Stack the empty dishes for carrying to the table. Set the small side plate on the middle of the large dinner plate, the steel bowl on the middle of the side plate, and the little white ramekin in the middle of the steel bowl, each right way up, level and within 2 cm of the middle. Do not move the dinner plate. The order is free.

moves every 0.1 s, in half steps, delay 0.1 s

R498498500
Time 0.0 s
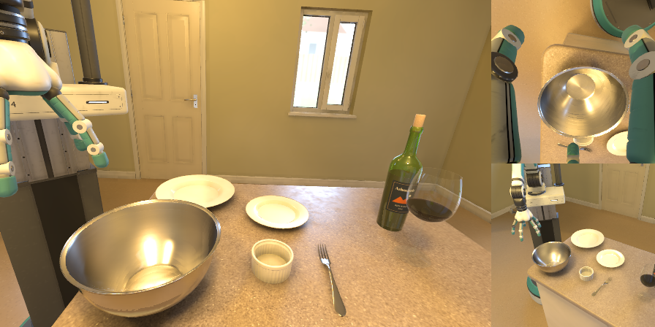C519 R429528324500600500570500572158t500410647i585472647m553573647r447573647l415472647e379401385

R510502505500502500500t500504500i496501500m498497500r502497500l504501500
R531508511500506500500t500507500i493502500m496494500r504494500l507502500
R556516517500510500500t500510500i491503500m494492500r506492500l509503500
R576522524500512500500t500510500i491503500m494492500r506492500l509503500
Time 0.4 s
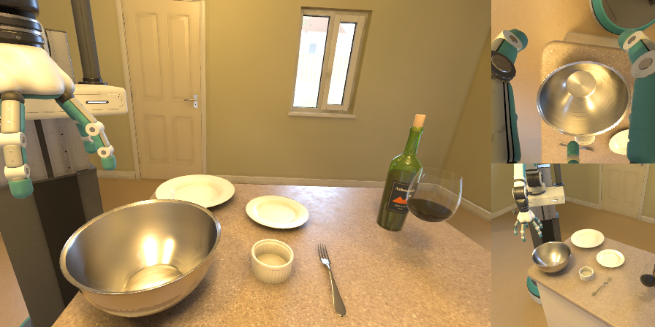C519 R434530325500600500572500569152t500416647i580474647m549568647r451568647l420474647e381402384

R589524529500514498500t500508500i490503500m494492500r506492500l510503500
R595526530500516498500t500506500i490503500m494492500r506492500l510503500
R595526530500516498500t500505500i490504500m494491500r506491500l510504500
R593526530500516498500t500506500i496501500m495493500r505493500l504501500
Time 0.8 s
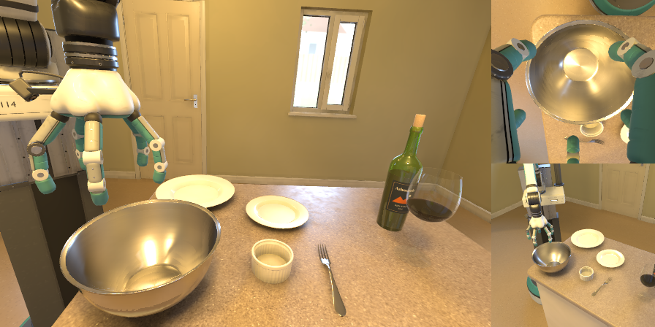C519 R454536331499600500580500561128t500426647i568478647m542558647r458558647l432478647e392407382

R593526528500516498500t500507500i496501500m498497500r502497500l504501500
R593526528500516498500i500500499m500501500r500501500l500500499
R595526528500514498500t500505500i486505499m492489499r508489499l514505499
R595526530500514498500t500497500i499501500m499499500r501499500l501501500
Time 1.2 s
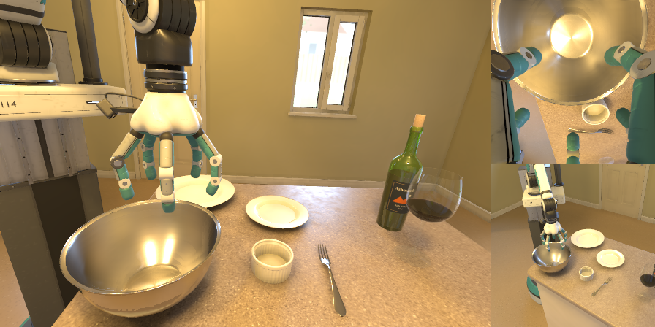C519 R479543339499600500587501549113t500434647i561480646m537552647r463552647l439480646e409418381

R593526530500516498500t500500499i500501500l500501500
R593526528500516498500t500504500i497501500m498498500r502498500l503501500
R593528528500516498500t500503500i501499500m501501500r499501500l499499500
R591530528500516498500
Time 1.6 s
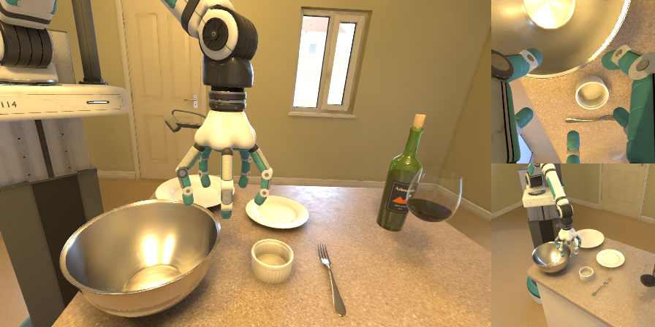C519 R498548344499600500592501539108t500436647i558482647m535549647r464549647l442482647e419428381

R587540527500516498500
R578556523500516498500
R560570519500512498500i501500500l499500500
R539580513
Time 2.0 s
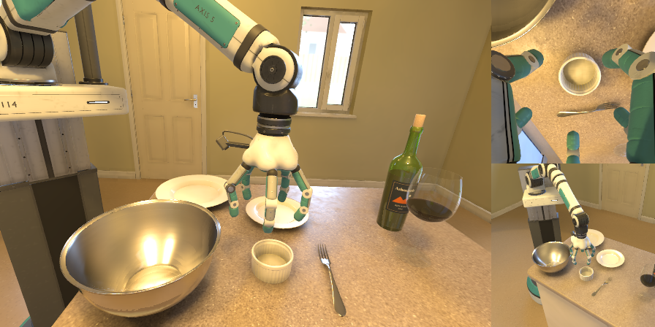C519 R517560350499600499596501528111t500436647i560480647m537551647r463551647l440480647e431446383

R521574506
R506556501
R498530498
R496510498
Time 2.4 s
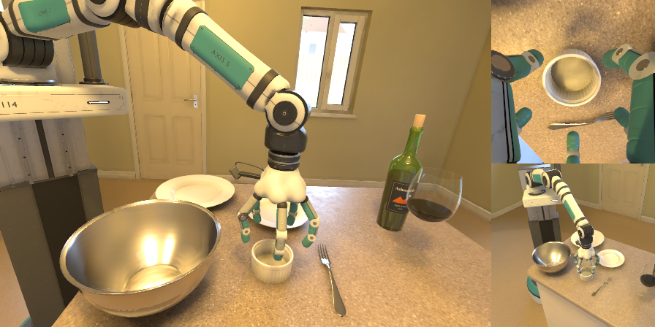C519 R521574351500600500596501527111t500436647i560480647m537551647r463551647l440480647e437462383

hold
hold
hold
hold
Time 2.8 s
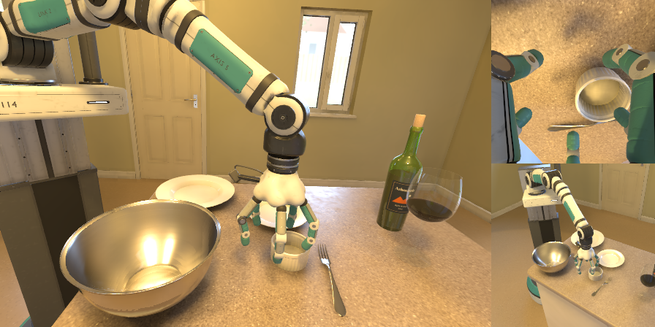C519 R521575351500600499596500527111t500436647i560480647m537551647r463551647l440480647e437463383

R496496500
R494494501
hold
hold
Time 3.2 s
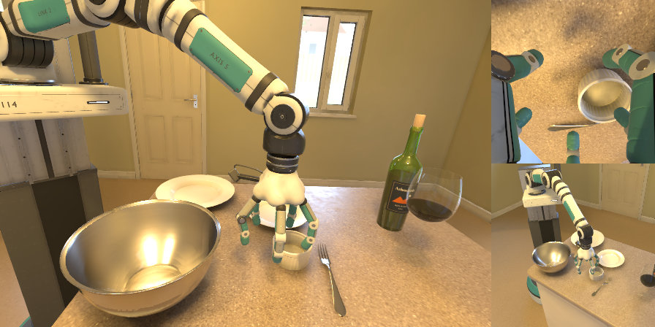C519 R521575351500600499596500527111t500436647i560480647m537551647r463551647l440480647e437462383

hold
R503500506500506500500
R511502513500514500500
R520506518500524500500
R526506524500530498500
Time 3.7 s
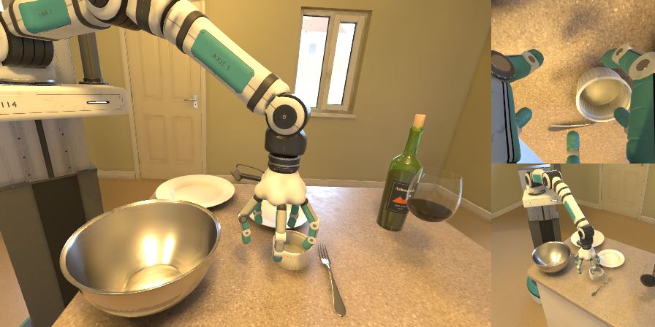C519 R523575353500600499598500519111t500436647i560480647m537551647r463551647l440480647e438465384

R528508528500532498500
R528508526502534498500
R526510522502530498500
R520512518500524498500t500502500i499500500m500499500r501499500l501500500
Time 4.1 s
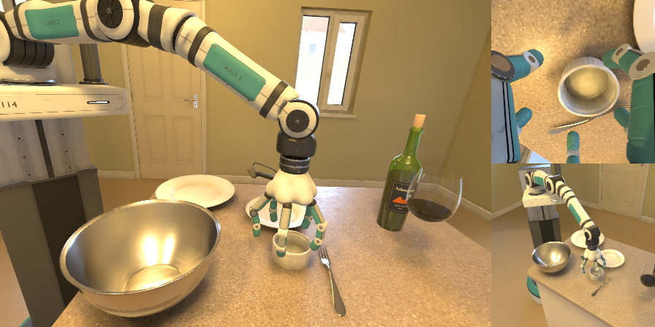C519 R530578359501600500600499494111t500436647i560480647m537551647r463551647l440480647e440475387

R511526513500514498500t500505500i495501500m498497500r502497500l505501500
R503538506
R498540500t500504500i496502500m497497500r503497500l504502500
R496532500t500504500i496502500m497497500r503496500l504502500
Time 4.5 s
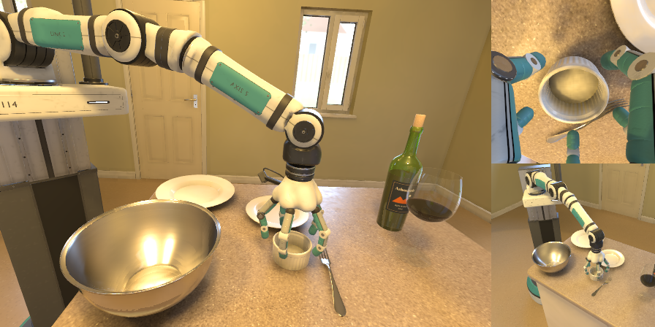C519 R533585361501600500599499486104t500440647i557481647m536549647r465549647l443481647e441485388

R496518500t500504500i495502500m497496500l505502500
Rt500504500m497496500r503496500
Rt500505500i495501500m497496500r503496500l505501500
Rt500505500i495501500m497496500r503496500l505501500
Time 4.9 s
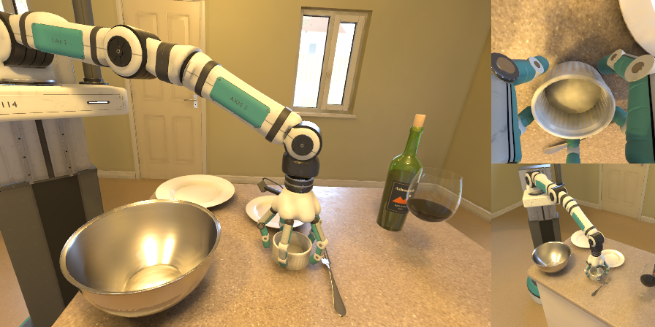C519 R533589361501600500599499486094t500445647i552483647m532545647r468545647l448483647e441488388

Rt500505500i495502500m497496500r503496500l505502500
Rt500505500i495502500m497496500r503496500l505502500
Rt500505500i495502500m497495500r503495500l505502500
Rt500501500i499500500m499499500r501499500l501500500
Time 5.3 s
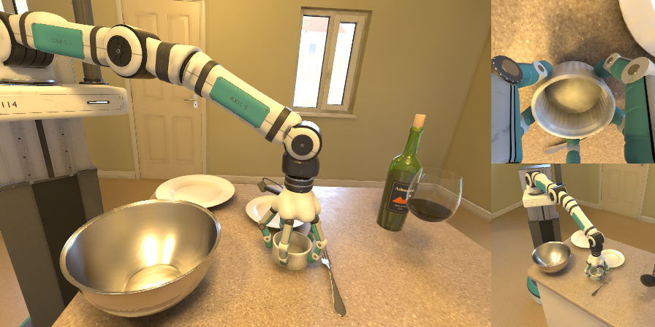C519 R533589361501600500599499486085t500450647i548484647m530542647r470542647l452484647e441488388

Rt500505498i493502498m495493498r505493498l507503498
Rt500510497i486505496m491488496r509488496l514505496
Rt500514497i481506495m488484495r512484495l519506495
Ri482506496
Rr511485496
Rt500512497
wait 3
R494494501
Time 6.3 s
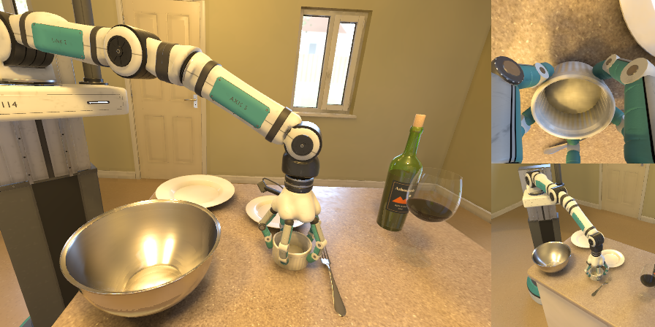C519 R533589361501600500599499486082t500452646i546485646m529540646r471540647l454485646e441488388

hold
hold
hold
R494474501
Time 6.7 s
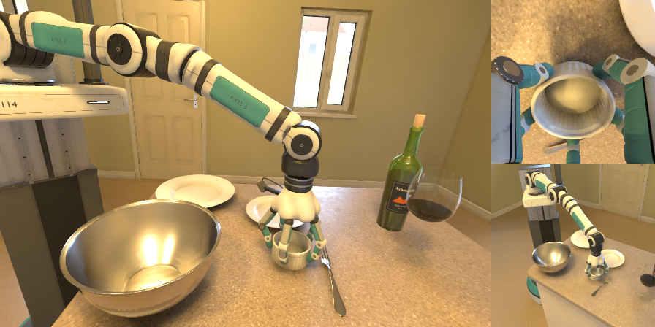C519 R533588361501600500599499486082t500452646i546485646m529540646r471540647l454485646e441487388

R492450499
R484428495
R469416493
R455408486
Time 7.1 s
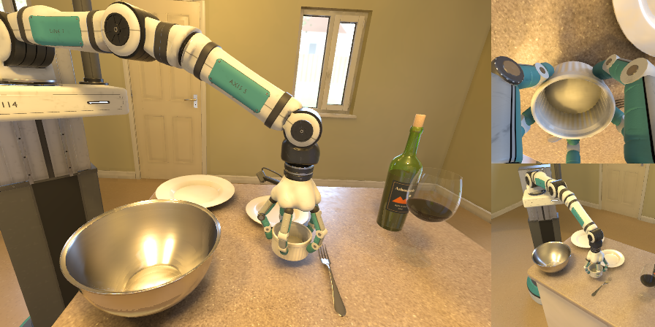C519 R531578360502600500599498486082t500452646i546485646m529540646r471540647l454485646e440468387

R442412483
R436416481
R434420480
R428428476
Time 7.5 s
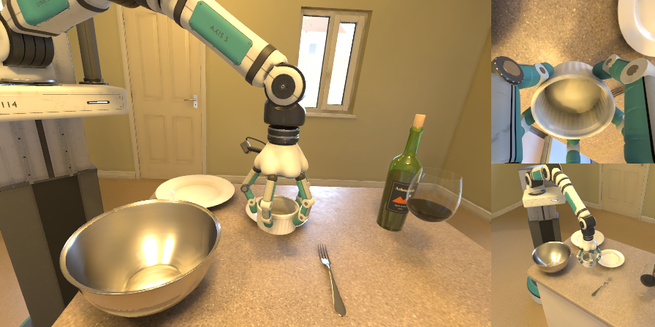C519 R520561357502600500599498486081t500452646i546485646m529540646r471540647l454485646e434449386

R420440475
R411458471
R405474470
R403488468
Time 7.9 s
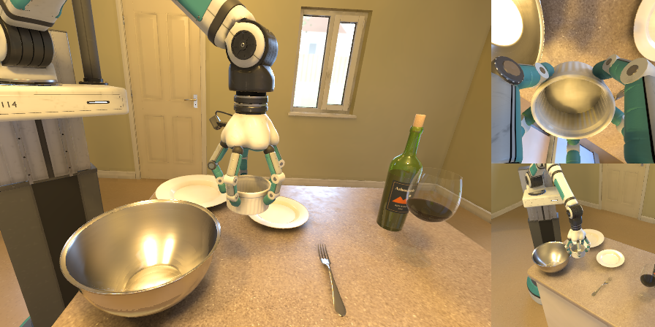C519 R503548351502600500599498486081t500452646i546485646m529540646r471540647l454485646e422430385

R401496466
R401504466
R403508468
R405510470
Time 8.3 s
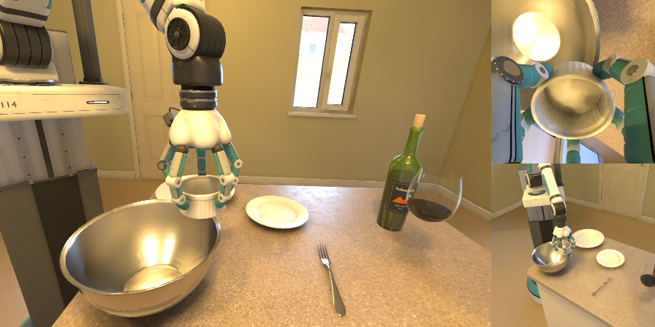C519 R482548344502600500599498486081t500452646i546485646m529540646r471540647l454485646e411420382

R413510473
R432508480
R453504486
R475502492
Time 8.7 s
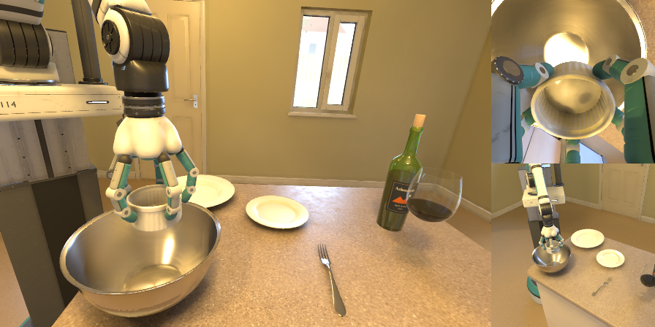C519 R464551338502600500599498486081t500452646i546485646m529540646r471540647l454485646e404415379

hold
hold
hold
hold
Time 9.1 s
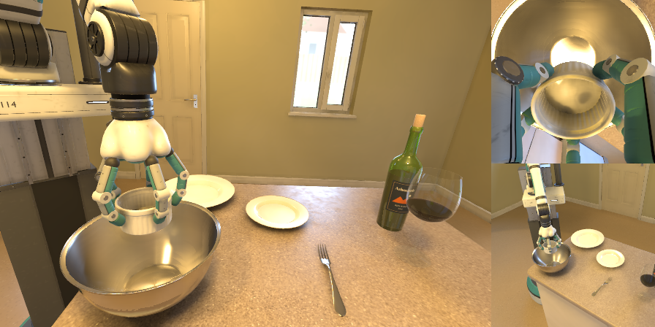C519 R461551337501600500599499486081t500452646i546485646m529540646r471540647l454485646e403415379

hold
hold
R498498498i482505496m488486496l517507496
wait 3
R496518500
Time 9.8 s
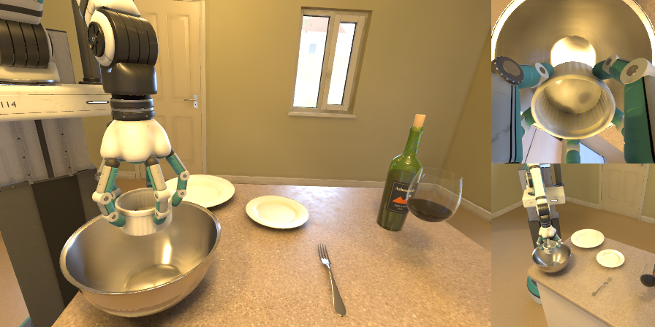C519 R461551337501600500599499486082t500452646i546485646m529540647r471540647l454485646e403415378

R496540500
R498562500498500502500
R498574500
R498580502
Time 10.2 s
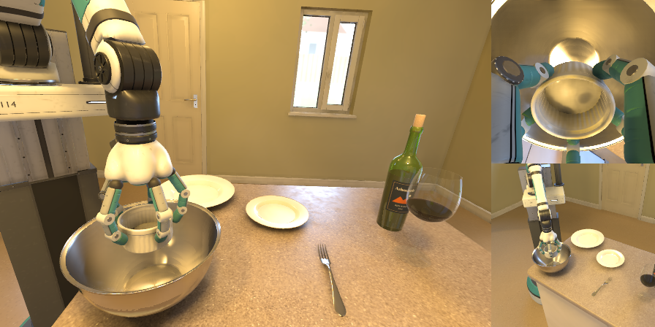C519 R461565337500600499599500486082t500452646i546485646m529540647r471540647l454485646e409422374

R498576500
R498570500
R496562500
R496546500
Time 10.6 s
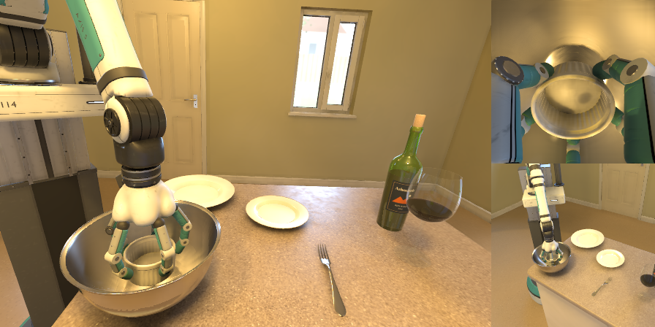C519 R461580337500600499599500486082t500452646i546485646m529540647r471540647l454485646e415430370

R496532500
R498522500
R498516500
hold
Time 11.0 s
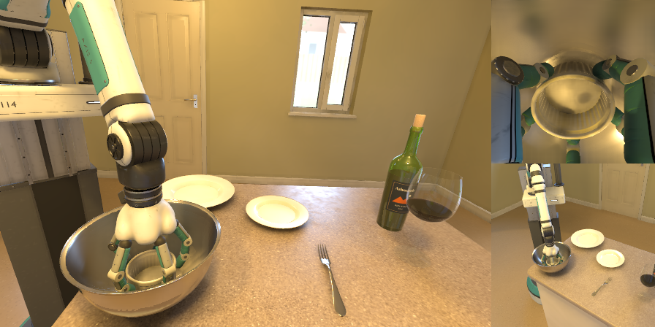C519 R461587337500600499599500486082t500452646i546485646m529540647r471540647l454485646e418437368

hold
R496500500
hold
Rt500509498i487503497m491489497r508488497l514505497
Rt500503499i495501499m497496499r503496499l505502499
R498498500t500499500i501500500m500501500r500501500l499500500
hold
R498496500m500501500r500501500
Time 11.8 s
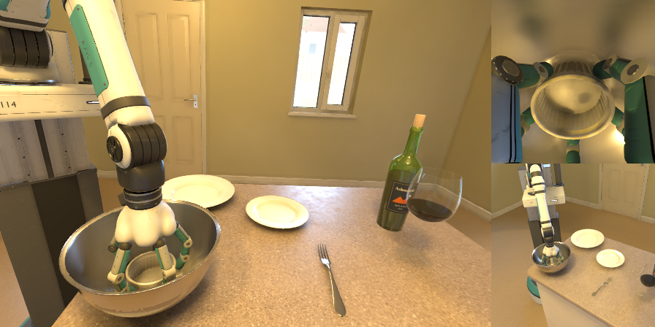C519 R461588337500600499599499486085t500451647i547485646m530542646r470542647l452484646e418437368

Rt500499500i501500500m500501500l499500500
R498492500t500497500i503499500m502502500r498502500l497499500
R496476500t500492500i507497500m504505500r496505500l493498500
R496460500t500490500i509497500m506507500r494508500l491497500
R498440500t500489500i510497500m507508500r494509500l490497500
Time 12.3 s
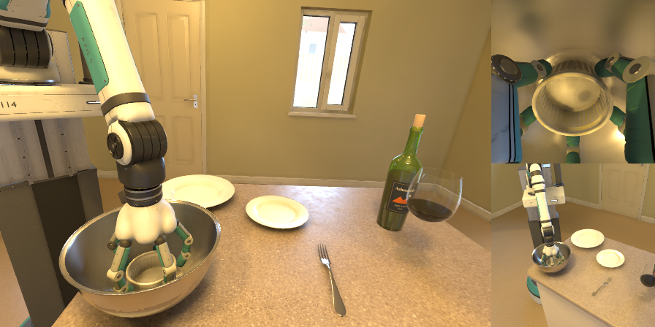C519 R461586337500600499599500486091t500447647i550484646m531544646r468544647l449484647e417436368

R498422500i508498500r496506500
R498412500r498503500
R498410500i502499500
R496414500m500501500
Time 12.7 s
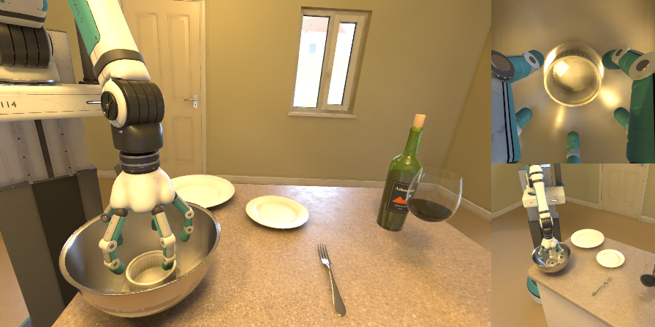C519 R461570337501600499599499486111t500437647i560481647m538551647r463552647l440481647e411425373

R496420500
R498440498
R498460498
R498480498
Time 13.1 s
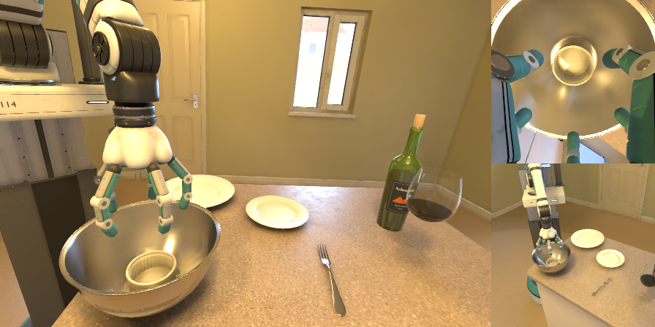C519 R461553337501600499599499486112t500436647i560480647m537552647r463552647l439481647e404416378

R498492500
hold
hold
R511500515t500498500i502499500m501501500r499501500l498499500
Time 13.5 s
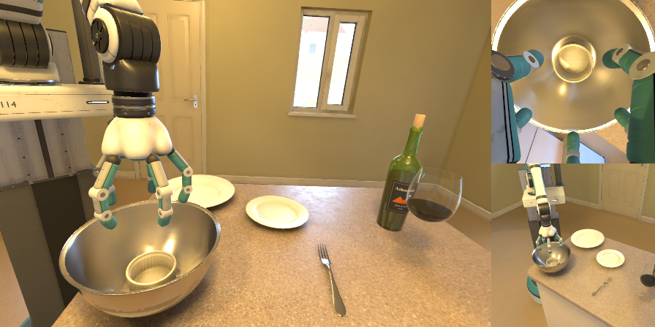C519 R461550337500600499599500486112t500436647i560480647m537552647r463552647l439481647e403415379

R527500532t500495500i505498500m503504500r497504500l495498500
R544500550t500492500i508497500m505507500r495507500l492497500
R558500563t500490500i510497500m506509500r494509500l490497500
R566502571t500489500i511497500m507509500r493509500l490497500
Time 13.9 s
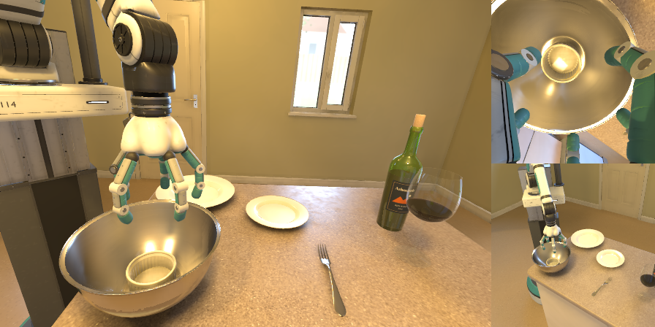C519 R467551343500600499599500486121t500431647i565479647m540555647r460555647l435479647e406415382

R566502571502500500500t500489500i511497500m507509500r493509500l489496500
R566500571t500488500i511497500m507509500r493509500l489496500
R566500571i510496500m506509500r494509500l490496500
R566504573t500494500
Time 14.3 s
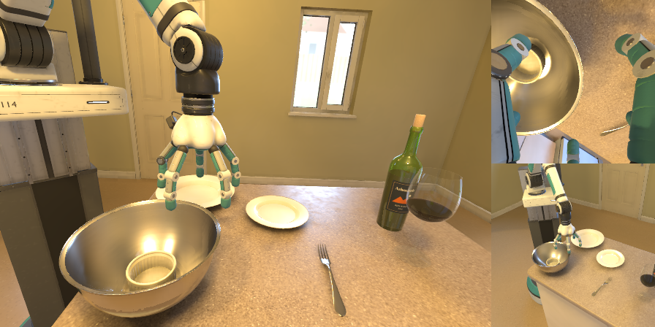C519 R483551359500600499599500486150t500417647i579475647m549567647r451567647l421474647e414419388

R566510571t500497500i503499500r498502500l497499500
R564518569t500498500
R564524569
R562532567
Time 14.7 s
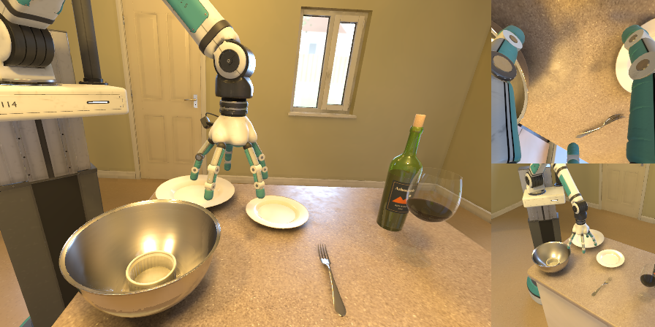C519 R500555377500600499599500486158t500410647i586472647m553573647r447573647l414472647e425428397

R558540565
R555548562
R553552558
R553556556
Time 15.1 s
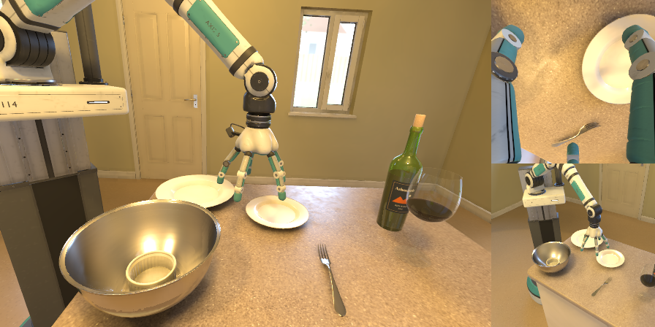C519 R514565391499600499599501486158t500410647i586472647m553573647r447573647l414472647e435442403

R553558556
R549556554
R544552550
R533540537
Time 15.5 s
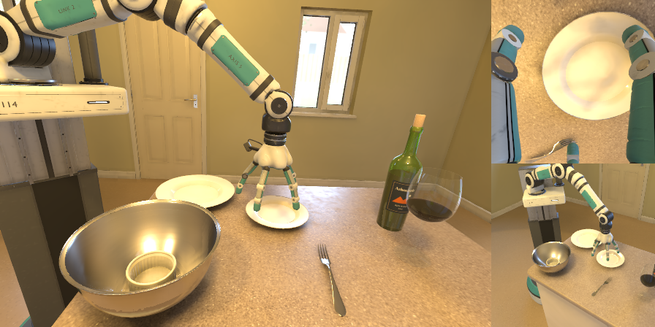C519 R524577402499600499599501486158t500410647i586472647m553573647r447573647l414472647e441456408

R522526526
R509510511
hold
R498496500
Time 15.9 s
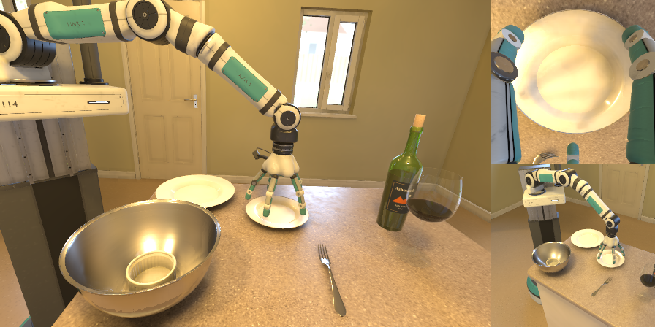C519 R530584408500600499599500486158t500410647i586472647m553573647r447573647l414472647e443466411

hold
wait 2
Rt500498499i502499499m501501499r499501499l499500499
Rt500491495i509497495m506507495r495507495l492498495
Rt500482488i518494489m512515489r489516489l482494489
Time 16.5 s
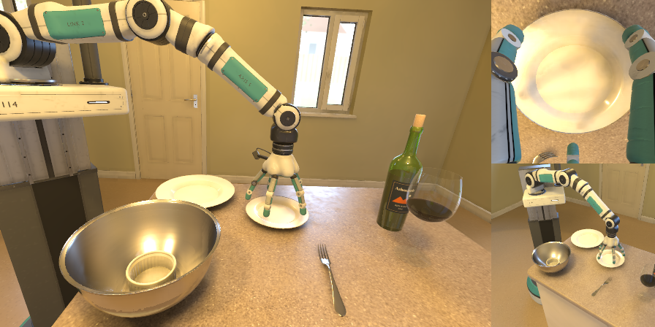C519 R530584408500600500599500486158t500409646i587472646m553573646r446573646l414472646e443467411

Rt500477484i523493485m514520485r486520485l477493485
Rt500482485i519494486m512516486r488516486l481494486
Rt500490491r493509491
hold
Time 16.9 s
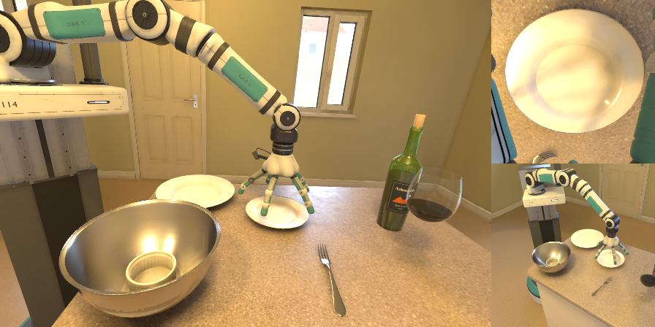C519 R530584408500600500599500486158t500384628i611464630m569594630r431594630l390464630e443466411

Rt500499499m501502498
hold
R496506500
R496522502
R496536502
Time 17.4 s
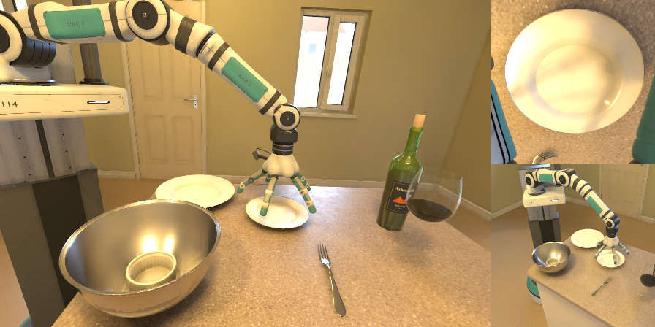C519 R530585408500600500599500486158t500383627i613464628m570596629r430595629l389464630e444468411

R496540502
R498534500t500504503i496501503m498497503r502497503l504501503
R496530500t500505504i494502503m497495503r503496503l506502503
R496522500t500505504i495502503m497496503r503496503l506502503
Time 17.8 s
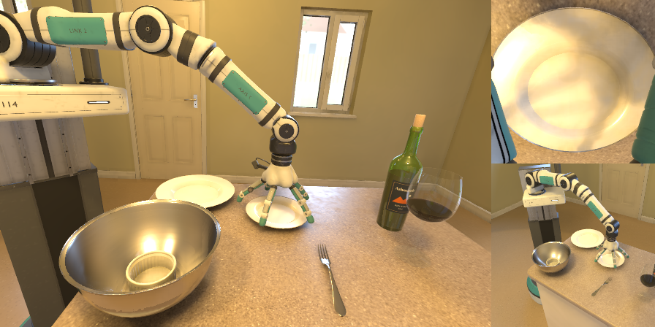C519 R531593409500600500599500486158t500384628i612464629m569595629r431595629l390464630e444474411

Rt500505504i495502503m497496503r503497502l505502503
Rt500505504i495502503m497496503r503496502l505502504
Rt500505504i495501504m497496503r503496503l505502504
Rt500504504i495501504m497496503r503496504l505501504
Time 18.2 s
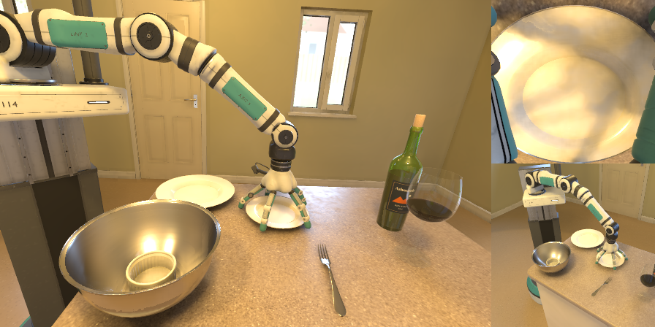C519 R530596409500600500599500486158t500391634i603467635m565589634r436589634l399467636e445477411

Rt500504503i495501504m497497503r503496504l501500500
Rt500504503i493502504m497496503r499501499
Rt500505504i498501501m500500501r498502498
Rm500500499
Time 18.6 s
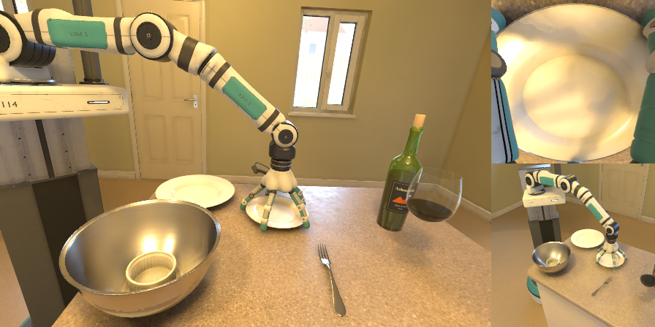C519 R530596409500600500599500486158t500396637i599467638m563586636r437587636l400467636e445477411

Rt500501501l499500500
Rt500503501i492503504m494492505r504495503l506502503
Rt500508503i484505507m490486509r508489507l513504507
Rt500512505i480506509m487482511r511486509l519506509
Rm488483509
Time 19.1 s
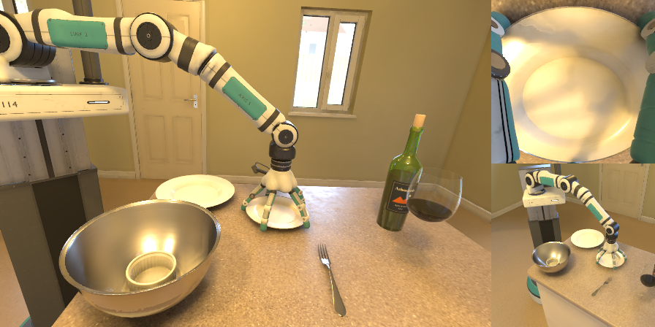C519 R530596409500600500599500486158t500399640i596469639m561584637r437586635l400467637e445477411

Rr509488508
hold
Rl518507508
R496490500
R494472501
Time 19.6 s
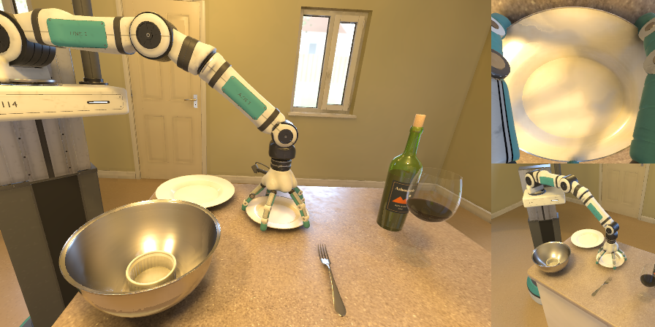C519 R531595409500600500599500486158t500400640i595469640m561583638r437586636l401467637e445477411

R484450505500504500500
R467434511500508500500
R443438519500512500500
R424454527500518500500
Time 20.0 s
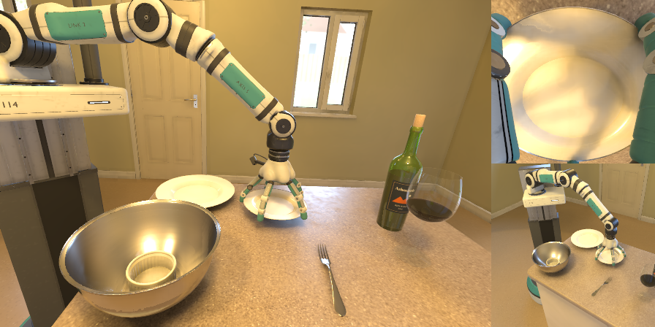C519 R526585411500600500598500481158t500400640i595469640m561583638r437586636l401467637e442459412

R412472532500522502500
R408482532500524502500
R408488532500524500500
R406490532500524500500
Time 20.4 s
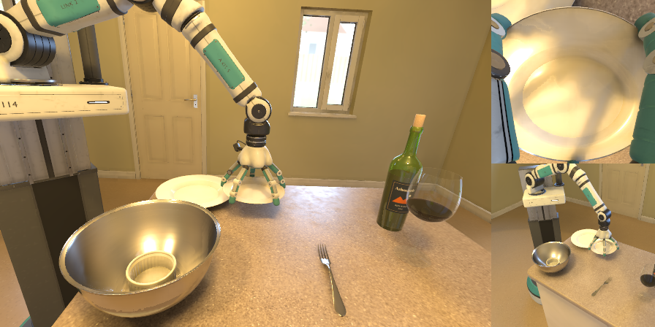C519 R509580417500600500594500467158t500400640i595469640m561583638r437586636l401467637e437445415

R407494534500524502500
R407498534500522502500
R408500532500522502500
R408502532500522500500m489485508r508488507l518508509
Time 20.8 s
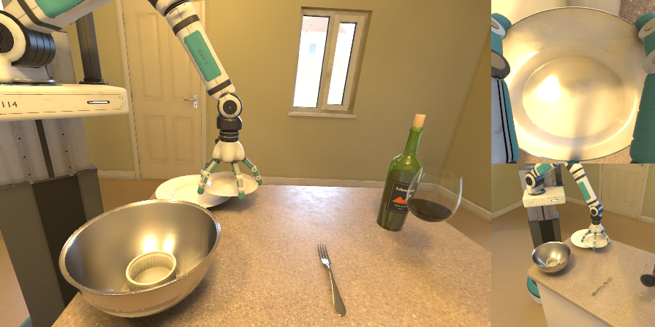C519 R489580424500600500587500450158t500400640i595469640m561583638r437586636l401467637e430433419

R410504532500522500500
R414504529502522502500
R428504526502518502500
R447502519500512500500
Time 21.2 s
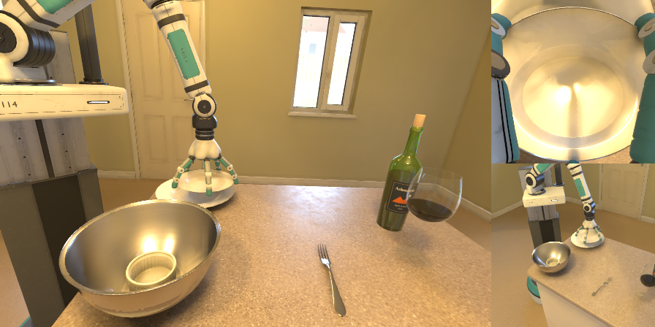C519 R469581431500600500577500436158t500400640i595469640m561583638r437586636l401468637e425427424

R469500511500508500500
R486498503
hold
hold
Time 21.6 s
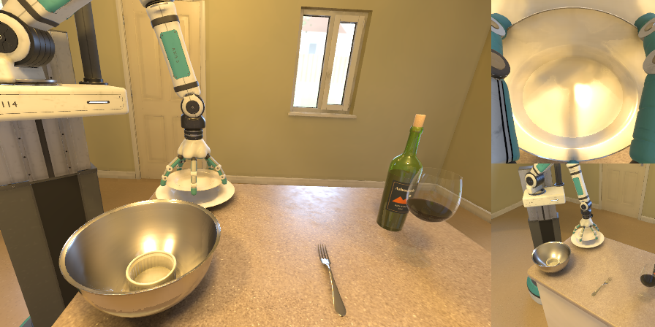C519 R462582434500600500572500431158t500400640i595469640m561583638r437586636l401468637e423425426

Ri484505507r507488507l520507509
R496500500
R496512502
R496526504
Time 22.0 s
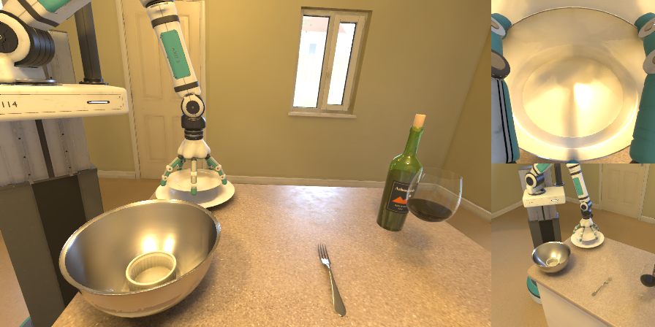C519 R462583434500600500572500431158t500400640i595469640m561583638r437586636l401467637e424426426

R498528504
R498524502
R498518500
R496512500
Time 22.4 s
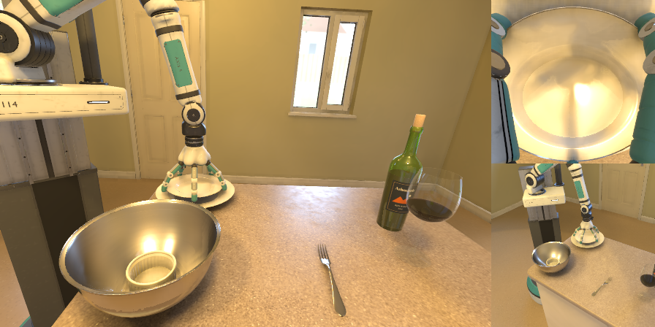C519 R462589435500600500572500431158t500400640i595469640m561583638r437586636l401467637e427430427

R498504500
hold
hold
R496500498t500508503i488503505m492489506r506492505l515506507
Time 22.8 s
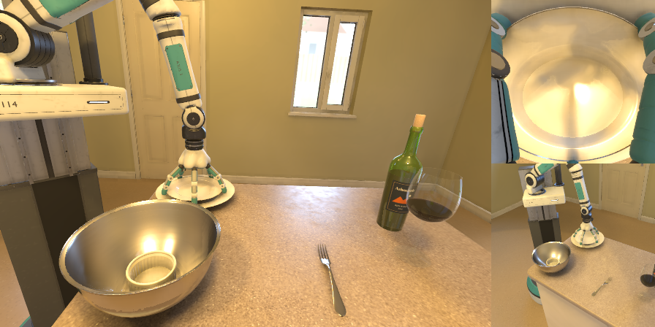C519 R462591435500600500572501431158t500400640i595469640m561583638r437586636l401467637e428432427

Rt500503501i496501502m497496502r502497502l505502503
Rt500499500i501500500m500501500r499500500l499500500
R498498500t500499500r499500500l499500500
Rt500499499i500500499m500500499r500501499l499500499
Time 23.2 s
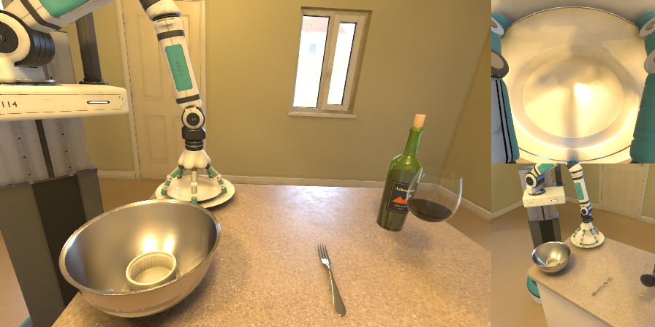C519 R462591435499600501572501431158t500399639i597468639m561585637r436587635l400467636e428432427

Rt500499499i501500499m501501499r499501499
Rt500497497i503499497m503503497r498503497l497499497
Rt500492493i509497494m505507495r496506495l492497495
Rt500491493i510497494m505506496r497506496
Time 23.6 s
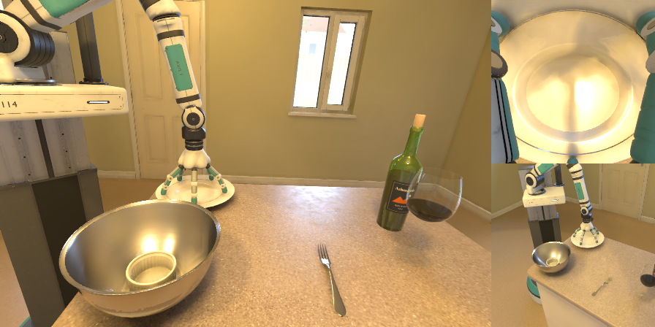C519 R462591435500600500572500431158t500396637i598468637m563586636r435588634l398467635e428432427

Rt500493495m503504497r498504497
Rr499501499l499500499
Ri502500499
hold
hold
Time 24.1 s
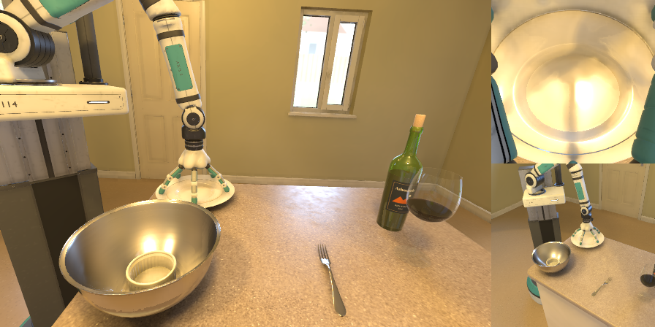C519 R462591435500600500572500431158t500388631i608465632m566591632r433591632l394465633e428432427

R498492500l498500499
R498474500
R498454498
R498448498
R496454500
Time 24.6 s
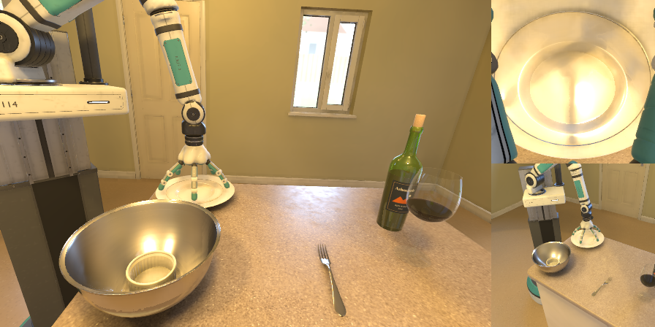C519 R462586435500600500572500431158t500388631i608465632m566591632r433591632l392465632e425428427

R498474500
R498492500
hold
hold
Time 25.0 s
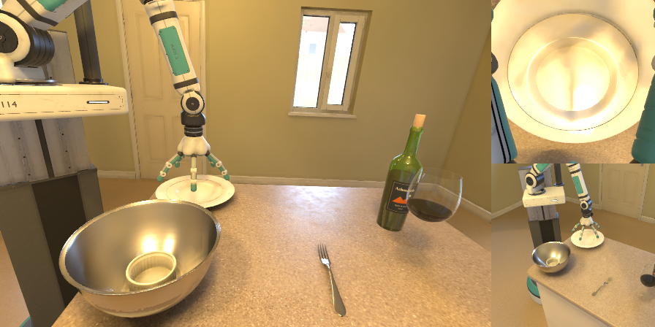C519 R462580435500600500572500431158t500388631i608465632m566591632r433591632l392465632e422424426

hold
Rt500503503i501500500m499498502r502498502l499499500
Rt500510508i502499499m494492507r506492507l498499499
Rt500517513i503499498m490486512r511486512l499500500
Rt500518512i503499498m488484512r512484512l499500500
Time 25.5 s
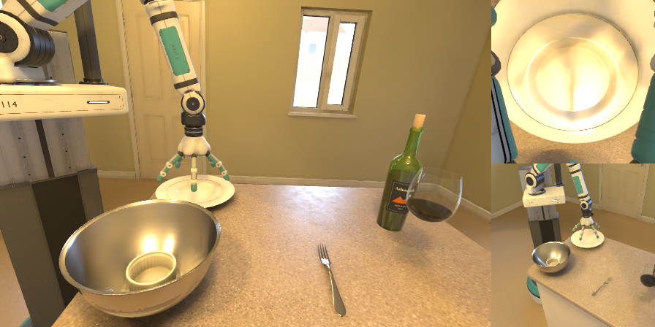C519 R462580435500600500572500431158t500394636i610464631m563587636r437587636l390464631e422424426

Rt500513508
Rl498499499
Rl498499498
Rr501499501
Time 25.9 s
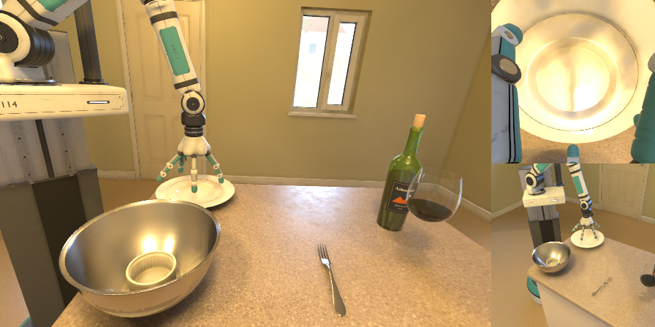C519 R462580435500600500572500431158t500410647i613464629m553574646r447573646l388464630e422424426

R498496496t500502500m498498501r502497501
R500490482494508499500t500505500m496495501r504495501
R503484464488518497500t500508500m495492500r506492500
R505476441484528495500t500510500m494491500r506492500
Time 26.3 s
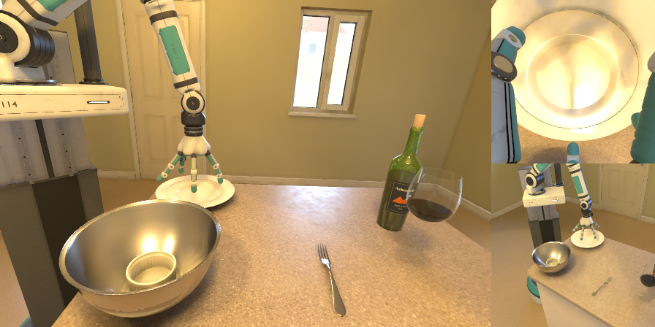C519 R462579433500600498570499429158t500413647i613464629m551571647r449570647l391465633e421423426

R508468425479536494500t500510499m494492499r506492499
R511464417475540494500t500508500m494492500r506492500
R511464415473542494500t500506500m494492500r506491500
R513464415473542494500t500505500m494491500r506491500
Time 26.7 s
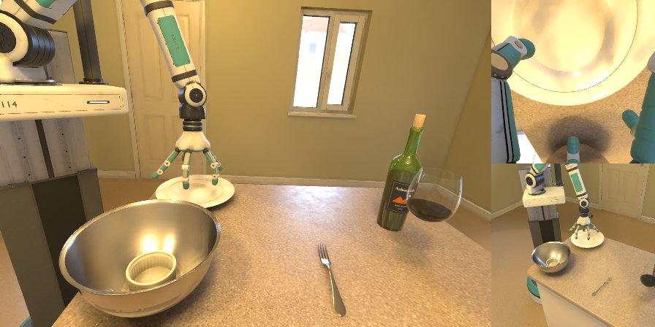C519 R465572415501598481546483413130t500426647i613464629m543559647r458558647l391465633e418419420

R513466415473542492500t500506500m493491500r507491500
R513466415473542492500t500507500m493491500r507491500
R511464413473542494500t500508500m493491500r507491500
R511464415473542494500t500508500m493491500r507491500
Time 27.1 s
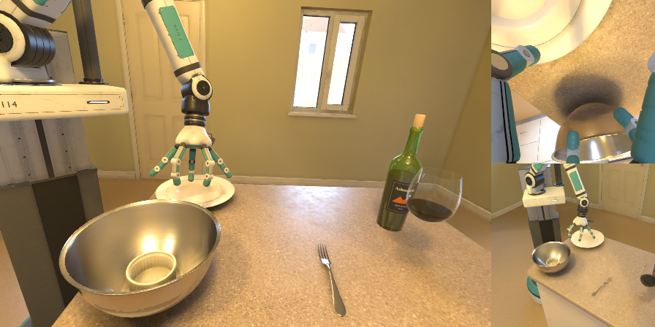C519 R467566398498594465519466408110t500433647i613464629m536549647r465549647l391465633e418418416

R511466415473542494500t500508500m493490500r507490500
R511466417473540494500t500508500m493490500r507490500
R510468425475536494500t500509500m493490500r507490500
R507476441482528496500t500510500m493490500r507490500
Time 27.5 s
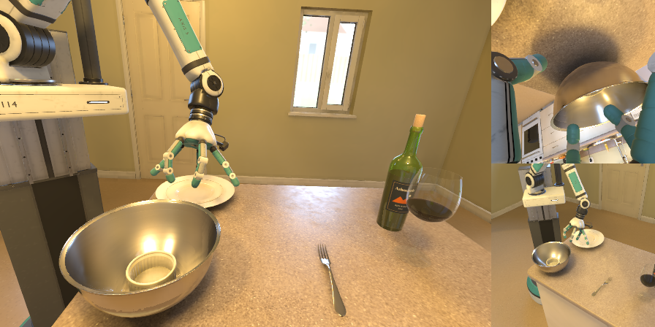C519 R470558378488586450489448415084t500443647i613464629m527538647r473538647l391465633e420420411

R503484460488520497500t500510500m493491500r507491500
R500490482t500511500m493491500r507491500
R498494496498502500500t500511500m497495500r503495500
R496498500498500500500t500511500m497495500r503495500
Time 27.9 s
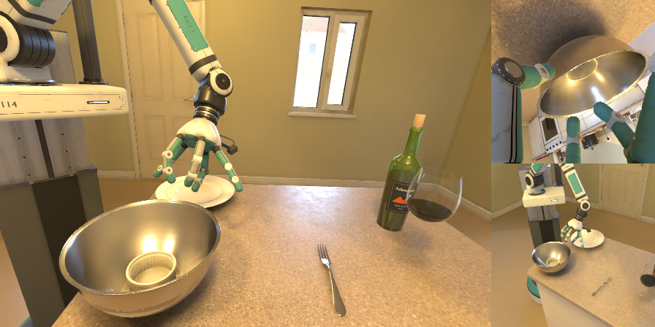C519 R472554369481581444475441423054t500457647i613464629m518526647r482525647l391465633e421422408

Rt500511500
R498498500
Rt500508497i498500502m495493497r505493497l497499497
R496500498t500502500i501500500m499499500r500500499l496499496
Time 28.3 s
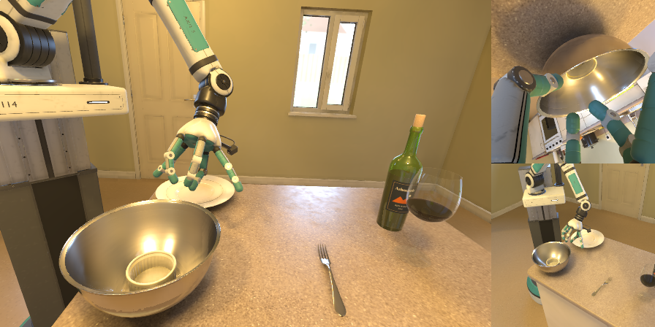C519 R471554369481580443475440424041t500469647i613464629m516523647r484522647l391465633e422422408

R496514496t500501500m500499500r500500499
R496532494t500507497i498501502m497495497r503496497l498499498
R495544492t500501500i500500499m501502500r499502501
R493550489
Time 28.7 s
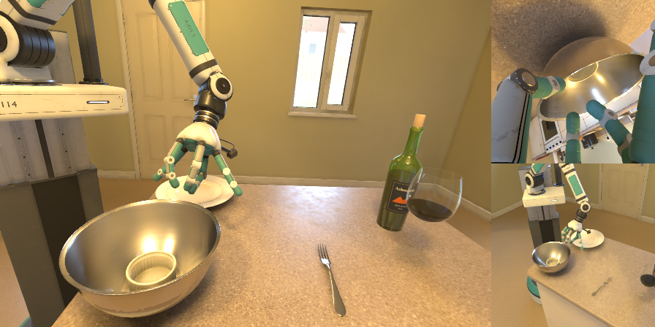C519 R471559368481580444475440424030t500475644i611464631m513518645r487518644l392465633e425426407

R493546489t500497502i503499497
R493540491i502499498l496499496
R493538491
R493536491t500501500i503499497m500499500r501499500l495499496
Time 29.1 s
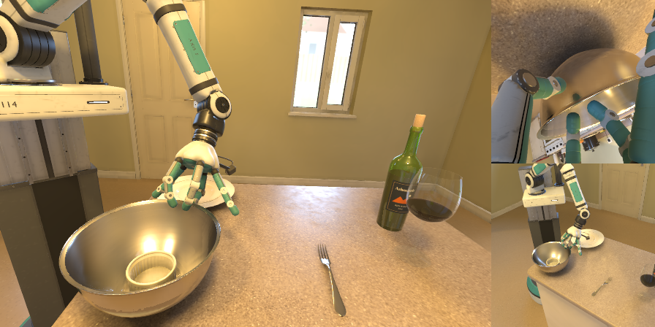C519 R471568365481580443475440424038t500473646i610465632m515522646r484522646l392465633e429431406

R493530491t500504500m498497500r503496500
R495526492t500504500
R496514494t500504500m498497500r503496500
R496502498t500504500m498497500r503496500l498499498
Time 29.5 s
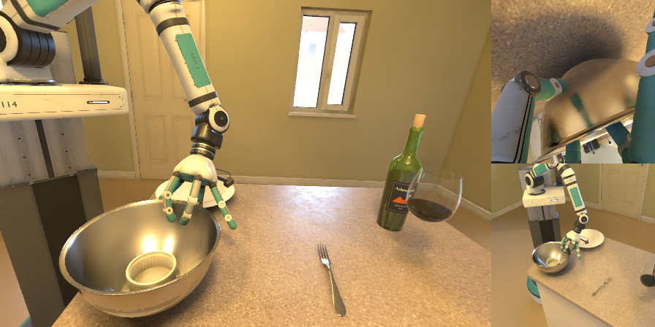C519 R470576363481580444475440424031t500476646i610464632m514519646r487519647l389464631e432437404

Rt500504500m498497500r503496500
Rt500504500m497496500r503496500
Rt500504500r503496500
Rt500504500m497496500r503495500
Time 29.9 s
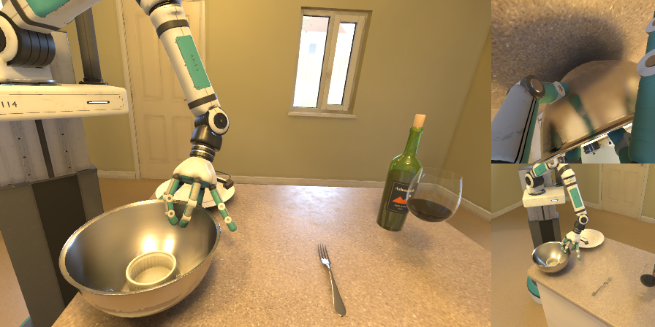C519 R470576363481580444475440424022t500481646i610464632m512516646r489515647l388464630e432437404

Rt500504500m497496500r503495500
Rt500504500m497496500r503495499
Rt500504500m497496500r504495499
Rt500505500m497496500r503496500
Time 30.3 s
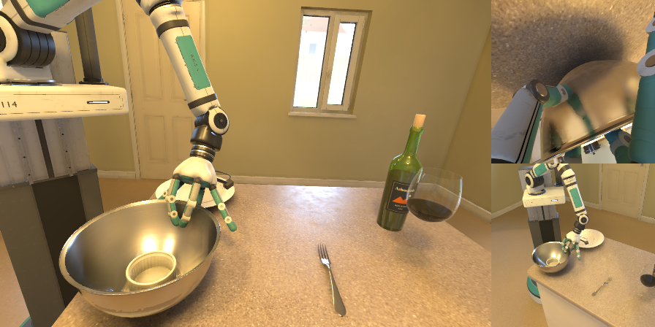C519 R470576363481580444475440424011t500486646i610464632m509512647r493510647l387463630e432437404

Rt500499500m497496500r504496501
Rm496495500r504495502
Rm495494501r503497500
Rt500502499m495494501r503496497
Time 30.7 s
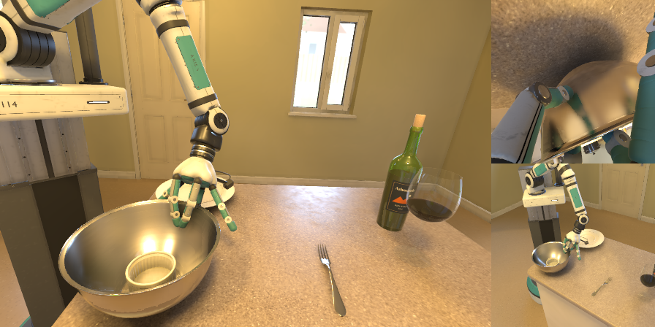C519 R470576363481580444475441424007t500485647i610464632m507508648r494507651l387463630e432437404

Rt500516492i501500499m491490490r510488489l502500501
Rt500525484i498501502m485483481r516481483l504501504
Rt500526481i495501504m484482478r516483483l507502506
R498492500t500526480i494502505m483482480r517481482l506502505
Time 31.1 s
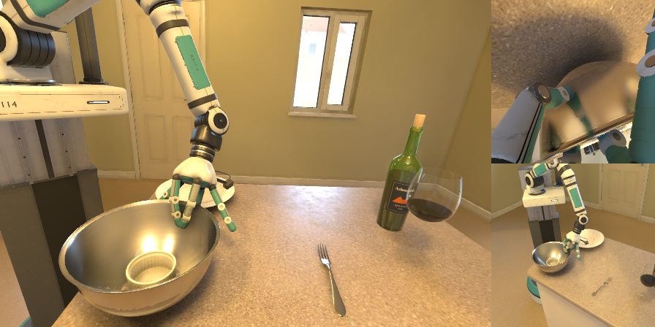C519 R470577363481581444475441423000t500489646i609465633m506504647r496503647l391464633e432437404

R498474502t500526480i494502505m483481480r518480480l506502505
R497454508i494502504l506502504
R494440527498498500500i496501503
R490438551496494500500i497501502m483480479r518481481l503501502
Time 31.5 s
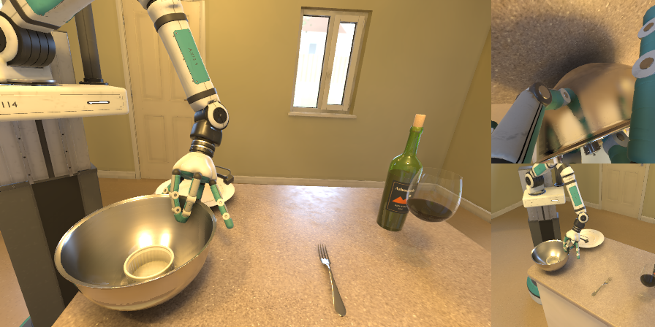C519 R470571365482581445475442423000t500490645i601467639m506505647r496503647l399467639e428430406

R489458577496490500500i497501502l505502503
R488482595496488502500t500525481i498500501l506502503
R486494600496488502500i498501501l504502503
R484496598496488502500i498501501l504502502
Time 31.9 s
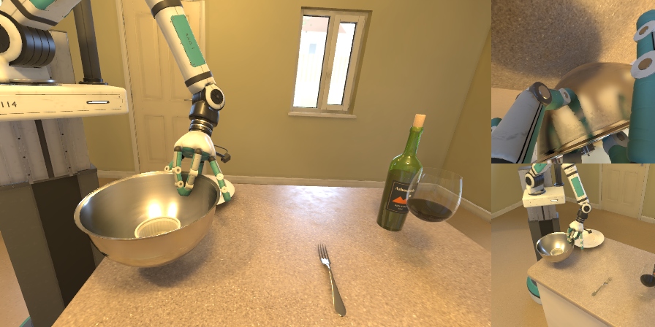C519 R468564383486581443481442421000t500490645i598468641m506505646r496503647l405469642e424425417

R484496598498490500500i497501501
R484496600498490500500i497501502m483479478r518482481l501500500
R486496600496488500500i496501502l502500501
R486496600496488500500i496501502l503501501
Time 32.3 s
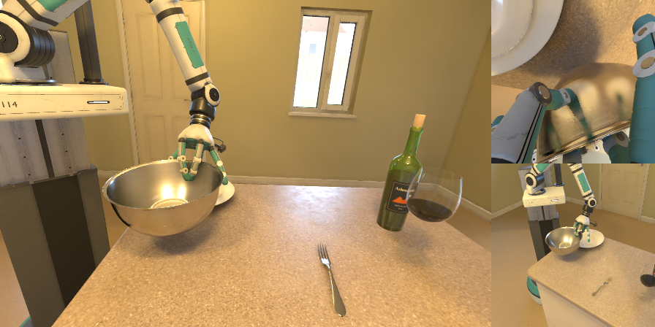C519 R465564402491581443487442420000t500490645i595469642m506505646r496503647l408470644e422424427

R484496600498488502500i498501501r518482482
R484496598498488502500i498501501
R486496598496488500500i498501501
R486496600496488500500m483478477
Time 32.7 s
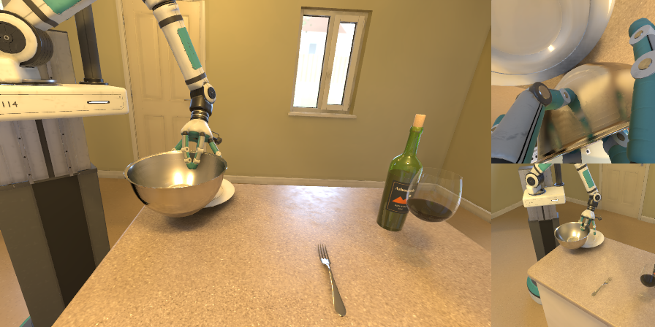C519 R463564427497581442496442419000t500490645i591471644m506505646r496503647l411471645e417425443

R484496600496488500500r519483482
R486496598498488500500i499500500
R488496593498490500500t500525482
R487496583496490500500i499500500
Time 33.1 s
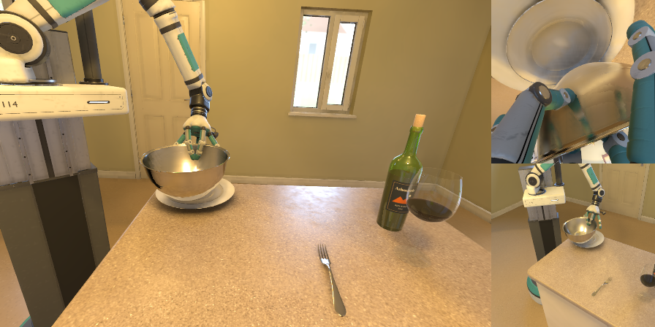C519 R460564449503581442504442419000t500490645i590471645m506504646r496503647l411471645e412427454

R489496563496492500500r518483483
R493496541498496500500m483477476
R498496518498498500500
hold
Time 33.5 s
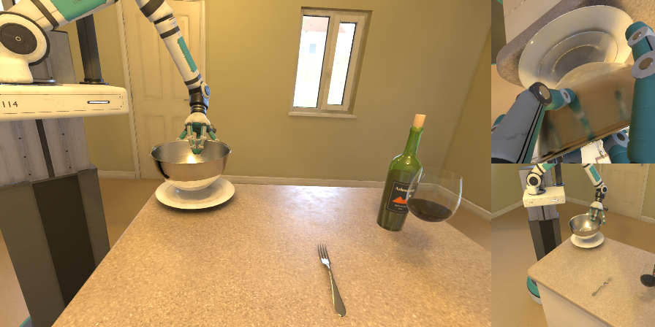C519 R459564462505581442508442419000t500490645i589471645m506504646r496503647l411471645e410429459

Rr519484483
R498496498494500499500
hold
Rm482477475
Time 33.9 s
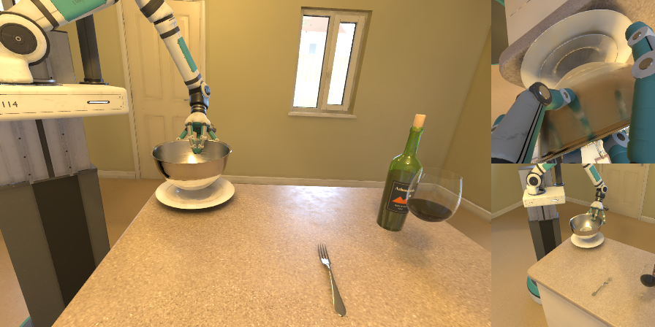C519 R459564462506581442508442419000t500490645i589471645m506504646r496503647l411471645e410429460

hold
R498496498494500501500t500524482
R500496496
Rm482476475r519485484
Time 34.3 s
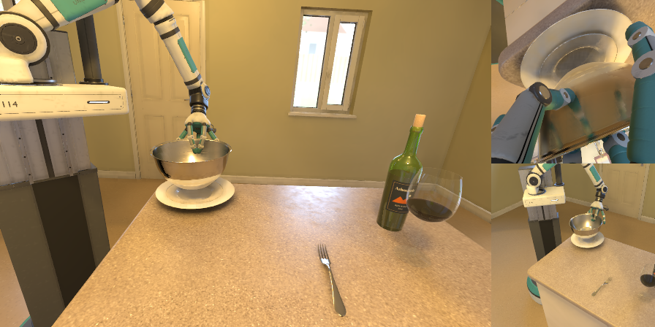C519 R459564462506581441508441420000t500490645i589471645m506504646r496503647l411471645e410430460

hold
Rm482476474
hold
hold
R500506498
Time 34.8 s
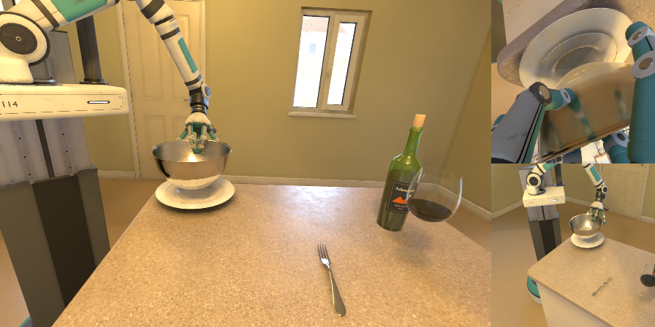C519 R459564462505580441508440420000t500490645i589471645m506504646r496503647l411471645e410430460

R502520500494500501500
R502530500492500503500
R502532500492500503500
R502526500494500503500
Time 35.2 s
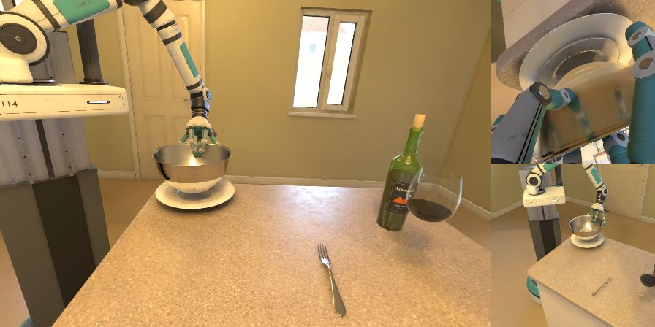C519 R459568462504579439509439421000t500490645i589471645m506504646r496503647l411471645e413434462

R500518500
R498514498t499524483m482475473r519486485
R498512498
R498508500
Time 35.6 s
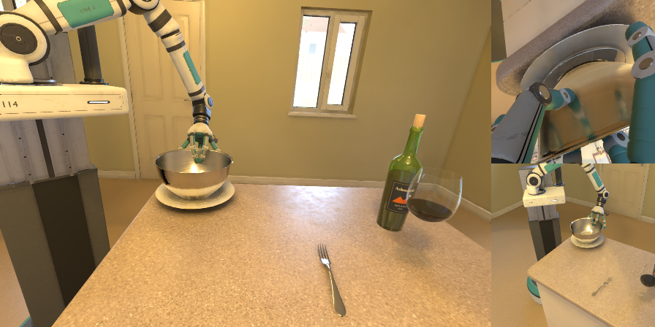C519 R460574462503579439509439422000t500490645i589471645m506504646r496503647l411471645e415439463

hold
hold
Rt499522485m483476476r517485485
R500500496502500500500t500511493m491487489r509493494
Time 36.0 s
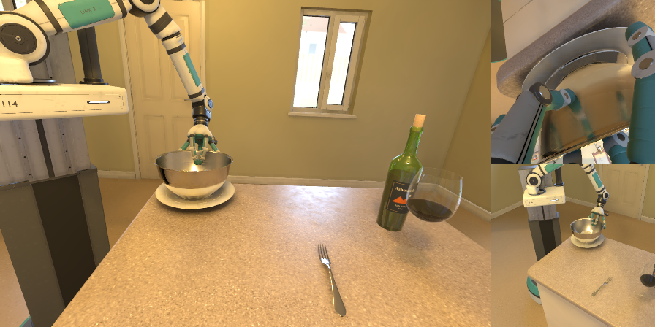C519 R460575462503578438509438422000t500490645i589471645m506505646r496503647l411471645e415440464

R498500498t500500499m500499500r500500499
R498498498t500499500m501500500r500501499
R498498500m500500499r500501499
R498496502t500499500r500500499
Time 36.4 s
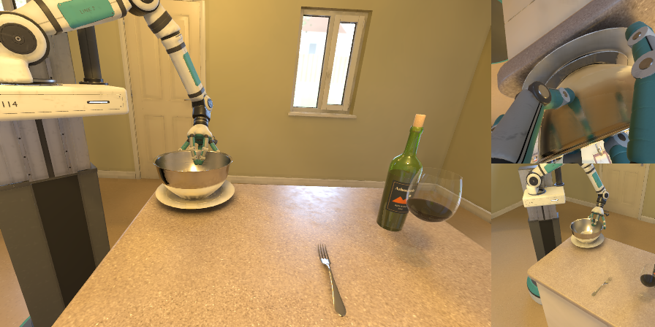C519 R460575462503579439509439421003t500489645i589471645m508507648r495505648l411471645e415440464

R498492502t500498500m500500499r500500499
R498480504t500494500i503499499m502503499r497504498l497499499
R499466506t500488501i512496493m505508499r492512499l488496493
R497456506t500487501i516495491m506511499r490515499l487496492
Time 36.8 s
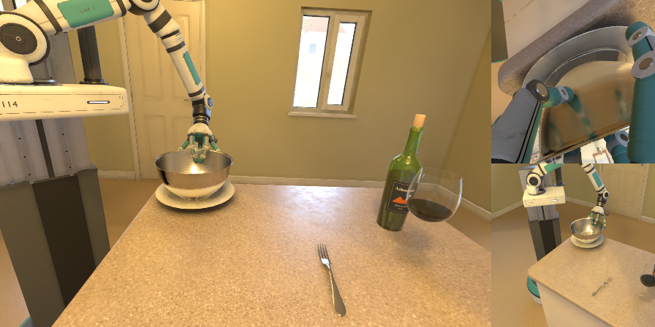C519 R460572463504579439509439422010t500485645i591471644m509509647r493508646l409471644e414437463

R497450506t500487501i515495490m507512500r491514500l487496492
R497442508t500488501i512496491m507511501r493511501l489496493
R497434508t500496501i505498496m502504501r499503501l491497493
R497422512t500497500m502504500r499502501l493498494
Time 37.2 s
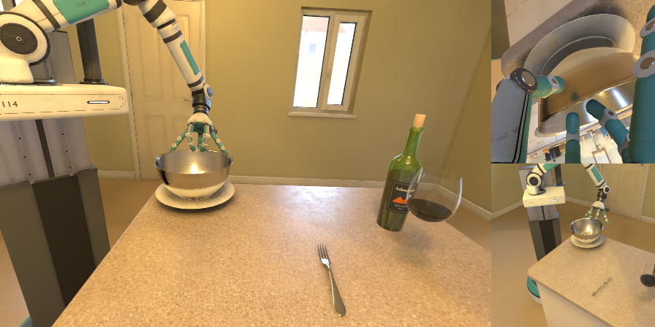C519 R459560465504579439509439421043t500468646i607465634m517522646r483523646l393465634e409429461

R498412518t500495500i504499496m503505500r497504500
R496410520t500491500m505507500r495507500
R496418520498500500500t500490500i503499497m506509500r494509500l499499499
R497438516t500489500m507509500r493509500
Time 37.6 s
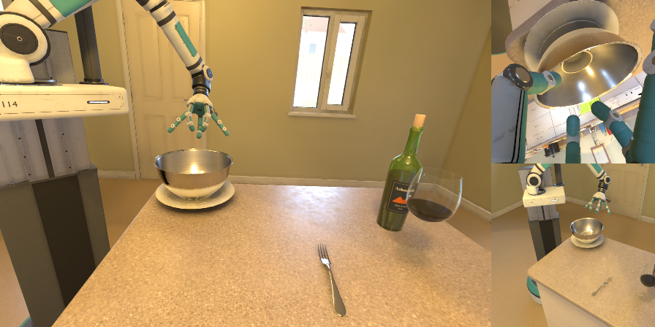C519 R459542470504579439509439421055t500461647i611464630m520528647r480528646l388464630e402420457

R497460510t500489500m507510500r493509500
R498478504t500489500m507510500r493509500
Rt500489500m507510500r493510500
hold
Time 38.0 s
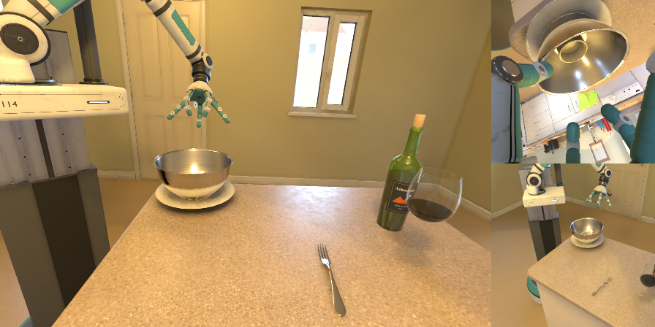C519 R458534472504579438510438422083t500448647i612463629m528539647r472539647l387463629e400418456

Rt500497500
Rr498502500
Rt500502500
hold
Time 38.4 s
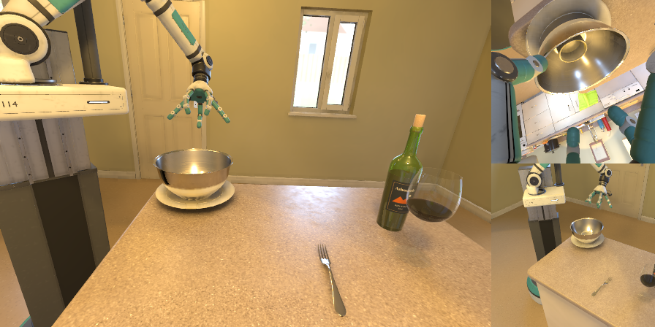C519 R458534472504579438510438422095t500442647i612463629m532544647r468544646l387463629e400418456

hold
hold
hold
hold
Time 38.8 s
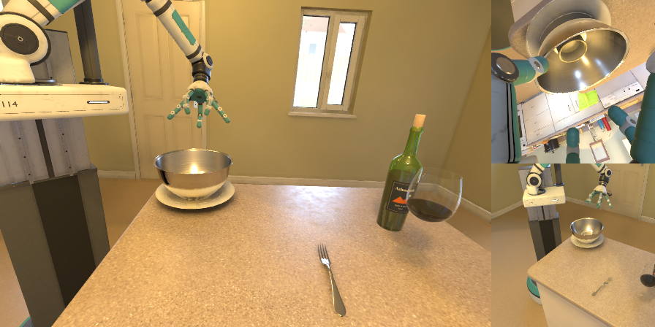C519 R458534472504579438510438422094t500444647i612463629m532544647r467544646l387463629e400418456

hold
hold
hold
hold
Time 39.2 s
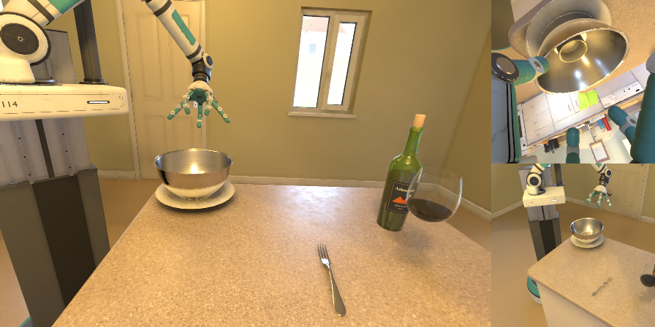C519 R458534472504579438510438422094t500444647i612463629m532544647r467544646l387463629e400418456

done
